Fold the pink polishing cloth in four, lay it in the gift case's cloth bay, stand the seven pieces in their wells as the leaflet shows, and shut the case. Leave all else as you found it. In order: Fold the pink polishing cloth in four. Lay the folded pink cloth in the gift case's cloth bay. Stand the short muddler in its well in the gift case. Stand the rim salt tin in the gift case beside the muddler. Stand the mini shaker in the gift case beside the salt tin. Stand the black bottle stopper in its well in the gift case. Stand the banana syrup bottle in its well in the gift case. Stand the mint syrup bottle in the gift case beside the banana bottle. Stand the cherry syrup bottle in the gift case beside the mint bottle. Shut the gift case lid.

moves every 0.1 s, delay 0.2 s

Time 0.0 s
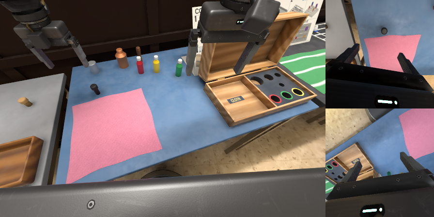C556 R532549313500600500400500494110e588464277 L419567343500600500600500506110e387489290

hold
R500499500 L500499500
R500496500e500496500 L500496500e500496500
R500491500e500491500 L500491500e500491500
R500487500e500486500 L500487499e500487500
R500484499e500483501 L500483499e500483500
R500480500e500480500 L500479500e500480500
R500476500e500478499 L500476500e501477500
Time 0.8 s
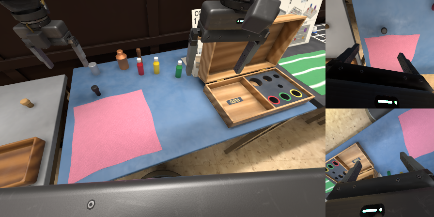C556 R532549313500600500400500494110e588463277 L419567343500600500600500506110e387488290

R500472500e500477497 L501473500e502476499
R500474499e500477498 L500475500e501477499
R501476499e500478499 L500476500e500477500
R500479500e500478500 L500478500e500478500
R500478501e500478500 L500478500e500478500
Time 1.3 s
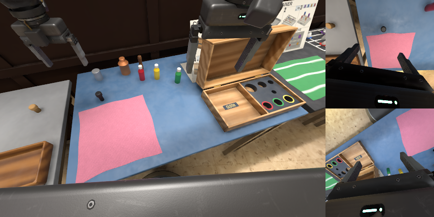C556 R532547313500600500400500494110e588462276 L419565343500600500600500505110e387487290

R500478500e500478500 L500478500e500478500
R500479499e500478501 L500479500e500479500
R500478499e500478500 L500478500e500478500
R500478500e500478501 L500478500e500478500
R500477500e500478500 L500477500e500478500
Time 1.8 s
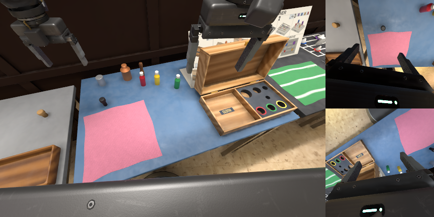C556 R532547313500600500400500494110e588462276 L419565343500600500600500505110e387487289

R500478500e500478500 L500478500e500478500
R500479500e500478500 L500479500e500479500
R500478500e500478500 L500478500e500478500
R500478500e500478500 L500478500e500478500
R500479500e500478500 L500479500e500478500
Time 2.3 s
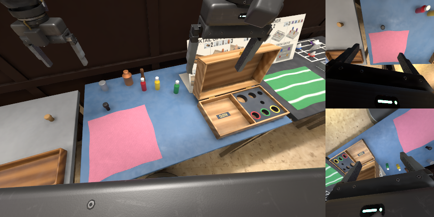C556 R532547313500600500400500494110e588462276 L419565343500600500600500505110e387487289

R500478500e500478500 L501478499e500478500
R501479500e500478500 L501478499e500478500
R501478500e500478500 L500478500e500478500
R500478499e500478500 L500478500e500478500
R500477500e500478500 L500477500e500478500
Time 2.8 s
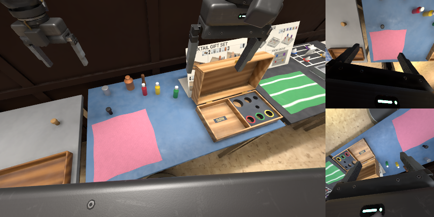C556 R532547313500600500400500494110e588462276 L419565343500600500600500506110e388487289

R500478500e500478501 L500478500e500479500
R500478500e500478500 L500478500e500478500
R500478500e500478500 L500478500e500478500
R500478500e500478500 L500478500e500478500
R500478499e500478500 L500478500e500478500
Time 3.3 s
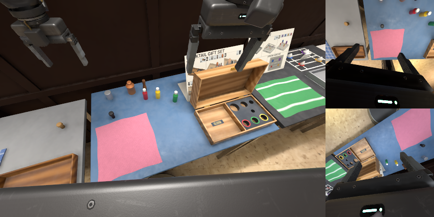C556 R532547313500600500400500494110e588462276 L419565343500600500600500506110e388487289

R500478499e500478500 L500478500e500478500
R500479500e500478501 L500479500e500479500
R500481500e500479502 L500481499e499480501
R500485500e500480504 L500484500e498481501
R500489500e500485503 L500488500e499486501
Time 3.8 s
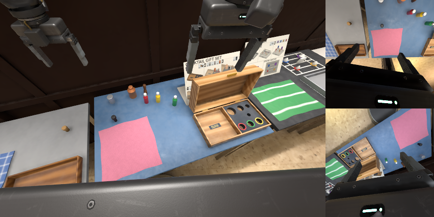C556 R532547313500600500400500494110e588462277 L419566343500600500600500506110e387487290

R500493500e500491501 L500493500e499492501
hold
hold
hold
B500500502
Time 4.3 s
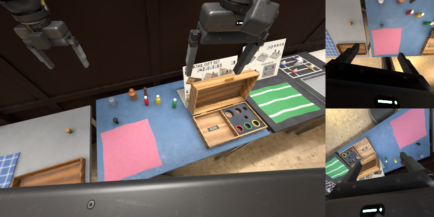C556 R532549313500600500400500494110e588464277 L419567343500600500600500505110e387489290

B500500514
B500500532
R498499500 L498500499 B500500548
B500500554
L496500498 B500500553
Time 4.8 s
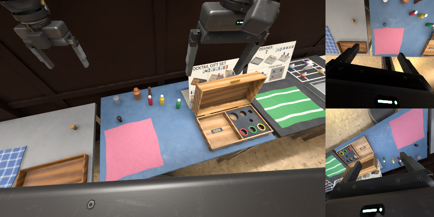C556 R531549313500600500400500494110e587464277 L419567343500600500600500506110e386489290

L498500499 B500500542
B500500525
hold
R506501500 L506498501
hold
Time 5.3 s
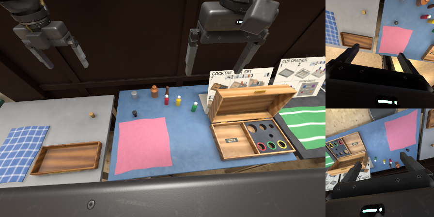C556 R532549313500600500400500494110e589464278 L419567343500600500600500505110e387489290

hold
R497499500
hold
hold
hold
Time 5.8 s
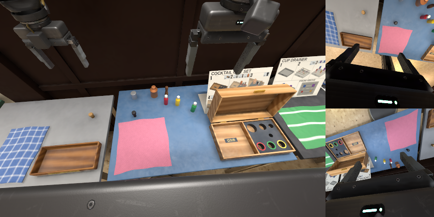C556 R532549313500600500400500494110e589464277 L419567343500600500600500506110e387489290

hold
R498512505500504500460e500508518 L508501507500505500460
R492526510500509500460e496514532 L513507514500511500460
R488542516500514500460 L514529517500517500460
R486554521500518500460 L512552516500522500460
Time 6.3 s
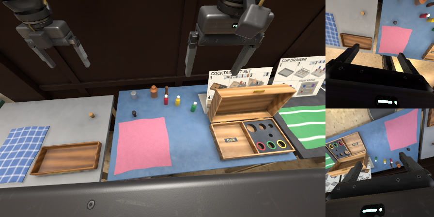C556 R530554315500600500400500500092e587467285 L421568346500600500600500498108e389489293

R485561521500519500463 L509566512500524500460
R484562520500519500500e475530546 L507567508500524500461e496540527
R485563518500520500500e473533544 L507568505500525500500e495545527
R486562518501521501500e473537542 L507568503501525499500e495549525
R487561519501520501500 L507567503501524499500e498547522
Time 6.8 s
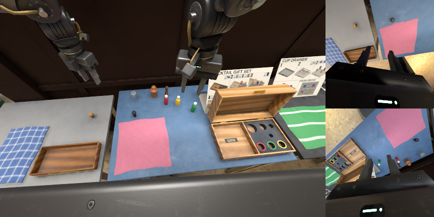C556 R523583324501600499406501533040e576481307 L426599351499600499591500458040e390507306

R487562521501520500500 L506568502501524500500e499551520
R486561524501520500500e479552536 L506568502500525500500e503550518
R486561526501521501500e485561535 L505569501500525500500e507547516
R486558529501520501500e486559529 L505567501501524500500e507550513
R486557532501520500500e485561525 L505568500501524500500e508552511
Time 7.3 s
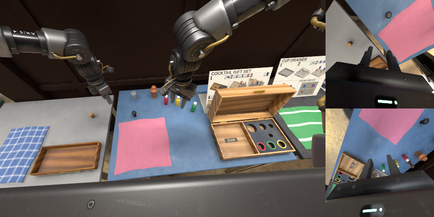C556 R516614335500600499423500564040e564505326 L430633352500600499565499424040e392531317

R485557532501520500500e484563520 L504568499501525500500e509553508
R484558531500521500500 L502568499501525500500e510554505
R483559529501521500500 L501562500501522500500e510552502
R482559527501520500500 L500555500500519500500e510546499
R483560524501520500500e477564500 L501540500500515500500e509533498
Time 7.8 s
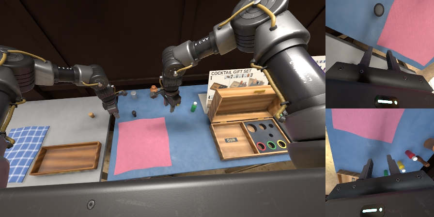C556 R507647352500600499454501589040e554536335 L431670352500600500525500403040e396558320

R485560521501520500500e478566495 L500526499501510500500e506523498
R489557516501518500500e479561491 L501512500e501511497
R492550512502516500500e482553487
R495538507502512500500e488541488 L500500500500500500500
R498524503501507500500
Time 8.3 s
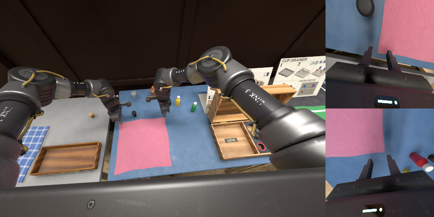C556 R501673360500600499481501598040e542567332 L431680352500600500513500401040e399569320

R500512502501504501500
hold
hold
hold
hold
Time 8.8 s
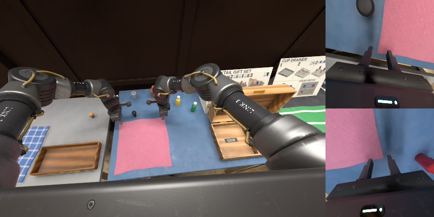C556 R501680361499600500488500599040e540574330 L431680352500600500513500401040e399569320

R499509500 L498509498500501500500
R498518501e491520491 L497518496500502500500
R498521500e489523489 L497521496
R499517500500500499500e489518490 L498517498
R500514500e490513491 L499514498
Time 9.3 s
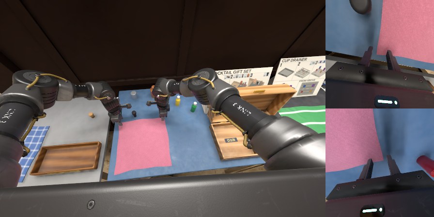C556 R500686361499600500488500599040e538580327 L431686351500600500511500401040e400573319

R500512499500500500490 L500512499500500500490e501512496
R500507498 L500507498
R501506496500500500484 L500506495500500500480
R501506495 L500506494
R501506496500500500490 L500506496501500500490
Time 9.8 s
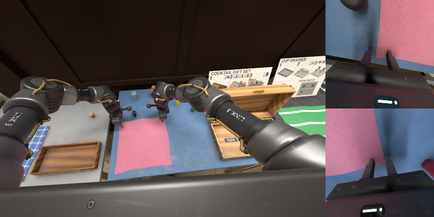C556 R500689361500600500488500599020e535584326 L430689351500600499511499401024e400577320

R501506495 L500506496500500500490
R501506496501500500495 L500506495500500500493
R501506494500500500495 L500506494500500500495
R501506495 L500506494
R501506495 L500506495
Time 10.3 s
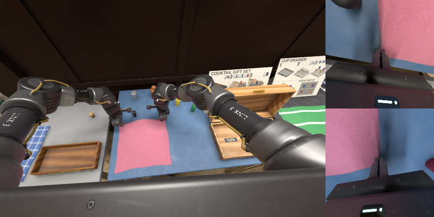C556 R500689358500600500488500599003e538582327 L431689348499600500511500401003e399577319

R501506495
L499506496
L499506497
hold
hold
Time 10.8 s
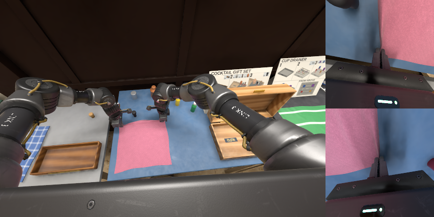C556 R500689357500600500488500599003e539582328 L431689347500600500511500401003e398577318

R501495490 L500495490
R503483480 L501483481
R504469474 L502469475
R504463469 L504462470
R505464462 L504464464e479476494
R505469458 L504470460e482480494
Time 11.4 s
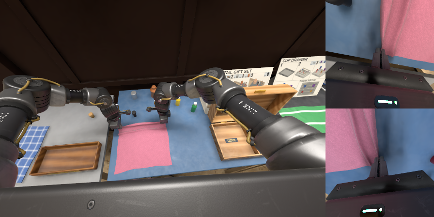C556 R502681348500600500488500599003e550574331 L432681338500600500511500401003e390570315

R505477455 L504478457e486487494
R506484453 L505485454e488495494
R506492450 L505493452e493503495
R506499449 L505500451e496509496
R506507450 L505507452e501515497
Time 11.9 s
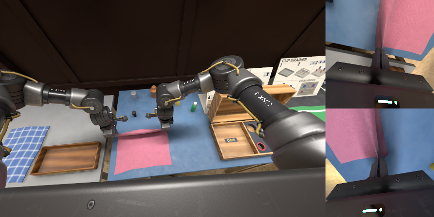C556 R504669326500600500489500599003e557569334 L434668317500600500511500401003e383565312

R506513453 L505513454e502521497
R505519458 L505519459e504527496
R505523460 L504523461
R505526463 L503526464e500538485
R505527465 L503527466e498539481
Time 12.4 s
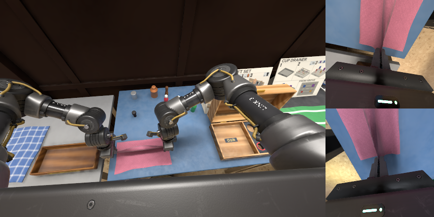C556 R507674303500600500489500599003e553579331 L436674294500600500511500401003e385576310

R503522472 L502523473
R502515481500500500523 L502516482500500500523
R502508490 L501508490
R502503494 L501502494
R501499492 L501498492
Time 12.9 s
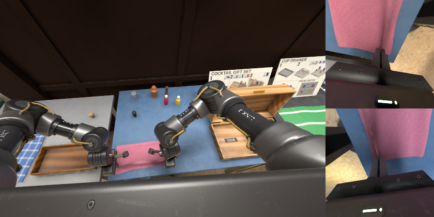C556 R509685289500600500488500599003e550590326 L438685281500600500511500401015e385590304

R501495489 L502494489
R501486490 L501486490
R501477493 L501478493
R500476497 L501477497
R500481499 L501481500
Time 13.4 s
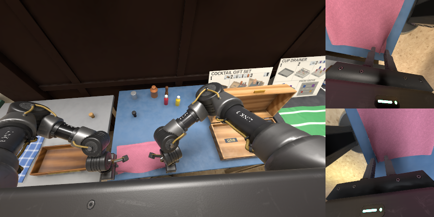C556 R509682285500600500489500599026e547588327 L438681277500600500511500401026e387589306

R501489500 L500489500
R500496500 L500496500
hold
hold
R507489504e501484507 L500494501500508500518
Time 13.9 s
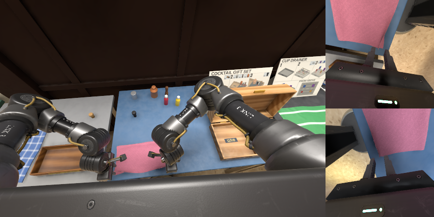C556 R509675284500600500489500599026e546585328 L438675276500600500511500401026e389586309

R517477509e504466513 L501487502500518500500
R532471517e525459518 L502481507500528500500
R546471525500499500500e550463517 L502478513500534500500
R554475530 L499481520500537500500
R557478532e582476504 L496486525500539500500
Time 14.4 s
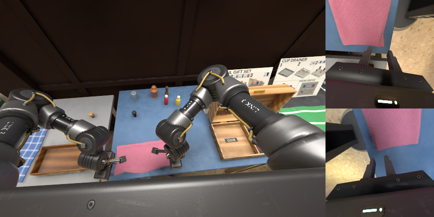C556 R518666289500600500488500599026e556570334 L439669278500600500482500402044e391580312

R557482532 L493497526500539500500
R556484532 L493508523500539500500e484495491
R552488529 L495519516500539500500
R546491525 L497525509501539500500
R534499518 L499526504501535500500
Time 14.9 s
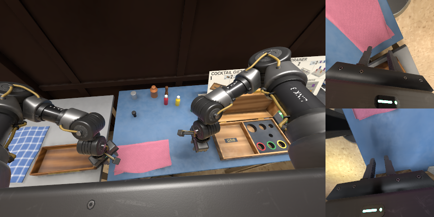C556 R547656305500600500488500599026e598558331 L436667290500600500424500435044e383575309

R522504511 L499524501500531500500
R509505505 L499517501500522499500
R502502502 L499512500500515499500
L500506500501507500500
L500502499500503500500
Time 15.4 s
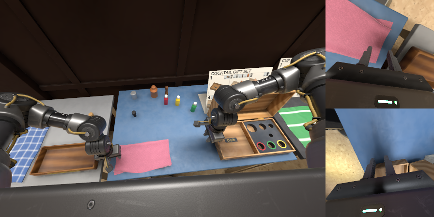C556 R559656312500600500487500599026e611557325 L435678292500600500402500482044e381582305

hold
hold
hold
L500509501
L501518502
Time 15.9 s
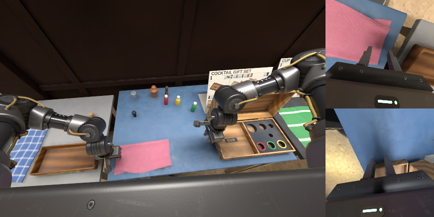C556 R559656312500600500488500599026e611557325 L435679291500600500401500486044e381582305

L501521502
L501518501501500500500e503509497
L501514501e503507498
L501512500501500500489
L502507500
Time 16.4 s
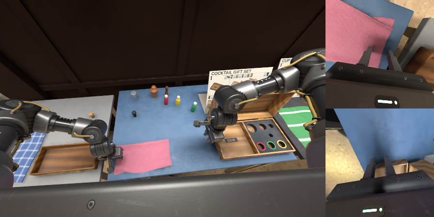C556 R559656312500600500488500599026e611557325 L436688292500600500401500486044e382588303

L504504500500500500479
L504504500
L504504501499500501490
L506504501
L505504501500499501494
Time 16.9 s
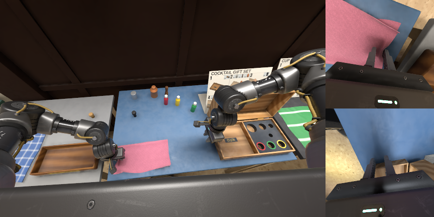C556 R559656312500600500488500599026e611557325 L438689293501600501401501486015e384589304

L506504501500499500494
L505504500
L504504500
L503504500
L502504500500500501490
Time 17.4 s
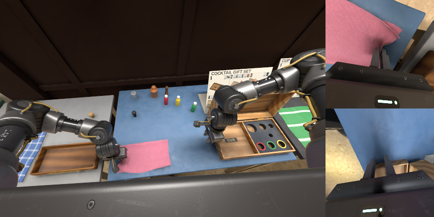C556 R559656312500600500488500599026e611557325 L441689293501600500401501486006e386589305

hold
hold
L500504500500500500500
hold
hold
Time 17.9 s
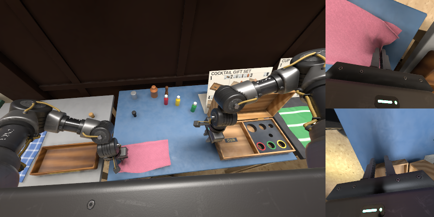C556 R559656312500600500488500599026e611557325 L441689293500600500401500486005e387590306

L508493501
L516482502
L524470504
L529464504
L534465504e542479530
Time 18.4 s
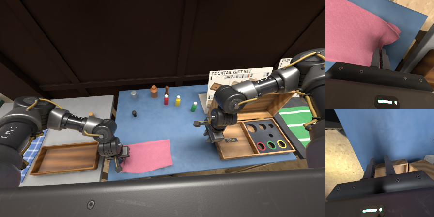C556 R559656312500600500488500599026e612557325 L447683294501600501401501486005e393587310

L538470505e549478529
L541478506e556476527
L545485507e557479522
L546493507e553489514
L547500506e548499507
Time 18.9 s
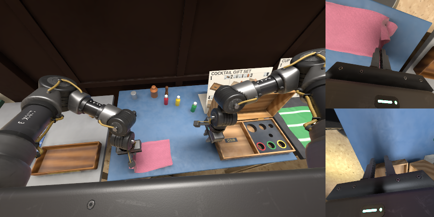C556 R559656312500600500488500599026e611557325 L466669296500600500401500486005e418576324

L545507506
L543513506
L540519506
L536523505
L533526505
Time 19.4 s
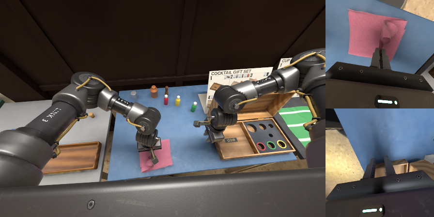C556 R559656312500600500488500599026e611557325 L489673300500600500401499486005e440580325

L531526504
L524521503
L516514502500500499521e512514492
L509508501
L505503501
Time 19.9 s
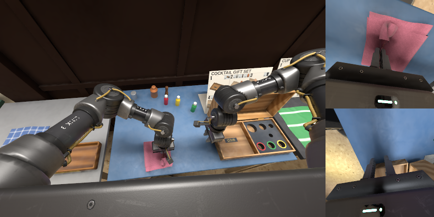C556 R559656312500600500488500599026e611557325 L503684302500600500401500486005e451588320

L506499501
L509498501
L512496501
L513493502
L510484502
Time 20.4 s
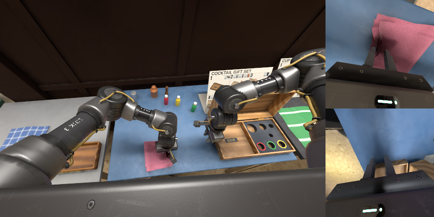C556 R559656312500600500488500599026e611557325 L507684302500600500401500486026e455589319

L505477501
L500478500
L499484500
L499492499
L500497500
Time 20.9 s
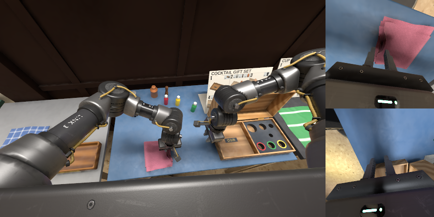C556 R559656312500600500488500599026e611557325 L510675303500600500401500486026e457583321

hold
hold
hold
R488497499500506500534 L490492501e495489505
R473496497500514500500 L478484502500501500500e486477511
R455499495500523500500 L460481504e469474514
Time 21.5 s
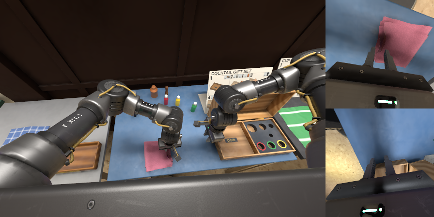C556 R558655312500600500490500600026e609557326 L508674303500600500401500486026e455581322

R444505494500529500500 L446483505500501500500
R436509493500532500500e427512519 L437485506500501500500
R435512491500533500500 L436486506
R438513490500533500500 L437486506500502500500
R439515488500533500500 L438486505
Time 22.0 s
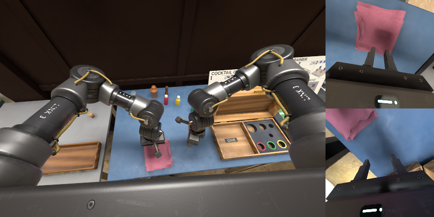C556 R531658309500600500538500592060e579561335 L483665305500600500401501488026e432571327

R440517486501533500500 L437486505
R441519484501533500500 L437486506499501501500e434478485
R441521484500533501500 L436486507499502501500
R443522484500533501500 L439486506
R449523486500530500500 L444488505500501500500
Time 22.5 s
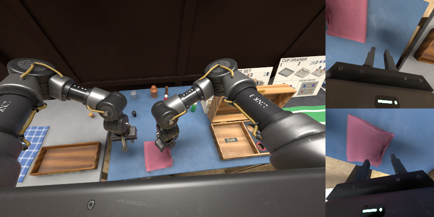C556 R500667302500600500583500556060e547574332 L451658309500600500400500491026e398561321

R457522488501526500500 L452492504e448493467
R472518492501519501500 L465499503
R484515496501512501500 L478504502500501501500
R494509500500506501500 L491504502
hold
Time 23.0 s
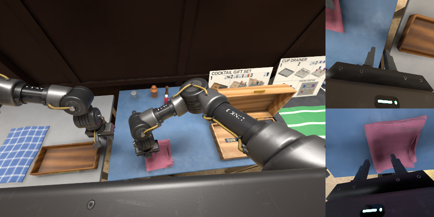C556 R481677297500600500598499519060e531585323 L429655311500600500400500492026e376558307

hold
hold
R500499499
hold
hold
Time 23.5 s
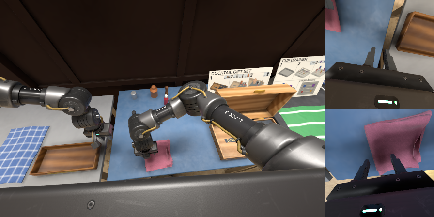C556 R480678297500600500599500517060e530585322 L428656311500600500400500492026e375558307

R500510499
R499520498500499500500
R499523497
R499519498
R499515499
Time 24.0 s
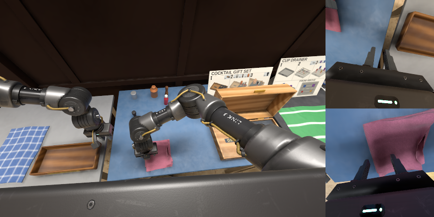C556 R480684296500600500598500518060e529589320 L428656311500600500400500492026e375558307

R500513499500499500488
R502508500
R502504500500500500481
R502504500
R501504500500500501490
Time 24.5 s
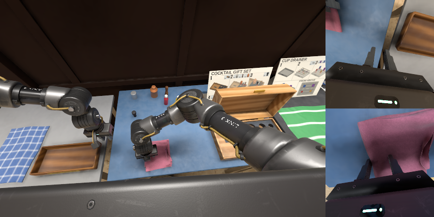C556 R480689296501600500598499519036e529592319 L428656311500600500400500492026e374558307

R502504501500500501490
R503504501500500501490
R503504501500500501490
R503504500499500501491e504499502
R504504500499501501491
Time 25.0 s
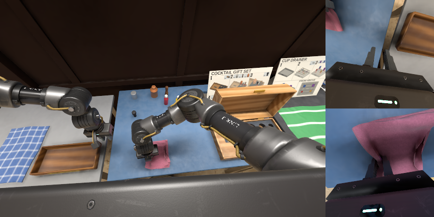C556 R481688296501600501598499519017e530592319 L428656311500600500400500492026e375558307

R504504501500501501495
R504504501500500500495
hold
R504504500
hold
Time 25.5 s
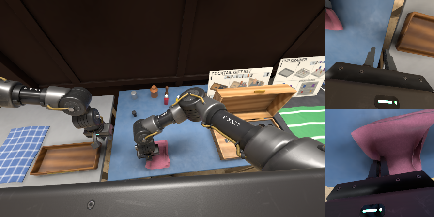C556 R482689296500600500598500518007e531591320 L428656311500600500400500492026e375558307

hold
hold
R506491501
R510477502
R513463503
R515455503e511468518
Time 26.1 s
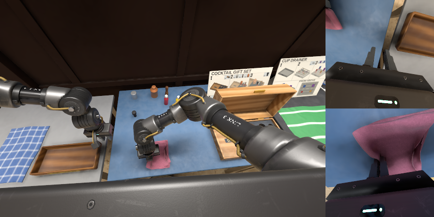C556 R484686296500600500598500518004e533589322 L428656311500600500400500492026e375558307

R516451503e507456519
R517451503500500500490e504445519
R518452503e505443516
R521453503e512452513
R529457505499501499500e520452512
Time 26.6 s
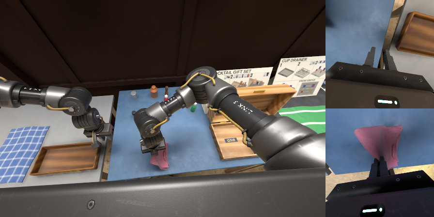C556 R491663298499600501598501518004e537566331 L428656311500600500400500492026e375558307

R539465508499502499500e529455511
R551476511500502499500e543467511
R560487513500502500500e558483510
R564494515499502500500e568490506
R564497516499502500500e573493501
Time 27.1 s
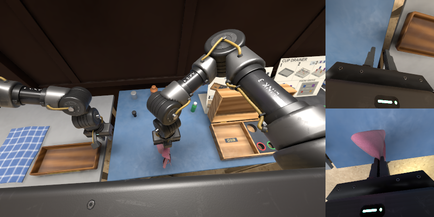C556 R511646302500600501599500516004e555548336 L428656311500600500400500492026e375558307

R564497518e579499495
R563498518500501500500
R563499516500502500500
R564498515
R565500513500502499500
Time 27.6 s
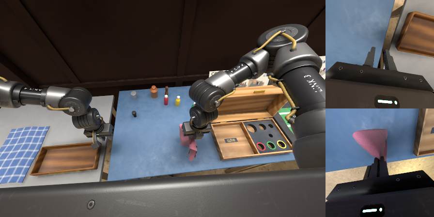C556 R543645310500600500599500514004e596547332 L428656311500600500400500492026e375559307

R562504512
R556513509
R548520507501501500500e545511465
R543524505e535512469 Le499500500
R538524505
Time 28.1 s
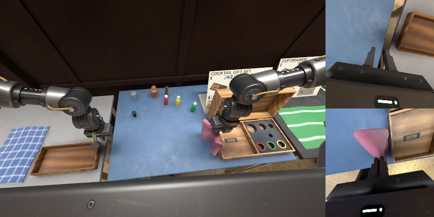C556 R573648316500600500599500511004e628549313 L428656311500600500400500492026e374559307

R536524504
R536525503
R537526504e520518473
R535526504
R535527503
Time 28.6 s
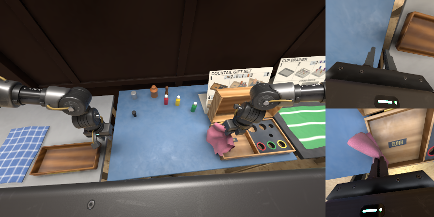C556 R593660319500600500599500511004e641556300 L428656311500600500400500492026e375558307

R534527503
R531526503
R527524503
R523522503
R520521502
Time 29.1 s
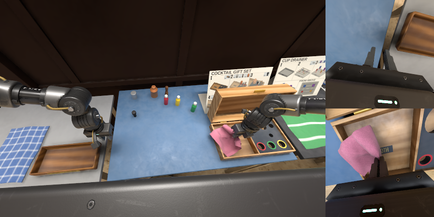C556 R610674320500600500599500511004e645562292 L428656311500600500400500492026e375558307

R517519502
R513515501500500500522
R508508501
R505502501
R508498501
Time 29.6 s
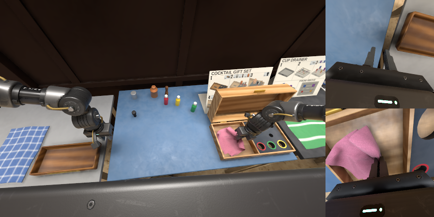C556 R619683321500600500599500511016e645566291 L428656311500600500400500492026e375558307

R512496501
R515493501e506498490
R514487501
R510477500
R504468501
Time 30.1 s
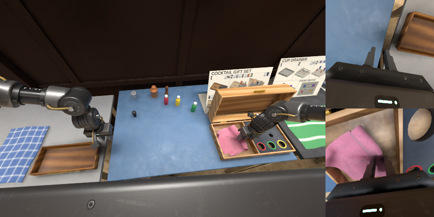C556 R624682322500600500599500511026e647565287 L428656311500600500400500492026e375558307

R500470500
R499478500
R499489500
hold
hold
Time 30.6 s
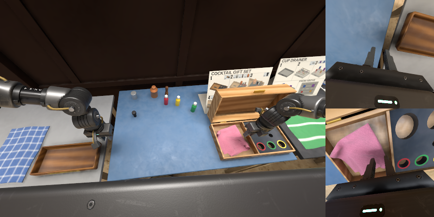C556 R626669322500600501599500511026e651559283 L428656311500600500400500492026e375558307

R488503500500499500540
R473506499500498500540
R461508500500496499540
R457509501500496499528
R461514501500496500500
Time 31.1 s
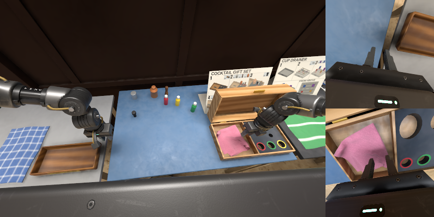C556 R619670322500600500599500513047e648561288 L428656311500600500400500492026e374558307

R471521500
R483525499e486514516
R493526499
R498523499
R500519500
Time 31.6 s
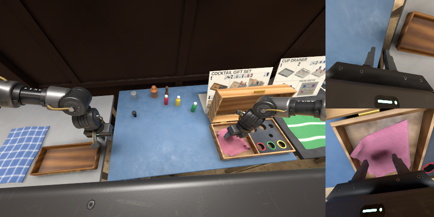C556 R604680322500600500599500517068e640568297 L428656311500600500400500492026e375558307

R500512500
R500507500
R503503500500501500500
R506502499500504500500
R510502499500506500500
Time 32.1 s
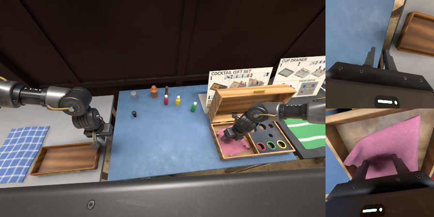C556 R604687322500600500599500517068e639572298 L428656311500600500400500492026e375558307

R513502499500507500500
R514502499500508500500
R513502499500508500500
R510502499500506499500
R507500499
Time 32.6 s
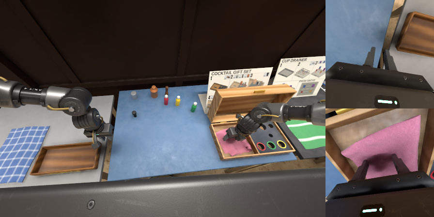C556 R609687322500600500600500506068e641571295 L428656311500600500400500492026e375558307

R504491499
R502481500
R501469501500501500500
R500463499
R499467499
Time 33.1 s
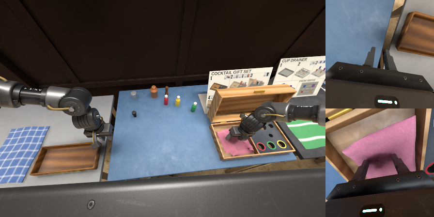C556 R610682322500600500600500502068e644567292 L428656311500600500400500492026e374558307

R499476500
R500488500
hold
hold
hold
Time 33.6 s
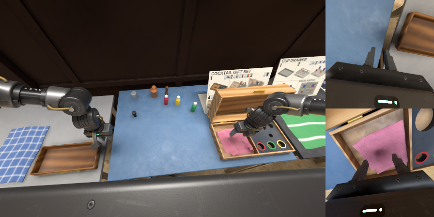C556 R611669322500600500600500501068e647562289 L428656311500600500400500492026e375558307

hold
L500487499500498500527
L500472500500496500500
L502454501500495500500
L505446503500494500500e500455501
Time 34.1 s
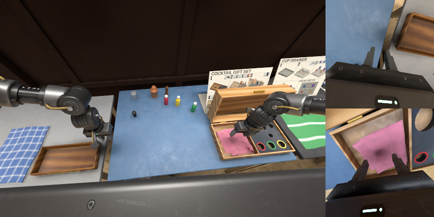C556 R611669322500600500600500501068e647562289 L428651311500600500401500490043e374555307

L510448510500493500500e509449505
L514460516499494500500e516457508
L513481516499496500500
R500500501 L509498512499497500500
L504504506
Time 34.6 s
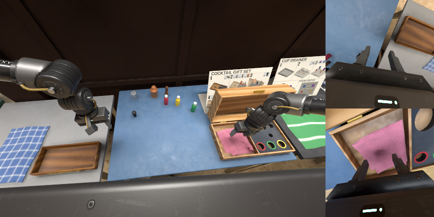C556 R610670322500600500600500501068e646562290 L433630317500600500402500479053e378535309

hold
hold
L500500499
hold
B500500496
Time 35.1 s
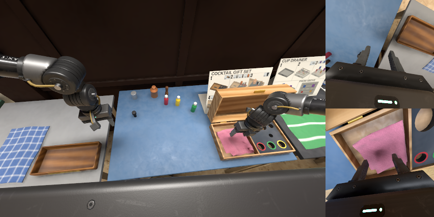C556 R611669322500600500600500501068e647562290 L434631317500600500402500478053e380536310

B500500483
B500500466
R502500499 B500500451
R503501498 L503499500 B500500440
B500500435
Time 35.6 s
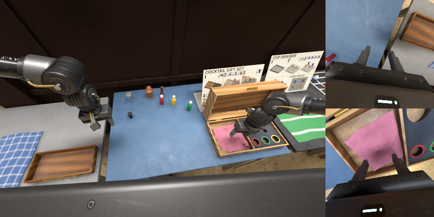C556 R611669322501600500600499501068e648562289 L434631317500600500402500478053e380536310

B500500437
B500500445
B500500457
B500500472
R498499501
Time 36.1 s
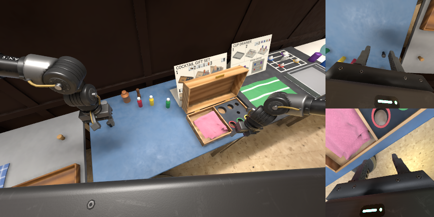C556 R611670321500600500600500501068e646562289 L434631318500600500402500478053e379536310

L498500499 B500500498
B500500499
B500500497
R500500500 B500500495
L501500500 B500500493
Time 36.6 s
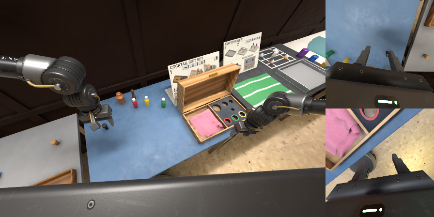C556 R611669322500600500600500501068e647562289 L434631317500600500402500478053e380536310

B500500491
B500500490
B500500489
B500500488
B500500487
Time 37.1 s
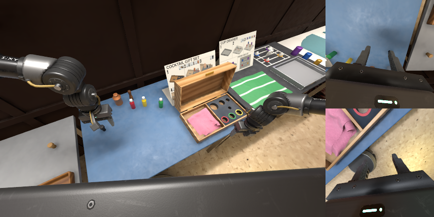C556 R611669322500600500600500501068e647562290 L434631317500600500402500478053e380536310

B500500486
B500500485
B500500484
B500500484
B500500484
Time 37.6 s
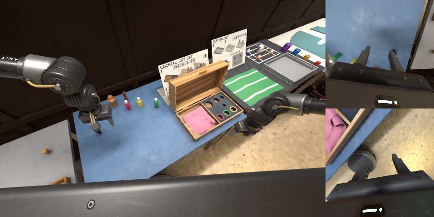C556 R611670322500600500600500501068e647562290 L434631317500600500402500478053e380536310

B500500483
B500500482
B500500482
B500500482
B500500483
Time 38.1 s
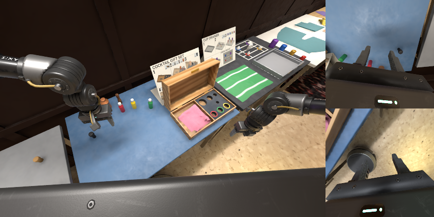C556 R611669322500600500600500501068e647562290 L434631317500600500402500478053e380536310

B500500484
B500500484
B500500484
B500500484
B500500485
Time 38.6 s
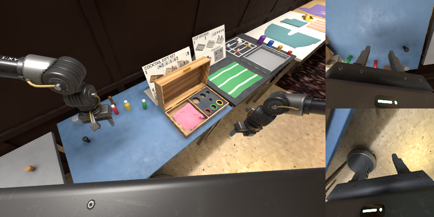C556 R611669322500600500600500501068e647562290 L434631317500600500402500478053e380536310

B500500487
B500500488
B500500488
B500500489
B500500491
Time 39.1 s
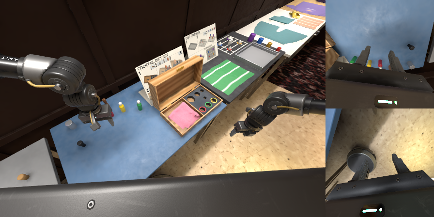C556 R611669322500600500600500501068e647562290 L434631317500600500402500478053e380536310

B500500493
B500500494
B500500495
B500500497
hold
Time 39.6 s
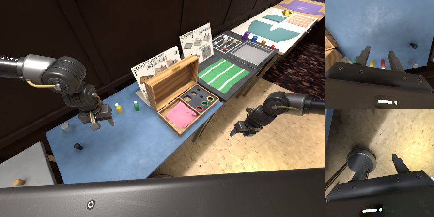C556 R611669322500600500600500501068e647562290 L434631317500600500402500478053e380536310

hold
hold
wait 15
B496500500
B486500500
B472500500
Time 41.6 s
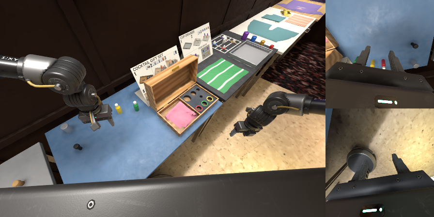C556 R611670322500600500600500501068e647562289 L434631317500600500402500478053e380536310

B459500500
B449500500
B443500501
B442500501
B445500500
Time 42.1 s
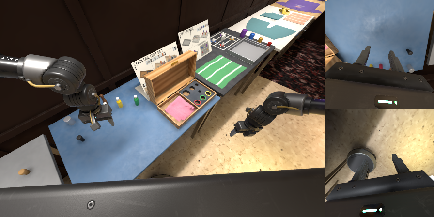C556 R611670322500600500600500501068e647562286 L434631317500600500402500478053e380536307

B453500500
B464500500
B478500500
B492500499
B500500493
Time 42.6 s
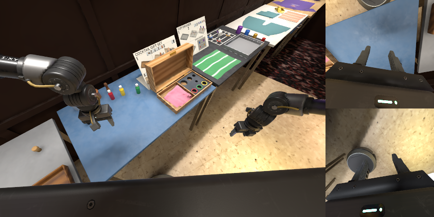C556 R611669322500600501600500501068e647562290 L434631318500600500402500478053e380536311

B501500483
B500500471
R502499497 B500500460
R503499495 L503498496 B500500451
B500500443
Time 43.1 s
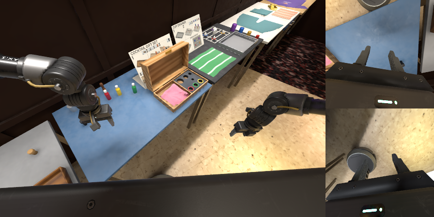C556 R611669321501600500600499501068e648562286 L434631317500600499402500478053e382536311

L501500502 B500500436
B500500431
R500500500 B501500426
B500500423
B500500423
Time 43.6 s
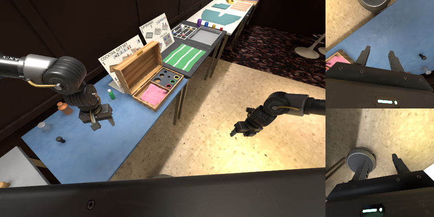C556 R611669321501600500600499501068e649562284 L434631317500600500402500478053e383536314

B500500422
B500500424
B500500428
B500500434
B500500442
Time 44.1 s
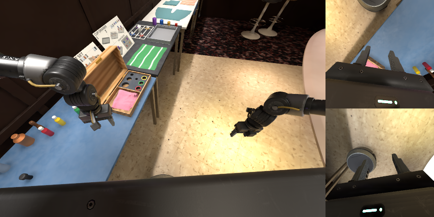C556 R611670321500600500600500501068e648562285 L434631318500600500402500478053e382536314

B500500449
R499499500 B500500458
B500500469
R498499501 L498501499 B500500479
B500500490
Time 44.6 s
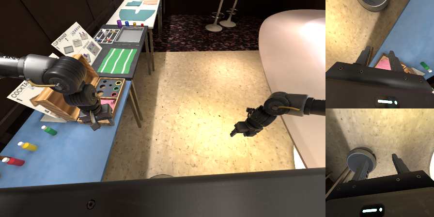C556 R611670321500600500600500501068e647562288 L434631318500600500402500478053e380536312

R498500501 L498500499 B504500501
B513500511
B524500521
R499501504 B535501530
L498503506 B545502538
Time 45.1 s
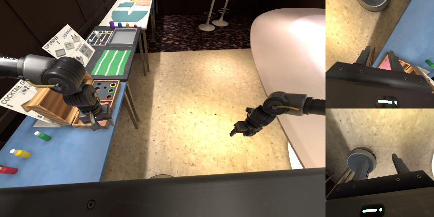C555 R610669323500600501600500501068e645562295 L434630318500600500402500478053e378536313

L498502504 B553502544
R498500503 B559503548
B563503552
B565503554
B564503552
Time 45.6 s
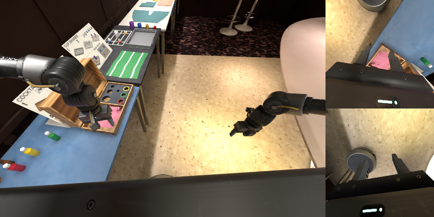C556 R610670322500600500600500502068e644562297 L434631317500600500402500478053e377536311

B562503551
L499500499 B557503547
B550502541
B542502533
B533501527
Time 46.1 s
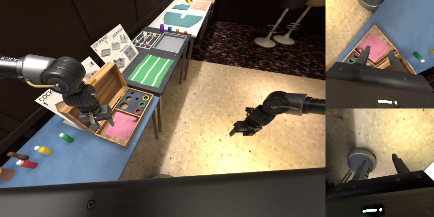C556 R610670322500600500600500502068e645562293 L434631317500600499402500478053e378536310

R501499497 B521501517
R502499496 L502499498 B510501507
hold
hold
hold
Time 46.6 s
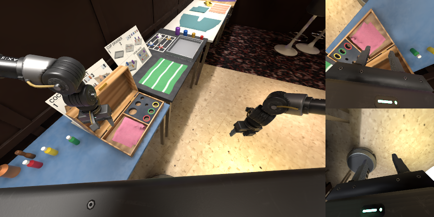C556 R611670321501600500600499501068e647562288 L434631317500600499402500478053e380536309

hold
hold
hold
hold
hold
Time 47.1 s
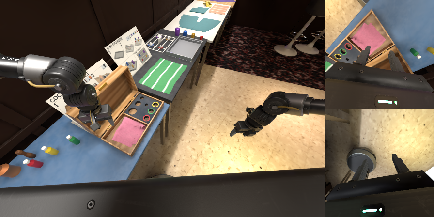C556 R611669322500600500600500501068e647562289 L434631317500600500402500478053e380536310

hold
hold
L488497498499493500500 B500500500
L475494494498486499500
L459495488497478499500
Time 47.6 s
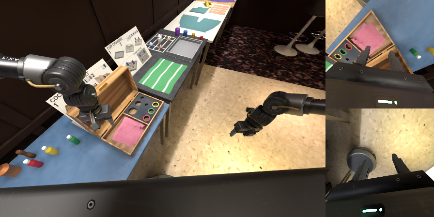C556 R611669322500600500600500501068e647562290 L434631317500600500403500478053e378536309

L447499484497472498500
L440503482497469498500
L440504483496468498500e455508440
L440506484496467497500e461509437
L442506485497468497500
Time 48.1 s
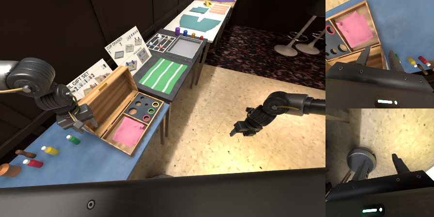C556 R611669322500600500600500501068e647562290 L410630311504600495422500438053e356539285

L441507484498468497500
L441509484498468497500
L440511485498468497500
L441512486499468496500
L441513488500468496500
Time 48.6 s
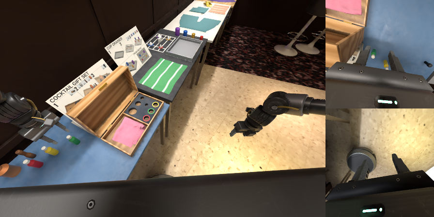C556 R611669322500600500600500501068e647562290 L380634303513599496468500405053e343546254

L442514490500468496500
L440515492500468497500
L440516495501468497500
L440518497501468497500
L440519499502468497500
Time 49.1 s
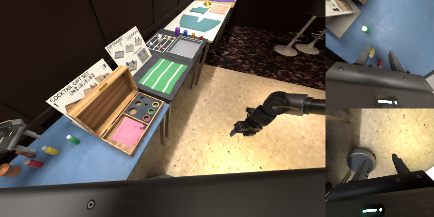C556 R611669322500600500600500501068e647562290 L350641298521598505524500403053e341551237

L440519501503468497500
L441521502503468498500
L449522502503471498500
L458523502503475499500
L473521502502481499500
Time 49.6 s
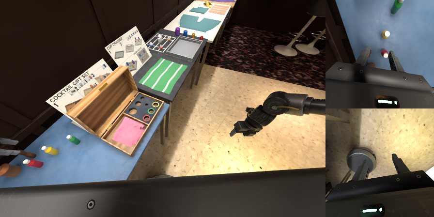C556 R611669322500600500600500501068e647562290 L319651297520596520573499431053e341553241

L486517502502488500500
L496509502501494500500
L500503501
hold
hold
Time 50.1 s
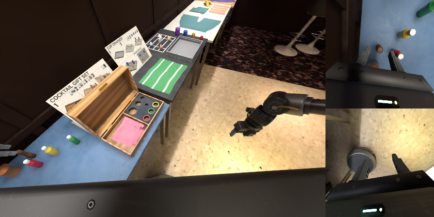C556 R611669322500600500600500501068e647562290 L309659297516595527587499451053e342556245

hold
hold
L501512500
L502523500
L502526499
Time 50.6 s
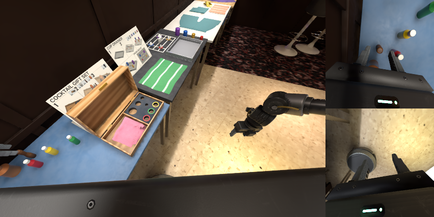C556 R611669322500600500600500501068e647562290 L309660298516595528587500451053e342557246

L500521500500500500460
L500513500500500500460
L500505500500500501460
L500501500500500501463
hold
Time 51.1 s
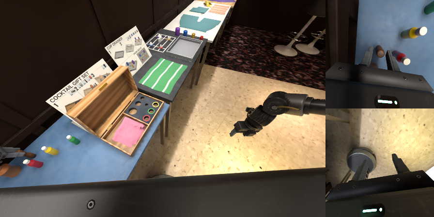C556 R611669322500600500600500501068e647562289 L310669297516595527587500451023e343561250

hold
hold
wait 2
L501486499
L503471499
L512456499501500499500
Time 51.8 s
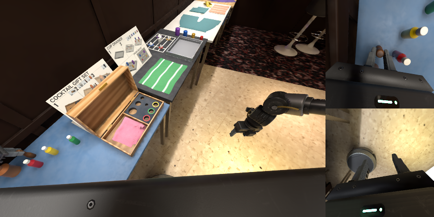C556 R611669322500600500600500501068e647562289 L310668297515595527587500451022e343560249

L526450500
L541453499
L551461499
L558469499
L561475500
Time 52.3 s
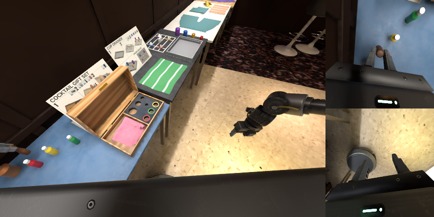C556 R611669322500600500600500501068e647562290 L324646297515595528587501451022e341552229

L564480501
L565483502
L566486505
L565487509
L565489515
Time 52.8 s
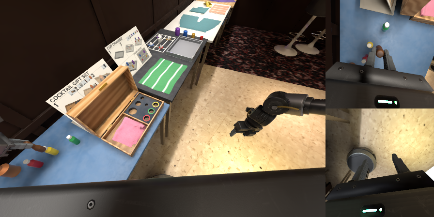C556 R611669322500600500600500501068e647562290 L356636298515595528587501451022e342551220

L563490520
L562491524
L561492527
L560493531e506496573
L557494533e513492577
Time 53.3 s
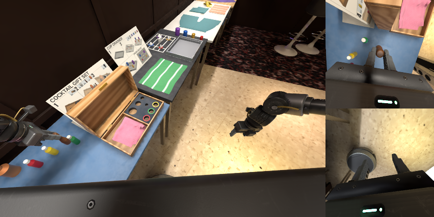C556 R611669322501600500600499501068e647562290 L388631308516595528587500451022e341551241

L554494536e519492578
L554496537
L553496539500500500500
L552497541
L550498542
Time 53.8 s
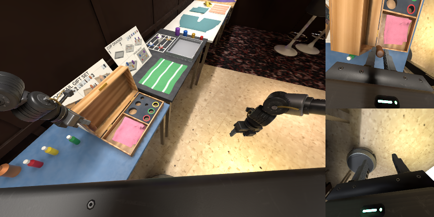C556 R611669322501600500600499501068e647562290 L416628326516595528587500451022e353548280

L549499544e545495555
L547499545
L546500546
L545501548
L543504549
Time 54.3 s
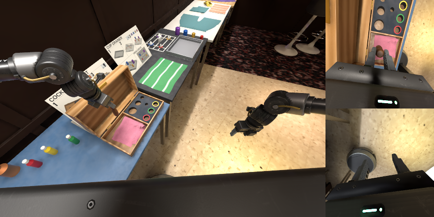C556 R611668322500600500600500501068e647561289 L440627349515595527587500451022e375545308

L539508551
L535511554e550507527
L527516556e549509522
L518521557e547512517
L508529556
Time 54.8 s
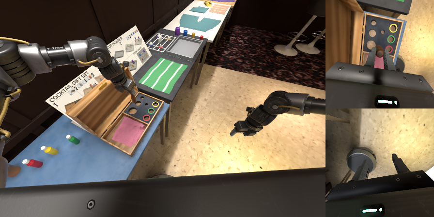C556 R611669322500600500600500501068e647562290 L460633376516595527587500451022e401549323

L501533554
L497538545
L496537535
L497531521
L497522510
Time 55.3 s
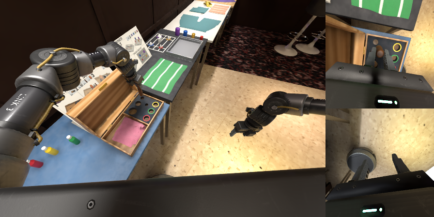C556 R611669322501600500600499501068e647562289 L463649400516595527587499451022e427562328

L497512503
hold
hold
hold
hold
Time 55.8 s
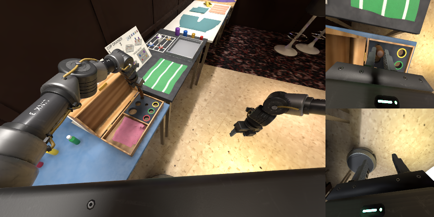C556 R611669322500600500600500501068e647562290 L462655403516595528587500451022e434567328

L499507500
L499513500
L499514500
L500511500
L499508500
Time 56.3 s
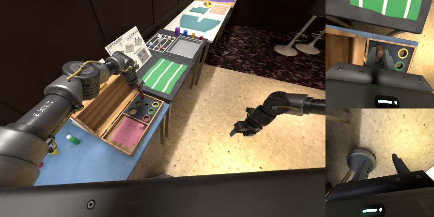C556 R611669322500600500600500501068e647562290 L462659403516595528587500451022e436570327

L500507499
L500508500
L500511500
L499513500e516513496
L500513500e516513495
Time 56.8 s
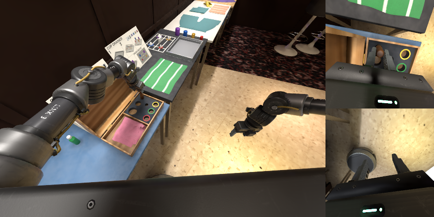C556 R611669322500600500600500501068e647562290 L462664403516595528587500451022e441574326

L500508500e511509496
Le504503499
hold
hold
hold
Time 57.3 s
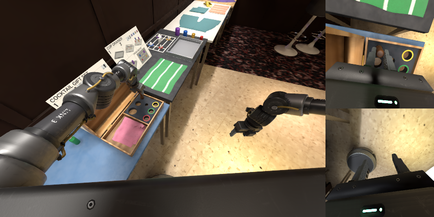C556 R611669322500600500600500501068e646562290 L462667403515595528587500451022e445578325

hold
L500501500500500500513
hold
hold
hold
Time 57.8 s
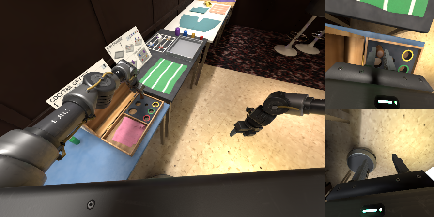C556 R611669322500600500600500501068e647562290 L462667403516595528587500451030e445578325

L500498500
L500486500
L499470499
L497452498500497500500
L494440494500494500539e450455508
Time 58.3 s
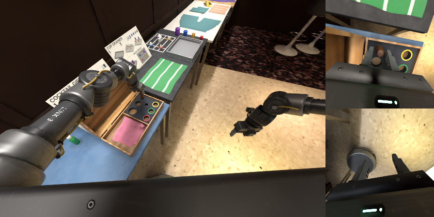C556 R610669322500600500600500501068e646562289 L461662403515595528587500451035e438573326

L490435488500492500500e450453503
L485437481499491500500e452457497
L479443473499491499500e449464493
L472449466499491499500
L466457459499491500500
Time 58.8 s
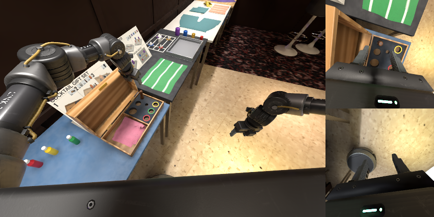C556 R611669322500600500600500501068e647562289 L456631396512595530593500463074e413552327

L462466455499491500500
L459473452499491500500e447477473
L458480450499491500500e451471470
L458486447499491500500e453473466
L457490446499491500500e456480464
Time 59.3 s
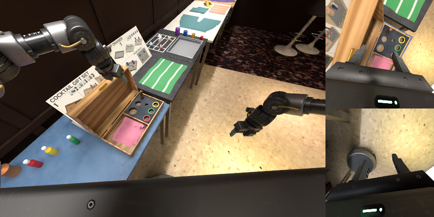C556 R611669322500600500600500501068e647562290 L437615374507594533598501478074e386540315

L455493447498490500500e458482461
L454494448498490499500e459486457
L453497449498491499500e462488454
L452499448499491500500e462492449
L452500450499491500500
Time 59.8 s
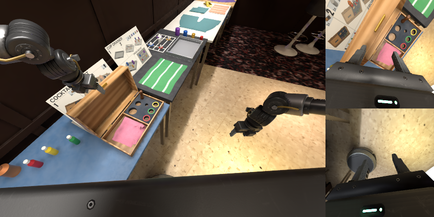C556 R611669322500600500600500501068e647562289 L414610348502594533600500494074e363531293

L451502451499490500500
L449505452498490500500
L448507453499490500500
L447510454499491500500
L448511456499491500500
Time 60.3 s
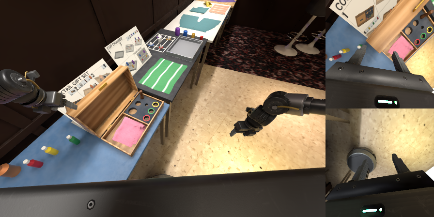C556 R611669322500600500600500501068e647562289 L389611324497594533599500510074e346537263

L447513457499491500500
L446515459499490500500
L447517461500490500500
L446518461500491500500e506518437
L446518461500491501500e509504443
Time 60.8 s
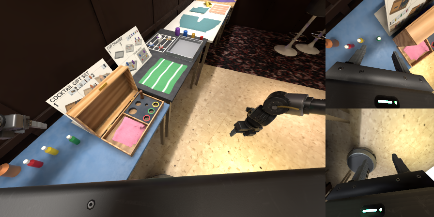C556 R611669322500600500600500501068e647562290 L363617303492594532597499526074e341553228

L446517461499491501500e510492449
L446517461500490501500e512493456
L446517462500490501500e512497462
L447518462500491501500e512503467
L448519461500491500500e511504473
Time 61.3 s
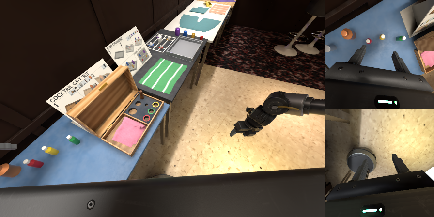C556 R611670322500600500600500501068e646562290 L335627283487595530591500541074e346553203

L448520461501491500500e509505480
L448520461500491501500e508505484
L449521461500491501500
L450522462500491500500
L451526463500490500500
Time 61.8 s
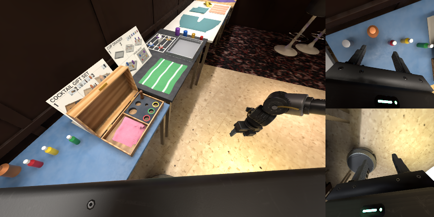C556 R611669322500600500600500501068e647562290 L308637263482594528584500555074e351555193

L453530465500490501500
L456537467500491501500
L460543470500491501500e493523522
L469546478500492501500e494530525
L479545486500493501500e497533524
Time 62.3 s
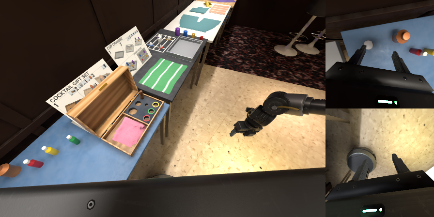C556 R611669322500600500600500501068e647562290 L285653244478594524574500567074e348560199

L488535494500494501500e501533518
L495524499e504533512
L500512502500498500500e504522506
L502505501
hold
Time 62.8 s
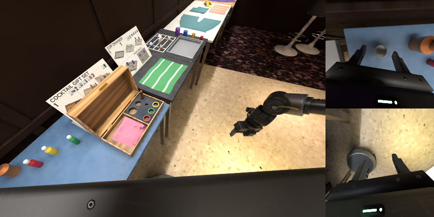C556 R611669322500600500600500501068e647562290 L279669240475594523568500573074e349575207

hold
hold
hold
L500509501e503514506
L501519502e506527513
L502524502e506529517
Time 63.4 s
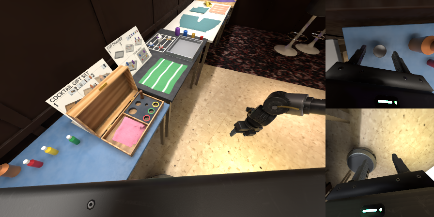C556 R611669322500600500600500501068e647562290 L279670240475594522568500574074e349577208

L501520502500500500460e504521516
L501512500500500500460e503514510
L500504500500500500460
L500501500500500500460
L500500500500500500460
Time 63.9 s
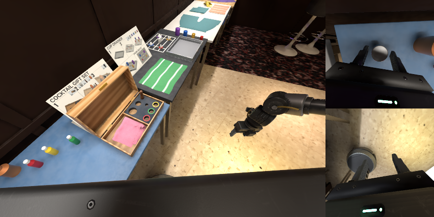C556 R611669322501600500600499501068e647562289 L279679241475594523568500574047e352587214

L501500500500500500490
L500500500500500500490
L500500500500500500490
hold
hold
hold
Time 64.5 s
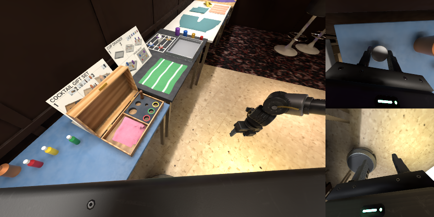C556 R611669322500600500600500501068e647562290 L279679241475594523568500573042e351587214

L501486500
L501470501500501500500e503494479
L503452502500503500500e503489474
L506442505501504500500e501481473
L512437512500505500500e500475474
L517439519500506500500e499472478
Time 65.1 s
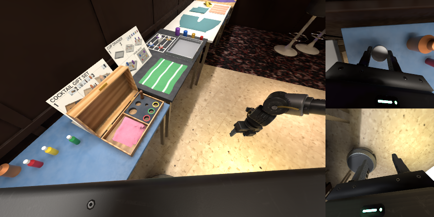C556 R611669322500600500600500501068e647562290 L281659242476594524571500571042e353583204

L524444526500506500500e497466481
L531450533500506499500e496460485
L537460538500506499500e495462492
L541469543500506499500e494464499
L545476546501506499500e492471507
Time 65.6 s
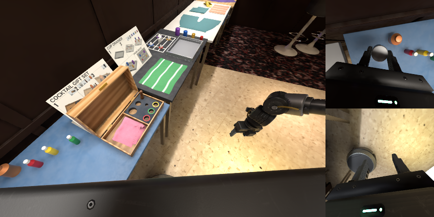C556 R611669322500600500600500501068e647562290 L293635255478594525577501564042e351566195

L547482548500506499500e492477512
L547485548501506499500e490482520
L548488548500506499500e489485525
L548489548500506499500e488489531
L550490548500507499500e489497534
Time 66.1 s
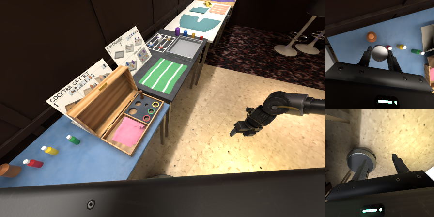C556 R611669322500600500600500501068e647562290 L316626278480594528583501556042e347554202

L549489546500506499500
L548487545500506500500
L550488545500506500500
L550487545501506499500
L551487543500506499500
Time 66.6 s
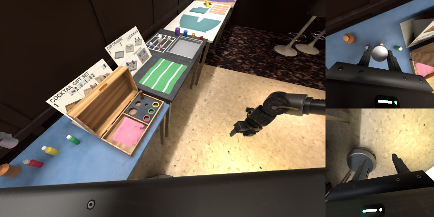C556 R611670322501600500600499501068e647562290 L341620302483594529588501547042e342551223

L551487542500506500500
L552487542500506500500
L552487541500506499500e510485561
L552488540500506499500e514476560
L553487541500506500500e521467563
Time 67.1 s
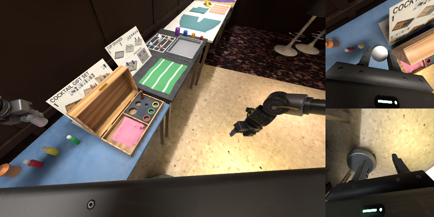C556 R611669322501600500600499501068e647562290 L367614323488594531593500538042e343546253

L552488539500506500500e527463560
L553488540500506500500e532461557
L552489540501505500500e536469554
L552491540501505500500e538479551
L553492540500506500500
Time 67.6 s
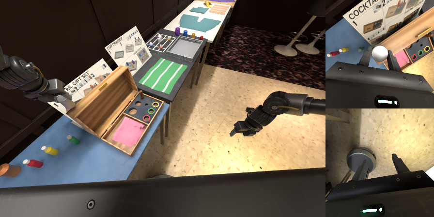C556 R611669322500600500600500501068e647562289 L394608344490594532596500529042e357528283

L554492540500506499500
L553493539500506499500
L554495540501506500500e546494539
L553500539501506500500e549497537
L553506539501506500500e550502534
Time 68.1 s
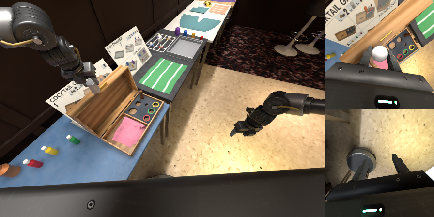C556 R611669322501600500600499501068e647562289 L421604364494594533598500519042e379523306

L549517537500506500500e547517532
L545529534500506500500e545526529
L537543529501506500500e539532524
L531552524501506500500
L523558518501506500500
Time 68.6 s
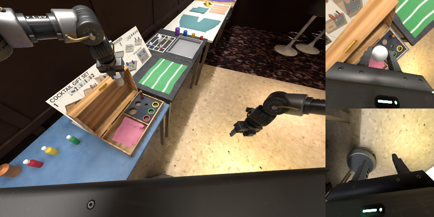C556 R611670322500600500600500501068e646562289 L445616382497594533600500508042e403531322

L517562513501505500500
L511565509501505500500e518545506
L507565506501506500500e515543503
L503560504501506500500e513541501
L500553502501505500500e509536498
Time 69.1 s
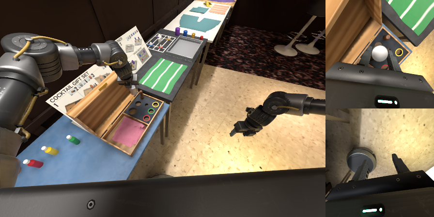C556 R611669322500600500600500501068e647562289 L455647389500594533600500499042e416553327

L499539500e507527498
L498525499500502500500e503517497
L498512499500501500500e502509499
hold
L499500500
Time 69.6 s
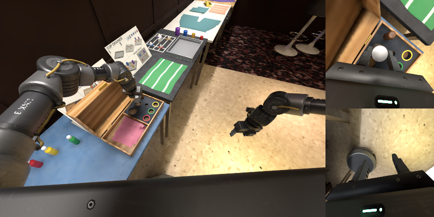C556 R611669322500600500600500501068e647562289 L455665390502594533600500493042e420566327

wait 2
L500506500
L500512500
L500514500
L499510500
L500507500
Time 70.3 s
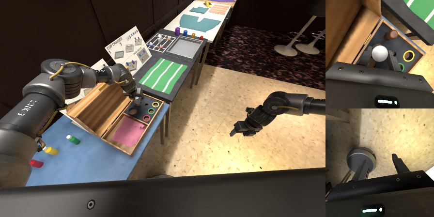C556 R611669322500600500600500501068e647562290 L455668390502594533600500493042e421569326

L500507499
L500509499
L500510500
L500512500
L500512500
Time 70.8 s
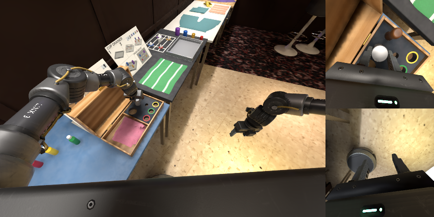C556 R611669322500600500600500501068e647562290 L455673390502594534600500493042e423572326

L500508500
hold
L500500499
hold
hold
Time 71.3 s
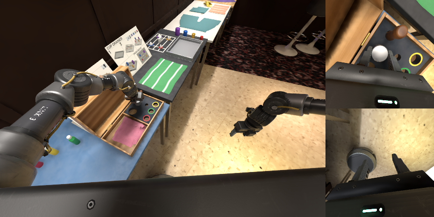C556 R611669322500600500600500501068e647562290 L455677390502594534600500493042e424575325

L499500500500500500514
hold
hold
hold
hold
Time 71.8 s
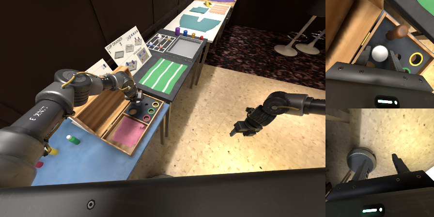C556 R611669322500600500600500501068e647562290 L455677390502594534600500493056e424575325

hold
L500492500
L500478500e492481504
L499461499e486468506
L498445498500499500500e479458504
L495436495500498500500e476453502
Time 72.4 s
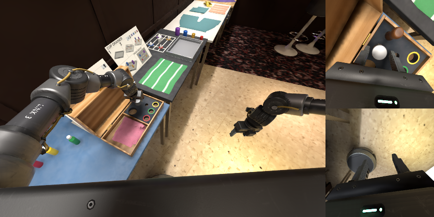C556 R611669322500600500600500501068e647562289 L455669390502594534600500493056e421568326

L491433492501497500500e473453499
Re501502498 L485435487500497500506e469453494
L479437482500498500500e465454489
L473441478500498500500e463456485
L467449471500498500500
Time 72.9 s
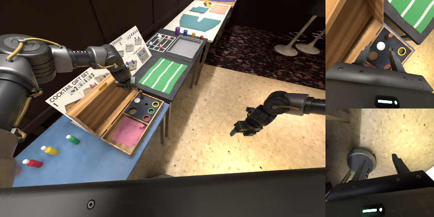C556 R611669322500600500600500501068e647563289 L449636385501593535600500497062e406545325

L460456466500497500500
L455466462500497500500
L452476459e449483464
L449484457500498500500e448488459
L448489455500497500500e449494455
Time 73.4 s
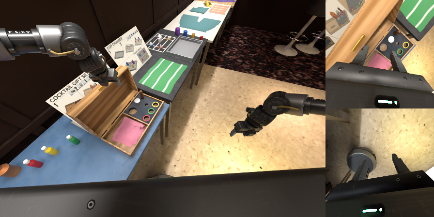C556 R611669322500600500600500501068e647563289 L429615368499593537600500501062e382530311

L447493455500497500500e451499451
L447496455
L446498455500498500500
L447501455500497500500
L446503456500497500500
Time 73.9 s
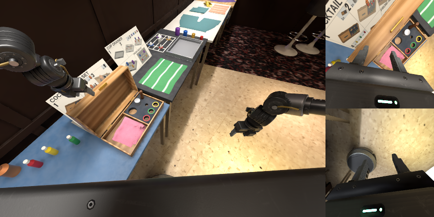C556 R611669322500600500600500501068e647563289 L403611346498593538600500505062e357531285

L447507457500497500500
L447510457
L448513458500498500500
L447515459500497501500
L447517461500497501500
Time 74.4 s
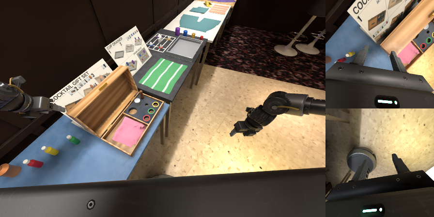C556 R611669322500600500600500501068e647563289 L376615324497592538600499509062e342544249

L447518462500498500500
L446517463501498500500e506529440
L444515463501497501500e509524446
L443513465501497501500
L442512466500497501500
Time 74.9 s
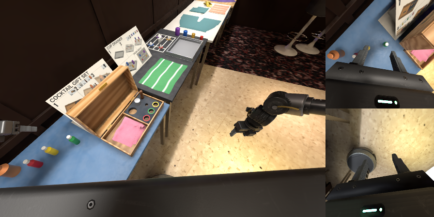C556 R611669322500600500600500501068e647563289 L348624304495592539599499513062e343558217

L441511468
L440510469501498501500
L439512470501497501500e504505489
L441517471501497500500e502504496
L446527475501497500500e499501504
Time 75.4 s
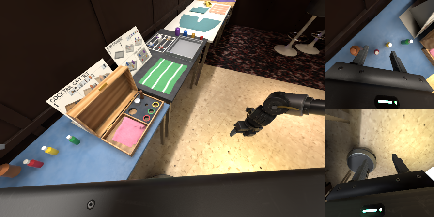C556 R611670322500600500600500501068e647563289 L318630287493591540598500517062e347562204

L453539479e497501511
L464547485500498501500e496505517
L476550490500497501500e498510517
L487544495
L495532499
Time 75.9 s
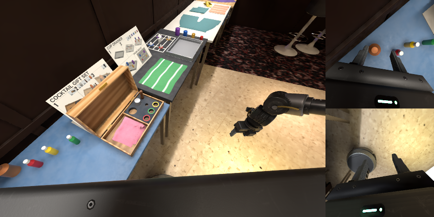C556 R611669322500600500600500501068e647563289 L297650277492591541598499521062e345564210

L499518501500499501500
L500507501
hold
hold
hold
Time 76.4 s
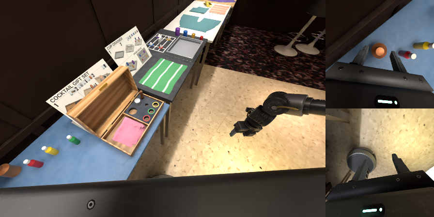C556 R611670322500600500600500501068e647563289 L295659277491591541597500523062e345566214

L497503499500499501500e506521496
L500509500500500501500e510539497
L505514502e510537500
L504514503500501499500e507524506
L501514501e506521508
L501513501500500500460e506520507
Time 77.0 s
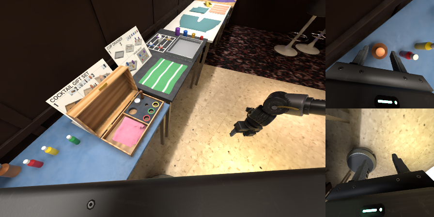C556 R611669322500600500600500501068e647563289 L295663277490591541597500523062e348579214

L502508500500500500460e504515504
L501503500500500500460
L500501499500500500460
L499500500500500500460
L500500500500500500490
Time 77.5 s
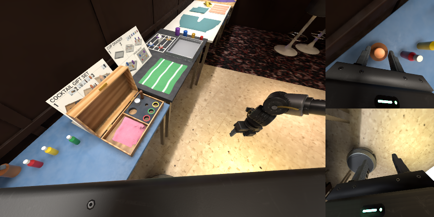C556 R611669322500600500600500501068e647563289 L296667277491591541597500522036e350585216

L500500500500500500490
L500500500500500500490
hold
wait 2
L500486500e501500496
L501470500e501496490
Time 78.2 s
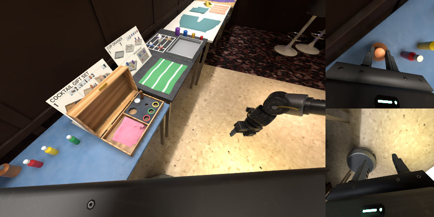C556 R611669322500600500600500501068e647563289 L296667277491591541597500522031e350585216

L501451501500502500500e498483487
L503439502500503500500e493472488
L506432504500504500500e491464489
L510434506500504500500e492459488
L514435511500505500500e493457491
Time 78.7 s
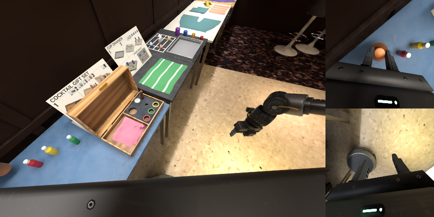C556 R611669322500600500600500501068e647563289 L296646278492591541598500520031e348576210

L520437515500505500500e493458495
L528442520500505500500e496462496
L536449525500504499500e496466501
L544461531500504499500e496470505
L550472536500505499500e496472509
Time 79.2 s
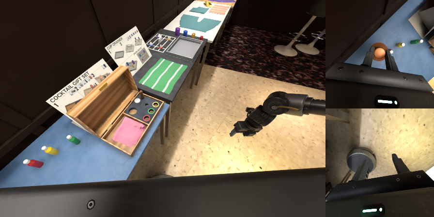C556 R611669322501600500600499501068e647563289 L306615284494591541599501513031e345556208

L555483538500505500500e496476512
Re500501500 L556489538501504500500e496478518
L557492538501504499500e495487524
L559492537500505499500
L559492537500505499500
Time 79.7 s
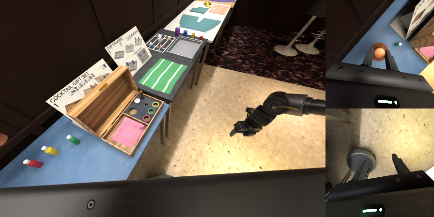C556 R611669322501600500600499501068e647563289 L332604302497591542600501506031e343545215

L558492536500504499500
L558492535500504499500
L557492533500505500500
L552493529500504500500e503501551
Re500498501 L545493525500503500500e505494545
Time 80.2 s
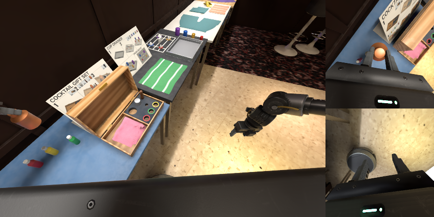C556 R611669322501600500600499501068e647563289 L362600320501591542600500498031e341547239

L543494524500503500500e507490544
L547493527501504500500e512484548
L555493531500504499500e517477555
L559493534500504499500e523468557
L559494535500504500500e530461556
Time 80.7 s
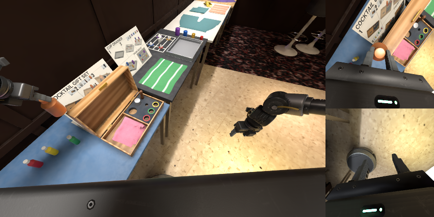C556 R611669322501600500600499501068e647562290 L386597334503591542600500492031e346541265

L558494535500505500500e535461553
L556494535500505500500e539471552
L556496535501504500500e542482551
L556501535501504500500e543492549
L553513534500504499500e542502545
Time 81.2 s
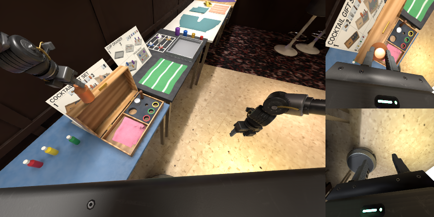C556 R611670322500600500600500501068e646562289 L415594352506591541599500484031e364525292

L549525532500504499500e540512541
L541541527501504500500
L532552521501505500500
L523561515500505499500
L515564511500504499500
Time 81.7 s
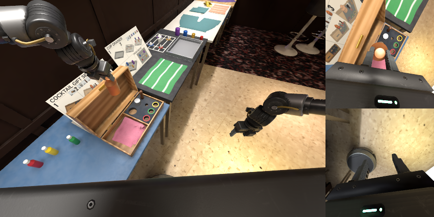C556 R610670322500600500600500501068e646562289 L440607368509591541597501478031e383532312

L510566507501504500500
L507565504501504500500
L504561502500504500500e504540502
L501553500500503500500e504534500
L499538499501502500500e501525498
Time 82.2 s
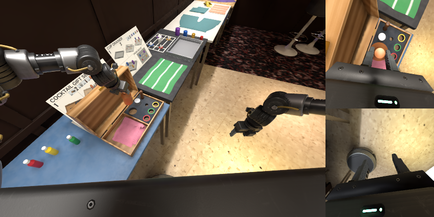C556 R611669322500600500600500501068e647562289 L447639373512591540596500470031e389555317

L498524499e500516498
L498512499500501500500
hold
hold
hold
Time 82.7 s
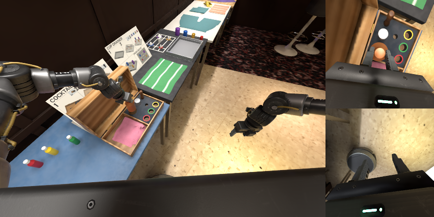C556 R611669322500600500600500501068e647562289 L448653373513591540595500467031e391562317

L500506499
L499512498
L499513498
L500509499
L500507499
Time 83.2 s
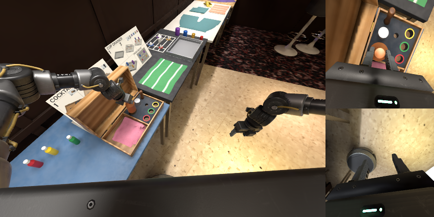C556 R611669322500600500600500501068e647562289 L447657373513591540595500467031e391565317

L500506500
L500508500
L500510500
L500513499
L500512499
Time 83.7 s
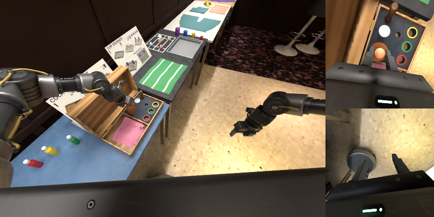C556 R611669322500600500600500501068e647562289 L447661373513591540595500467031e391568317

L500508500
hold
L500500499
hold
hold
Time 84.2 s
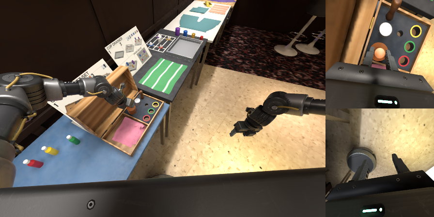C556 R611669322500600500600500501068e647562289 L447665373513591540595500467031e392570316

L500500500500500500513
hold
hold
hold
L499494498
L498482496e493484500
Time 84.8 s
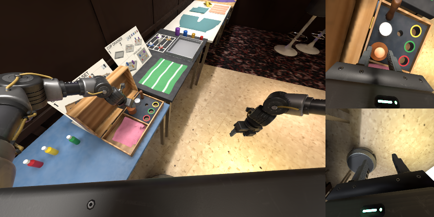C556 R611669322500600500600500501068e647562289 L447665373513591540595500467044e392570316

L494477483499502500515
L486482462498505500500
L479491445498507500500
L475496438498508501500e458494471
L475499437498509501500e462496469
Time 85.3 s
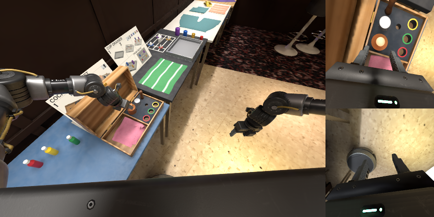C556 R610670322500600500600500501068e646562289 L442657359515591538592500462059e380564311

L476500438498509501500e462497466
L475501438498509501500e462499461
L472501439498508501500e463498457
L468500441498508501500
L465498444498508501500
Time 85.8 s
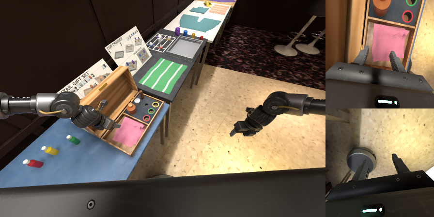C556 R611670322500600500600500501068e646562289 L429657328519593532586501449059e361563292

L461498445497509501500
L458497448498509501500
L455496451498508501500
L453496453498508501500
L451496456498508501500
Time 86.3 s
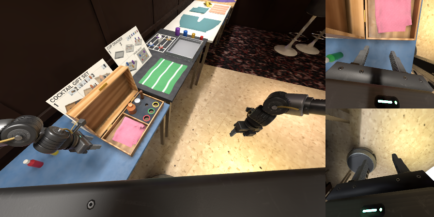C556 R611669322500600500600500501068e647562289 L409656301521594526577500436059e345559259

L449495459498508502500
L446496460498508502500
L447497460499508502500e506486435
L448499460499508502500e510489441
L448500459498508502500e509491450
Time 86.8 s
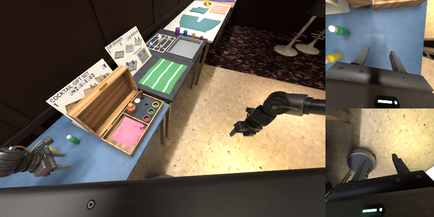C556 R611669322500600500600500501068e647562289 L383653279522595521567500426059e342551222

L448503458498508501500e510490460
L449505457498509501500e509490468
L450508457499509502500
L451509456499508503500
L452511456499508503500
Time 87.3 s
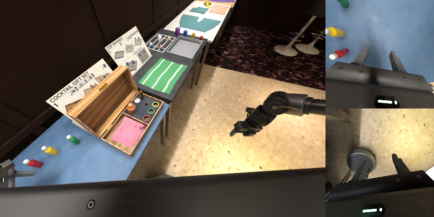C556 R611669322500600500600500501068e647562290 L357655258523596515555500417059e347546202

L453513456499508502500
L453516455498508502500e499502502
L454517456498508502500
L457518458499508503500
L462519462499507503500
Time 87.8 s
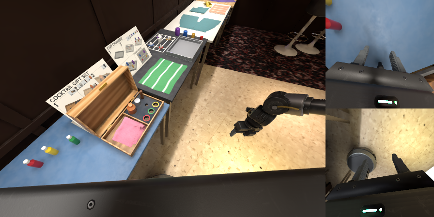C556 R611669322500600500600500501068e647562289 L333662235522597510543500410059e347545201

L470517471499505502500
L481514482500504501500
L490510491500503501500
L496505496
hold
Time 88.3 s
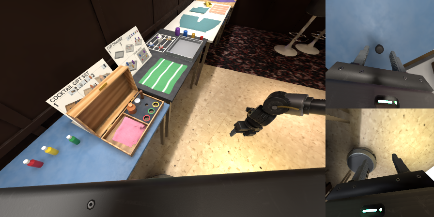C556 R611669322500600500600500501068e647562289 L320670222520598508534500406059e345550207

hold
L501500500
hold
hold
L498507501500499501500e495496519
L498513502e490498538
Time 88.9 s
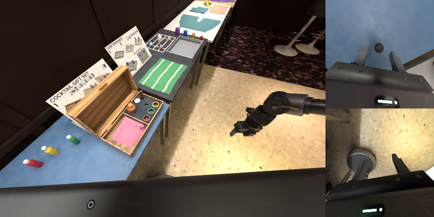C556 R611669322500600500600500501068e647562289 L319670222520598507534500406059e345550208

L503518501e490506547
L505519501
L504518500500500499460
L501512500500501500460
L501506499500501500460
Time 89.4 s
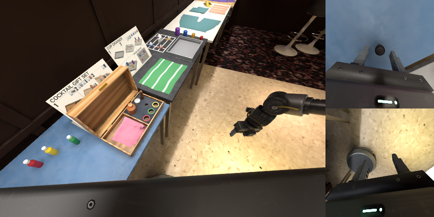C556 R611670322500600500600500501068e647562289 L320678222519598507535500406059e341555226

L501502499501500500460
L501501500500500500462
L500500500500500500500
hold
hold
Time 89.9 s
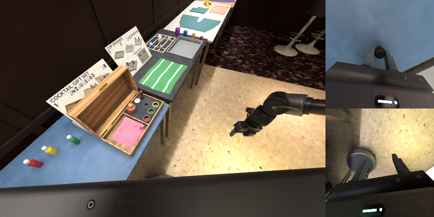C556 R611670322500600500600500501068e646562290 L320680222520598507534500406028e341557229

hold
hold
L500487500500499500500
Re500501500 L503473503e501465475
L516463515500497500500e504454473
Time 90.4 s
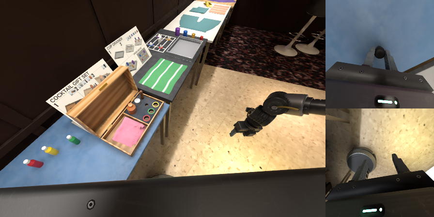C556 R611670322501600500600499501068e647562289 L320679222519598507535500406028e342555227

L529464528499496500500
L540472541500495500500
L545483547500494499500
L547491549500494499500
L547494548500494499500
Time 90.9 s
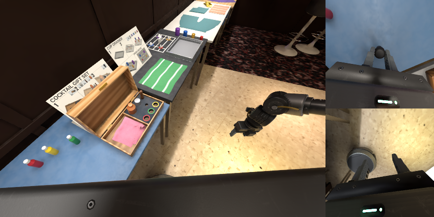C556 R610669322500600500600500501068e646562290 L334664237518598509542500409028e343537217

L547495546500494499500
L549495546500494500500
L551495546500495500500
L551495544501495500500
L551495543501494499500
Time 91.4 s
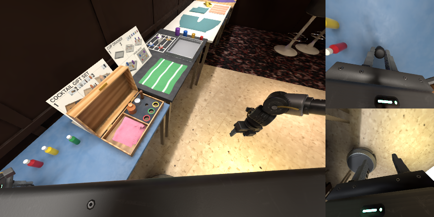C556 R611669322500600500600500501068e647562290 L360661261517598510551500414028e342540221

L552494542500494499500
L552494540500495499500
L554493540500495500500
L554493540500494500500
L554493541500494500500e508537556
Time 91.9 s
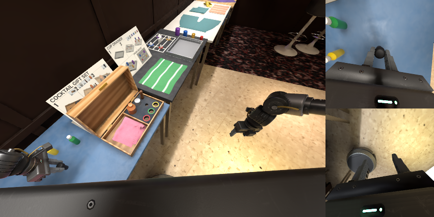C556 R611669322501600500600499501068e647562290 L386658282517598512559500419028e341554235

L552494541500494500500
L551494543500494500500
L550495545499494500500e528525574
L548496546499494500500e534518573
L546497549500494500500
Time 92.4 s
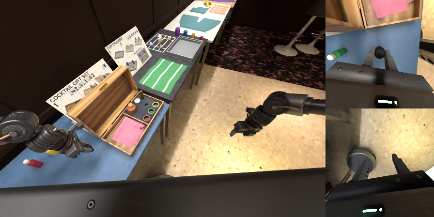C556 R611669322501600500600499501068e647562289 L412655303516598514567500426028e349570267

L545498549500494500500e540507562
L543498551500494500500e543499559
L540498552500495500500e545496553
L539500554501495500500e545497546
L538501555501494500500e546497541
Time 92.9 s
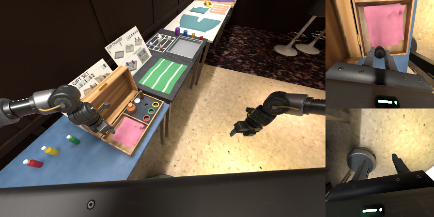C556 R611669322501600500600499501068e647562289 L435654329514598515574499433028e370573298

L536501556501494500500
L535501556500494500500
L534503557501494500500
L534505557501494500500
L534508556501494500500
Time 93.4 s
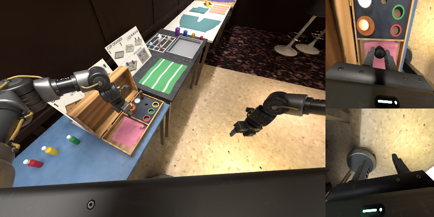C556 R611670322501600500600499501068e647563289 L453655358512598516581499441028e394573317

L533511555501494500500
L529517549501495500500
L524521540501496500500
L514522525501497500500
L506518513502498500500
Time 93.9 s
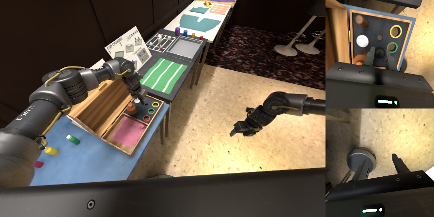C556 R611670322500600500600500501068e646563289 L469662383511598517586499449028e427575326

L499512504
hold
L498501500
hold
hold
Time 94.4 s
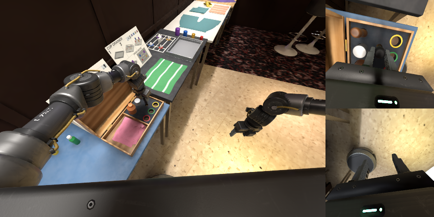C556 R611669322501600500600499501068e647563289 L471667387511598519587500451028e434577325

L501506499
L501511499
L501513499
L501510500500499500500
L500508500
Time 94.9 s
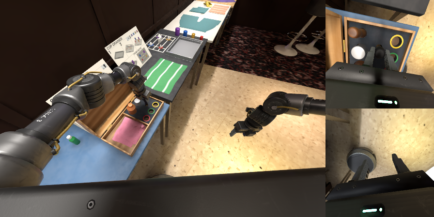C556 R611670322500600500600500501068e647563289 L471671387511598518587500450028e436579325

L500507500500500501500
L500508500
L500510500
L499513499
L500513499
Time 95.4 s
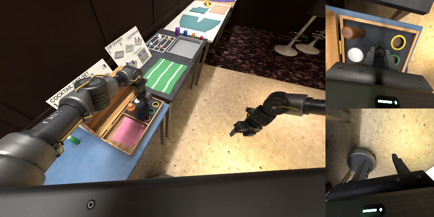C556 R611670322500600500600500501068e647563289 L471675387510598518587501451028e441582324

L500508500
hold
L500501500
hold
hold
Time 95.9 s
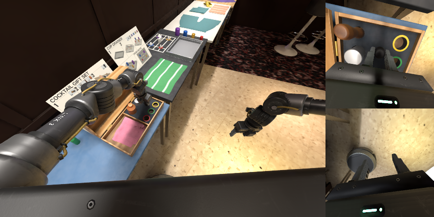C556 R611670322500600500600500501068e647563290 L471678387510598518587501451028e444584323

hold
L500501500500500499513
hold
hold
hold
L500492500
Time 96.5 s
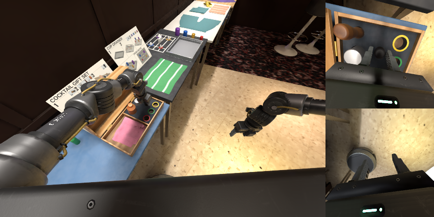C556 R611670322500600500600500501068e647563289 L472679387510598518587500451041e444584323

L500479499
L496462498e465476511
L492448495500502500500
L484440489499503500510
L477439484499503500500
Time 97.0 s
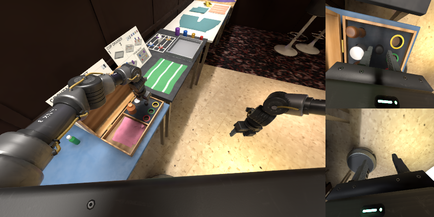C556 R611670322500600500600500501068e647562289 L470665386510598519587500450041e431576326

L470444479499502500500
L465449475500502500500e445469492
L460452473500503500500e445458489
L457456470499503500500e447452485
Re501502498 L455460468498503500500e449455479
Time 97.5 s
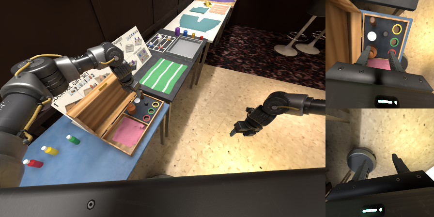C556 R611670322500600500600500501068e647562289 L455637375511598519584501446051e403559323

Re499498501 L454462468499503500500e452458473
L453464469499503500500e452462469
L450468468499503499500e453464463
L446471469e454472459
L444476470499502500500
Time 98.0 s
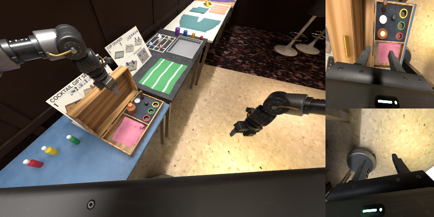C556 R611669322500600500600500501068e646562290 L432619360512598518581501442051e378538309

L442484472499503500500
L439494474499503500500
L439503474499503500500
L440510472499503500500
L442515469e473511453
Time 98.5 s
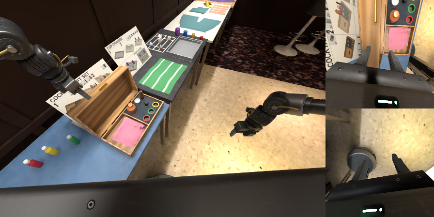C556 R611670322500600500600500501068e647562290 L402612346513598517579500438051e357536286

L445519467500502500500e476512452
L447521465500503501500
L448523463500503501500
L449525463500503500500
L451526462500502500500
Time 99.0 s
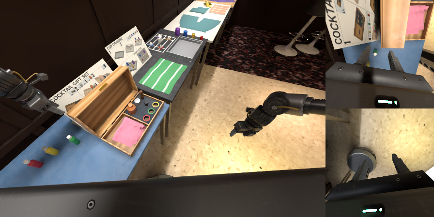C556 R611670322500600500600500501068e647562290 L374622329514598516576500434051e345543262

L453528463500502500500
L454532464500502501500
L457537466500503501500
L461543469500503500500
L468547475500502500500
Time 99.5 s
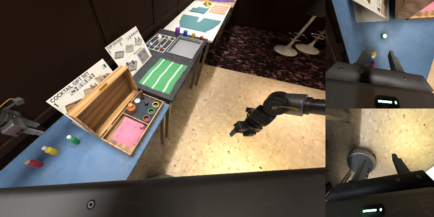C556 R611670322500600500600500501068e647562290 L350637311515598515572500431051e341550242

L476547482500502501500
L486540490
L494530495501501500500
L499517499501501500500
L501507500
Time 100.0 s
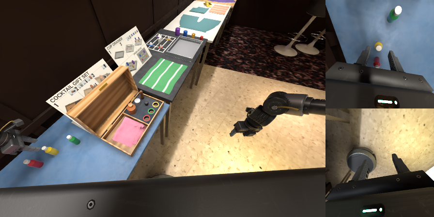C556 R611670322500600500600500501068e647562290 L340659302516598515570500429051e341554243

hold
hold
hold
L500510500
L501519500
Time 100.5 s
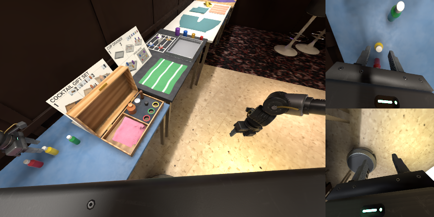C556 R611670322500600500600500501068e647562290 L340661302515598515570500428051e341554244

L501522500
L500518500500500500460
L499511500500500500460
L500505500500500500460
L500501499500500500465
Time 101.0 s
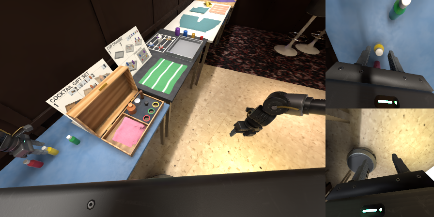C556 R611670322500600500600500501068e647562290 L340669302516598515569500428035e342557248

hold
L500500500
hold
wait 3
L500487500
L501471500500499500500
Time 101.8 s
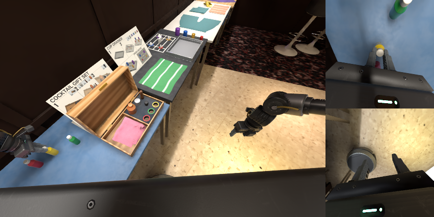C556 R611670322500600500600500501068e647562290 L340670302516598515569500428019e342557249

L503454500
L507443500500498500500
L514438501500498500500
L522439502500498500500
L533446504
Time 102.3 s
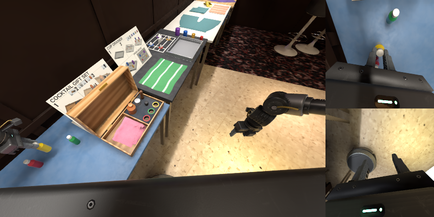C556 R611670322500600500600500501068e647562290 L342647302515598516571501430019e341552237

L542454505499498499500
L552466506499498499500
L559477507499498499500
L564487508500498500500
L565494509500498500500
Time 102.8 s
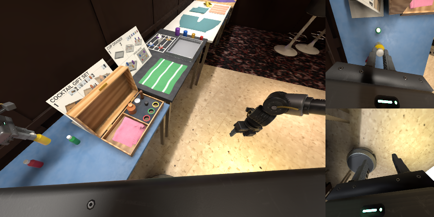C556 R611670322500600500600500501068e647562290 L364626305514598516574501432019e341550236

Re500501500 L566499511500498499500e504494544
L566501513e508492553
L564502516500498499500e514491562
L564503518
L563503521500498499500
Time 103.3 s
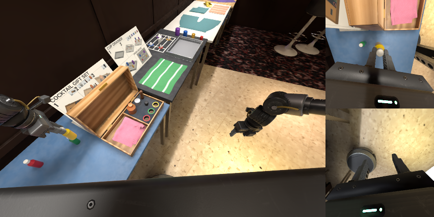C556 R611669322501600500600499501068e647562290 L397625311513598517576501435019e344546259

L561504523500498499500
L560505526500498500500
L558506527500498500500e547497566
L557507529500498500500
L556507532500498499500
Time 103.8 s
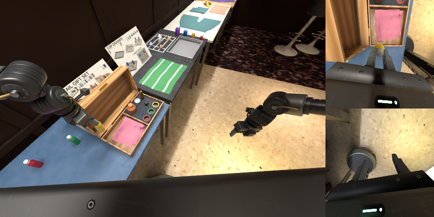C556 R611670322501600500600499501068e647562289 L428628323513598517578501438019e363545295

L555509534500498499500
L552510537501498500500
L549512539501498500500e552507533
L547514542501498500500e551507528
L543515545501498500500
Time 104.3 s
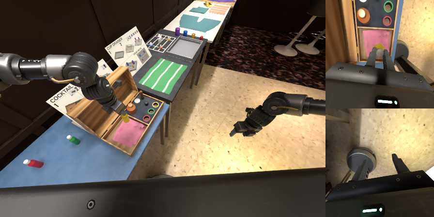C556 R611670322501600500600499501068e647562290 L455633341512598517581500441019e390548318

L540517548501498500500
L535519550501498500500
L532521551500498500500
L529522552501498500500
L527524552501498500500
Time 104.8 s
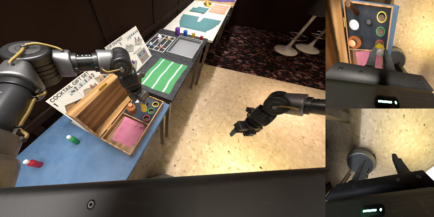C556 R611669322500600500600500501068e647562289 L476642365512598517583500444019e416555327

L523524546501498500500
L519524539501498500500
L512520526
L505516515502499500500
L499508507
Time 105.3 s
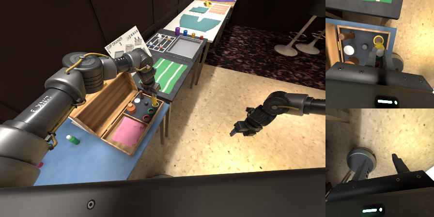C556 R610669322500600500600500501068e646562289 L488654385511598517585500447019e445564328

hold
hold
L499500501
hold
hold
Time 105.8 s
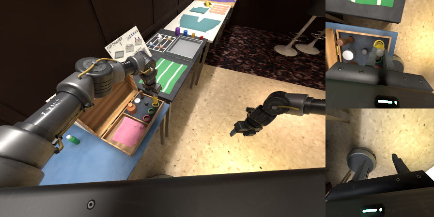C556 R611669322500600500600500501068e647562289 L488656387511598519585500447019e448566327

hold
L499504498
L499509497
L500511497
L500509499
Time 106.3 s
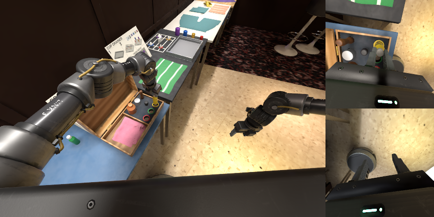C556 R611669322500600500600500501068e647562289 L488658387511598519585500447019e448567327

L500508499
L500508500
L500508500
L500510500
L500512499
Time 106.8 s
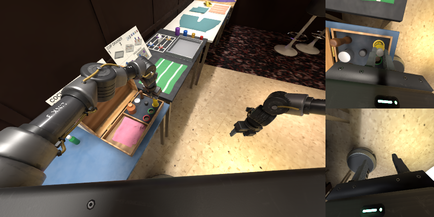C556 R611669322500600500600500501068e647562289 L488663387511598519585500447019e449571326

L500513499
L499508500
hold
L500500500
hold
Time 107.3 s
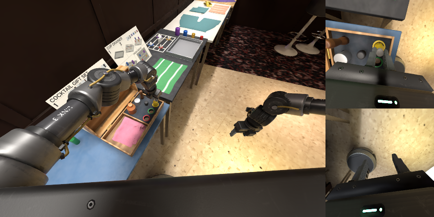C556 R611669322500600500600500501068e647562289 L488667387511598519585500447019e452574325

hold
L500500500500500500514
hold
hold
hold
L500493499
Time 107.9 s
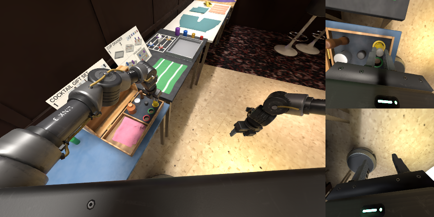C556 R611669322500600500600500501068e647562289 L488667387511598519585500447033e452574325

L500480499e488482507
L493467495499500500518
L482458486498500501500
L470459475498499501500
L460466467498499501500
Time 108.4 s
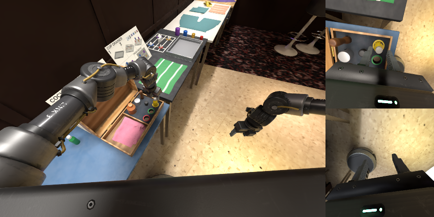C556 R610670322500600500600500501068e646562289 L486659385511598518585500447051e441565328

L454477461497499501500e435479496
L452483457
L454487454497499501500
L456489451497499501500
L458490449497499502500
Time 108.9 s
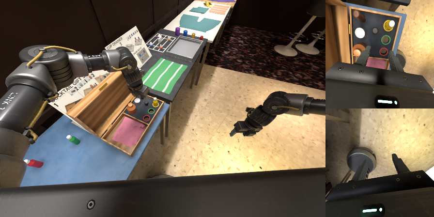C556 R611669322500600500600500501068e647562289 L466644367509598516586500448051e409555325

L459491448497500502500
L461491447497500501500e457491478
L463492446497499501500e461483478
L463493445497499501500e464482476
L462494445497499502500e464487473
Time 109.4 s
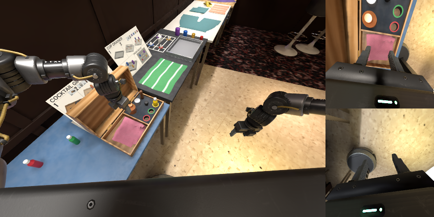C556 R611669322500600500600500501068e647562289 L446639341507599512586501449051e385550315

L458496449496499501500
L452498456496499501500
L445500465497499501500
L440503474497499502500
L437506485e461502445
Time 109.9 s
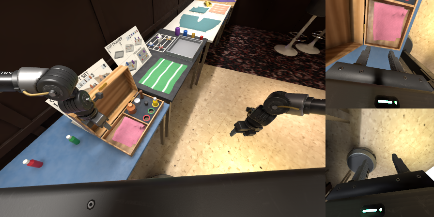C556 R611669322500600500600500501068e646562289 L424636317504600508587500451051e363547296

L436508495497499501500e469501448
L437510503497499501500
L437513509498499502500
L439517512498499502500
L441524511
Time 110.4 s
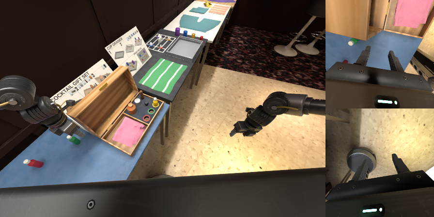C556 R611669322500600500600500501068e647562290 L392641313503600504588499452051e348549272

L450530510499499502500
L462535507499500502500
L477533505499500502500
L490526503
L497516502
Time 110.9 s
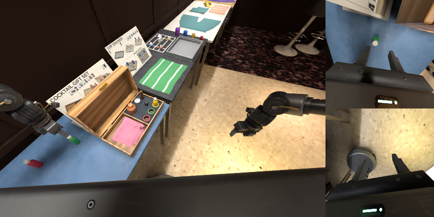C556 R611669322500600500600500501068e647562290 L367655317501600500588500453051e348555269

L500507500
hold
hold
hold
L501510501
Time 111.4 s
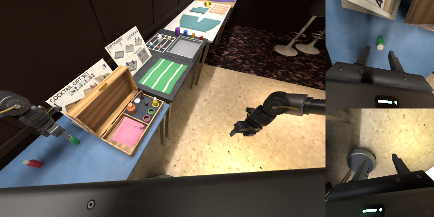C556 R611669322500600500600500501068e647562290 L366661318500600500588500453051e348557270

L502520500
L501523500
L500518500500500500460
L500510500500500500460
L500504500500500500460
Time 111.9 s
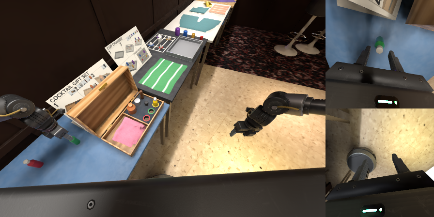C556 R611669322500600500600500501068e647562289 L366668318500600500588500453051e349561273

L500501500500500500460
L500500500500500500473
hold
L500500500
hold
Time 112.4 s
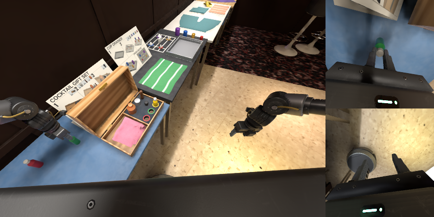C556 R611669322500600500600500501068e647562290 L366670318500600500588500453019e350561273

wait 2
L500486500
L501470500
L503452500e493478489
L507442498e493473488
L516438497
L526441495499501500500
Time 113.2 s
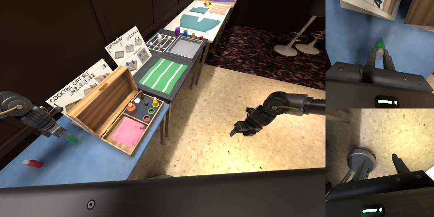C556 R611669322500600500600500501068e647562289 L367652318500600501588501453019e347553268

L540452493e502478506
L552467491499501499500e508475518
L561484491499501499500e514479531
L566497493499501500500e522488544
L567504500499501500500e530495554
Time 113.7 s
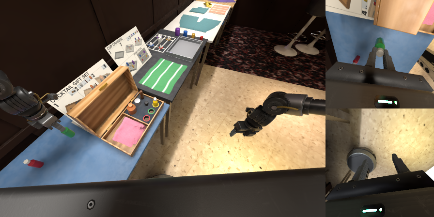C556 R611670322500600500600500501068e647562290 L385632315500600501588501452019e349542273

L567507508e539499560
L564508520500501499500e544500559
L560509530e548502555
L554508539500501499500
L549507545
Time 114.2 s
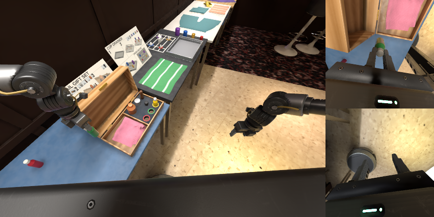C556 R611670322500600500600500501068e647562289 L418634319499600500587501451019e369541302

L544507549500501500500
L543507551500502500500
L543508551
L545509549e554506526
L547510547502501500500e559505523
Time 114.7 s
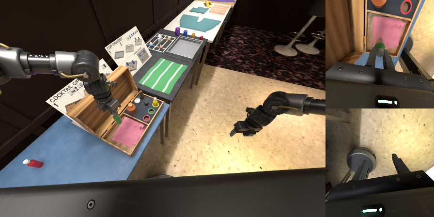C556 R611669322501600500600499501068e647562289 L442638342500600499586500449019e395545320

L549510543
L552513538501501500500
L553517534
L547523527501501500500
L537527521
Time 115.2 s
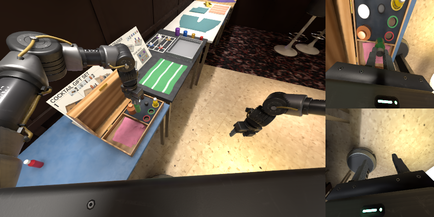C556 R611670322500600500600500501068e646563290 L467645364500600499585499448019e428551329

L522526513501501500500
L508520506
L501511502
hold
hold
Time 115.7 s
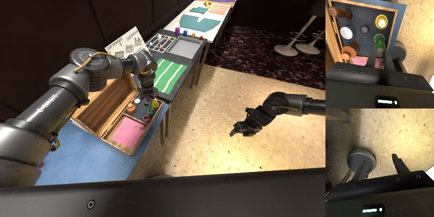C556 R610670322500600500600500501068e646563290 L480657372500600499585500447019e446561328

L499500500
hold
L499503499
L499508498
L498511498
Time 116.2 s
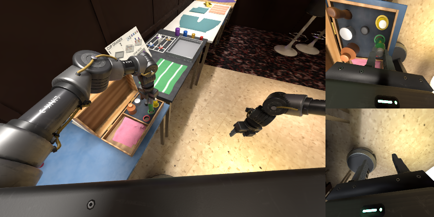C556 R611670322500600500600500501068e646563290 L480657372500600500585500447019e446562328

L499510499
L500509500
L500508500
L500507500
L500509500
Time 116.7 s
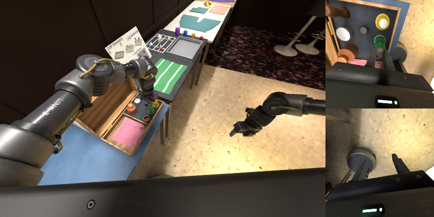C556 R611670322500600500600500501068e646563290 L480662371500600500585500447019e448565327

L500511500
L500513499
L500510500
L500506500
hold
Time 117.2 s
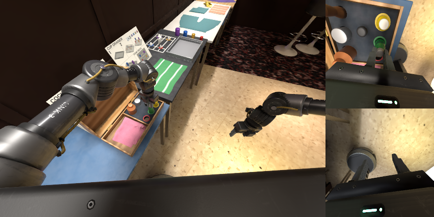C556 R611670322500600500600500501068e646563290 L480668371500600500585500447019e450570326

hold
L499501500500500500514
hold
hold
hold
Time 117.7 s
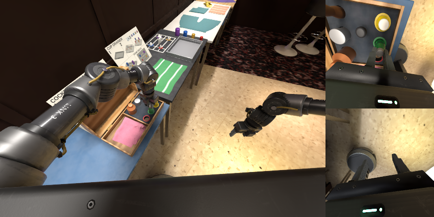C556 R611670322500600500600500501068e646563290 L480668372500600500585500447019e451570326

L500497500
L500486499
L499471499
L496455496500502500500
L492444491500503500518
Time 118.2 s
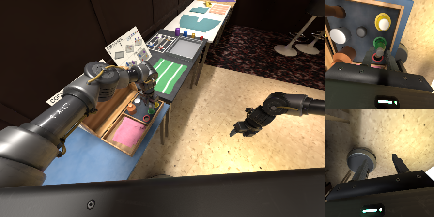C556 R611670322500600500600500501068e646563290 L480665371500600500585500447033e448566327

L483443482499503500500e455455505
Re501500500 L474448474499503500500e451453502
L465460463499504500500e442457495
L460471457499504499500e439467490
L455487452499503500500
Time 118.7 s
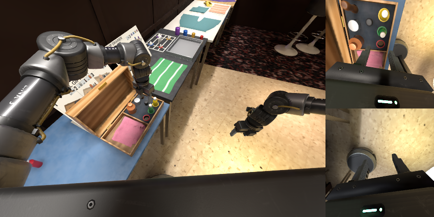C556 R611669322500600500600500501068e646561289 L472638363499600501582501443051e424542329

L454493452499503500500
L452500451499504500500
L452502453499504500500
L451504455499503500500
L450505456499503500500e450499471
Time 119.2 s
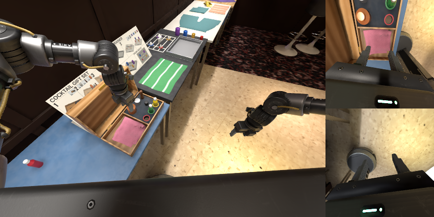C556 R611669322500600500600500501068e647562290 L450633340500600501578501437051e395539320

L448507457499504500500e450502466
L447508459499504500500e450506461
L446510461499503500500e449509455
L446510464499503500500
L445512465499503501500
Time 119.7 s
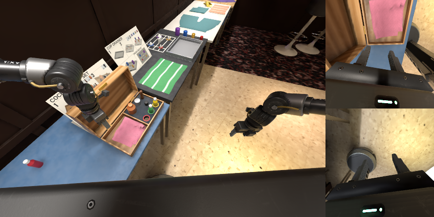C556 R611669322500600500600500501068e647562290 L424636318500600501574500433051e368541301

L444513467499504501500
L442513470500504500500
L441513472500503500500
L439513474500503501500
L439513476500504501500
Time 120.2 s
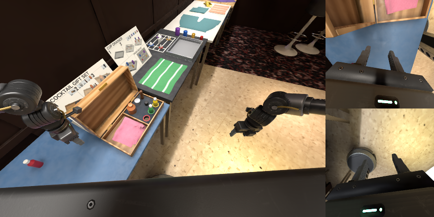C556 R611669322500600500600500501068e647562290 L395642302501600500570500428051e347547269

L439514480500504500500
L438514483500503500500
L437514486500503501500
L438514488500504501500
L436514489500504501500
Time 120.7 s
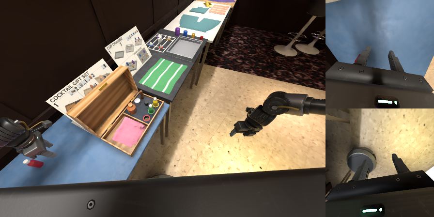C556 R611669322500600500600500501068e647562290 L364649291501600500565499424051e341552241

L437515490500504501500
L443515491501503501500
L451515493501503501500
L465513496
L479511499
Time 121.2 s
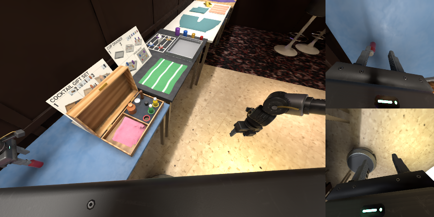C556 R611669322500600500600500501068e647562290 L333657285500600500561500421051e341553236

L491507500500501500500
hold
hold
hold
hold
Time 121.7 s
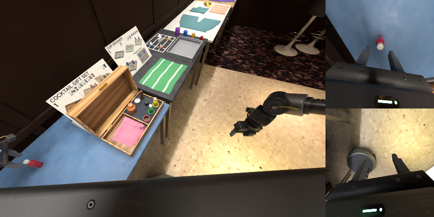C556 R611669322500600500600500501068e647562290 L325661284500600500559499419051e341554239

L501510500
L502519500
L502522500
L500518501500500500460
L500511500500500500460
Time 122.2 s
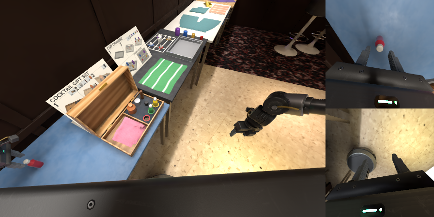C556 R611669322500600500600500501068e647562290 L326666285500600500559500419051e341555242

L500504500500500500460
L500500500501500501460
L500500500500500501473
L501500499500500500500
hold
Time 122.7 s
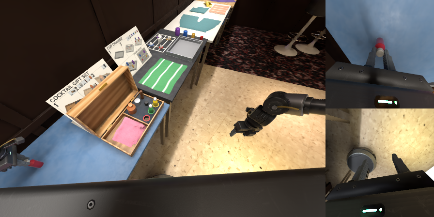C556 R611669322500600500600500501068e647562290 L326670285500600500559500419020e342556244

L500500500
hold
hold
L501486500
L505471502
L518459508
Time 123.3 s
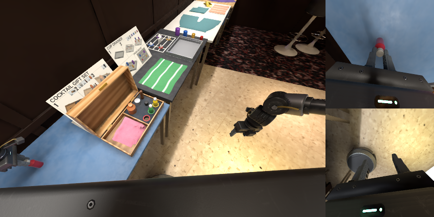C556 R611669322500600500600500501068e647562290 L326669285500600500559500419019e341555243

L534455513
L545455517
L551459519
L555468521
L560476522
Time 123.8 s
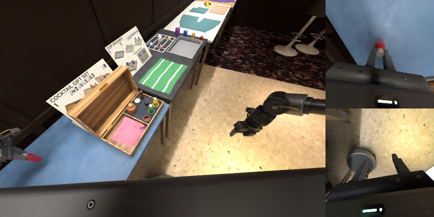C556 R611669322500600500600500501068e647562290 L340649290499600500559501419019e341552237

L563484521500499499500
L564489520
L566493521e508496552
L566496521e513495559
Re499499502 L566498523e520491565
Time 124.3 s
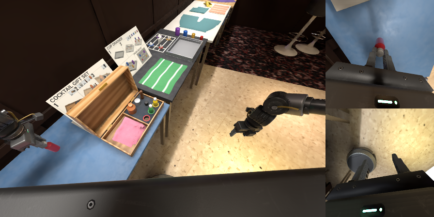C556 R611669322501600500600499501068e647562290 L370639301499600501560501420019e343550254

L564500524e526490567
Re501503498 L563499526e533492568
L563500527e539490567
L561501529e546492564
L560500532e550493559
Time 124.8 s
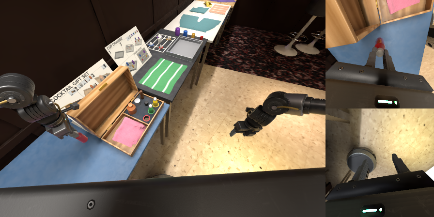C556 R611669322501600500600499501068e647562289 L403638313500600500560500420019e357546288

L559501534
L557503534
L556503536
L555503537500500500500
L555504538e557504531
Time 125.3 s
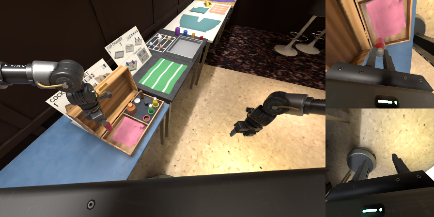C556 R611669322500600500600500501068e647562289 L433639329500600500560500420019e383545314

L555507537e559504527
L554512538e560508523
L552517537
L543525531
L533529523
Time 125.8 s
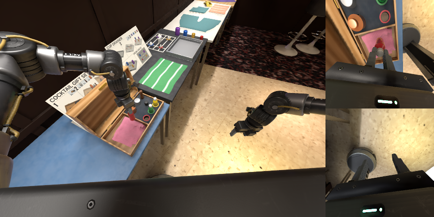C556 R611670322500600500600500501068e646562290 L461644349500600499560500420019e414550327

L519527514
L508522507
L500512502
hold
hold
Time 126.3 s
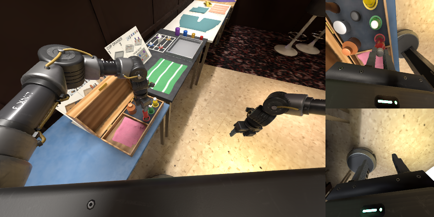C556 R611670322500600500600500501068e646562289 L473656357500600500560500420019e428559329

hold
hold
L500505499
L499511499
L499512499
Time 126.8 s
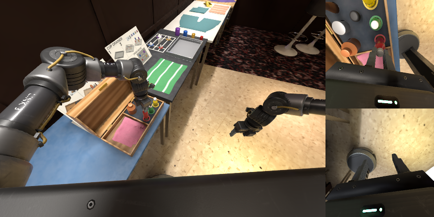C556 R611670322500600500600500501068e646562290 L473657357500600500560500420019e427559329

L500510499
L500508499
L500507500
L500508500
L500510500
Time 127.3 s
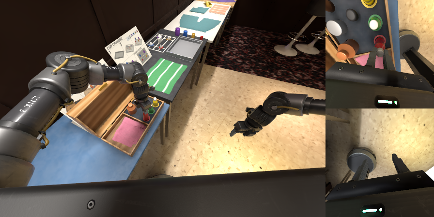C556 R611670322500600500600500501068e647562290 L473662357500600500560500420019e429563328

L500512499
L500512500
L500508500
hold
hold
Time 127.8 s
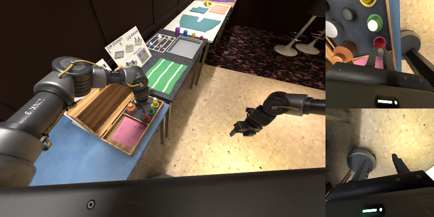C556 R611670322500600500600500501068e647562290 L473667357500600500560500420019e430567328

L499500500
hold
L499500500500500500514
hold
hold
hold
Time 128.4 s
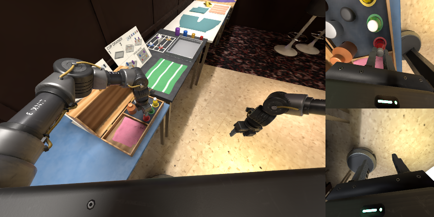C556 R611670322500600500600500501068e647562290 L473668357500600500560500420019e430567328

hold
hold
L500493500
L500480500500501500500e497483503
L492466500500506500540
L479455501500515500540
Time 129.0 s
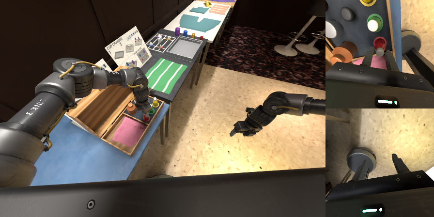C556 R611670322500600500600500501068e647562290 L473666357500600500560500420033e429564328

L466450502500522500540
L458450503500526500539
L456452504499526500500e463456491
L457451506499526500500e466455488
L459451510499525500500
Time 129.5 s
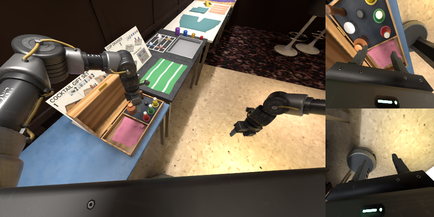C556 R611669322500600500600500501068e647562290 L459643358500600501531501405081e412544327

L457453513500526500500
L454458517500526500500
L450464521500525500500
L450471523499524501500
L453478522500522501500
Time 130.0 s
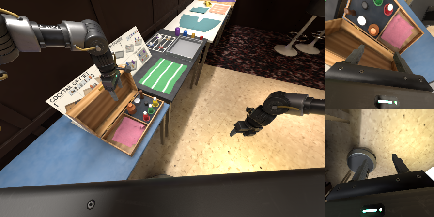C556 R611669322500600500600500501068e647562290 L434618366500600500482500402084e399526320

L464487517500518500500
L475496512500512500500
L486501506500507501500
L494502503
hold
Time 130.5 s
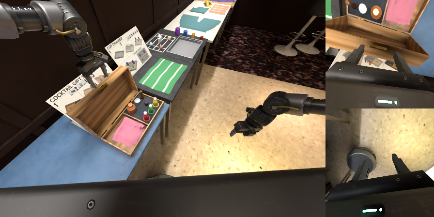C556 R611669322500600500600500501068e647562290 L418612373500600500457500410084e398523318

hold
hold
L501512500
L501523500
L500526501
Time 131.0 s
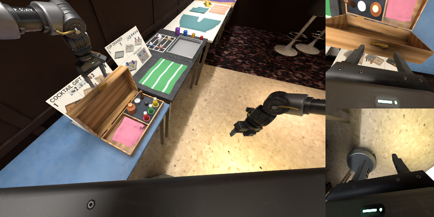C556 R611669322500600500600500501068e647562290 L417614374500600500456500410084e398524318

L500521501500500500470e497518503
L500513500e497514502
L500506499e497507500
Le499503500
hold
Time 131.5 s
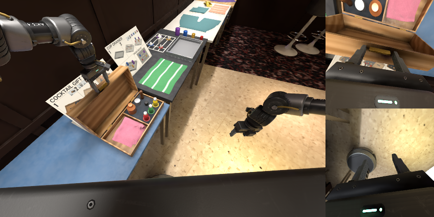C556 R611669322500600500600500501068e647562289 L417623374500600500456500410060e398531320

hold
L500500499500500500493
L500500499500500500504
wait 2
L511497494501500501500
L524494487502500502500
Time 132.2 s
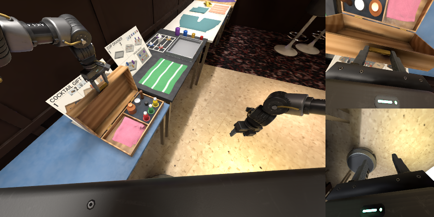C556 R611669322500600500600500501068e647562289 L417623374499600500456500410060e397531320

L538494480502500503500
L547495476502500504500
L551501474502500505500
L551506474502500505500e528498510
L549512475502500505500
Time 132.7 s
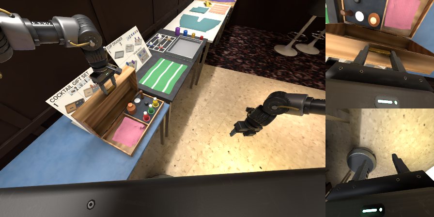C556 R611669322500600500600500501068e647562289 L435622365492600504455500410060e402529321

L548517476502500505500
L547522477502500505500
L544527478502500505500e547512511
L541532479502500505500e552512509
L538535481502500505500e551520507
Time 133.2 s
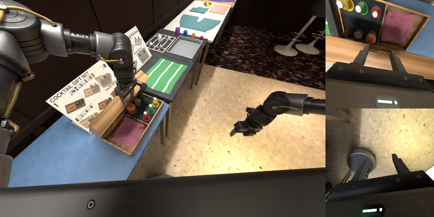C556 R611669322501600500600499501068e647562290 L459631353483598509455500411060e423533327

L535540483502500504500e549528504
L531543485502500504500e545536501
L526545487502500505500
L522545489502500504500
L516542492501500503500
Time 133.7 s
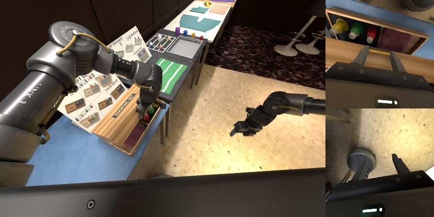C556 R611669322500600500600500501068e647562290 L476652345473595514455500411060e448548329

L511535495501500503500
L506527497501500502500
L504523498501500502500
L502518499e506520495
L501514499501500501500e502517496
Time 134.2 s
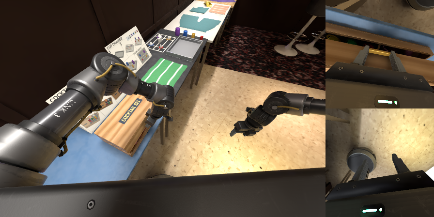C556 R611669322500600500600500501068e647562290 L481670342468593516455500411060e460564325

L501512500
L500511500
L500506500500500500500
hold
hold
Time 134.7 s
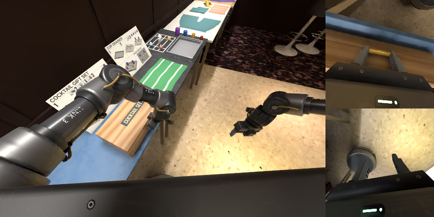C556 R611669322500600500600500501068e647562290 L482675342466593517455500411060e461570324

hold
L500502500500500500524
hold
hold
hold
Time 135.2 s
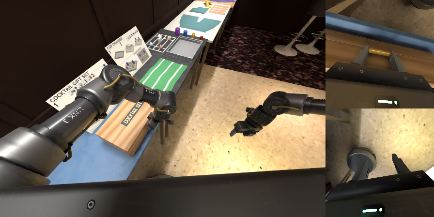C556 R611669322500600500600500501068e647562290 L482676342466593517455500411074e461570324

L499500500
hold
L501494499
L504484498
L505470496
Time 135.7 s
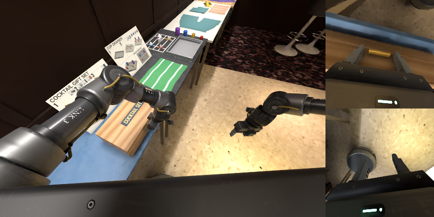C556 R611669322500600500600500501068e647562290 L482675342466593517455500411084e461570324

L504457493
L497449491e490456508
L487447489e488445507
L477448488e484438505
L473449488e479440502
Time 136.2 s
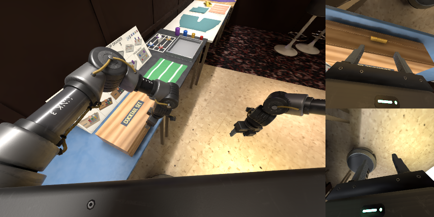C556 R611670322500600500600500501068e646562290 L481654338467593517455501411084e458552327

L474453488e483444497
L478458490e484452495
L483468492e484467496
L488478494e487479497
L492488497
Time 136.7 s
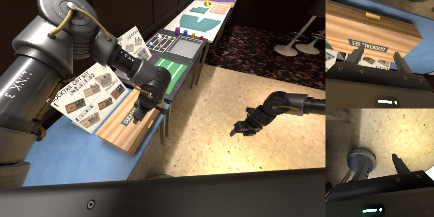C556 R611669322500600500600500501068e647562290 L470632333467593517455501411084e449527326

hold
hold
hold
hold
hold
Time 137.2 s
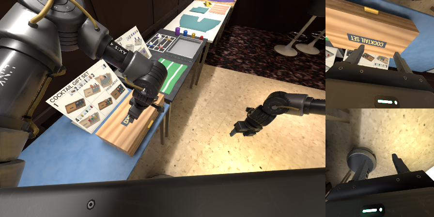C556 R611669322500600500600500501068e647562289 L468629332466593517455500411084e447524326

hold
hold
hold
hold
hold
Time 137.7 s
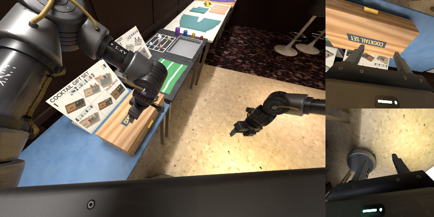C556 R611669322500600500600500501068e647562290 L468629332466593517455500411084e447524326

hold
hold
hold
hold
hold
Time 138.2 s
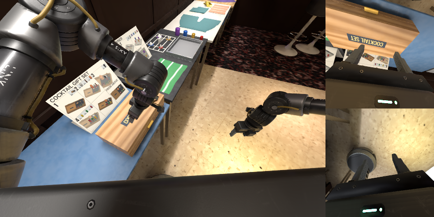C556 R611669322500600500600500501068e647562290 L468629332466593517455500411084e447524326

done
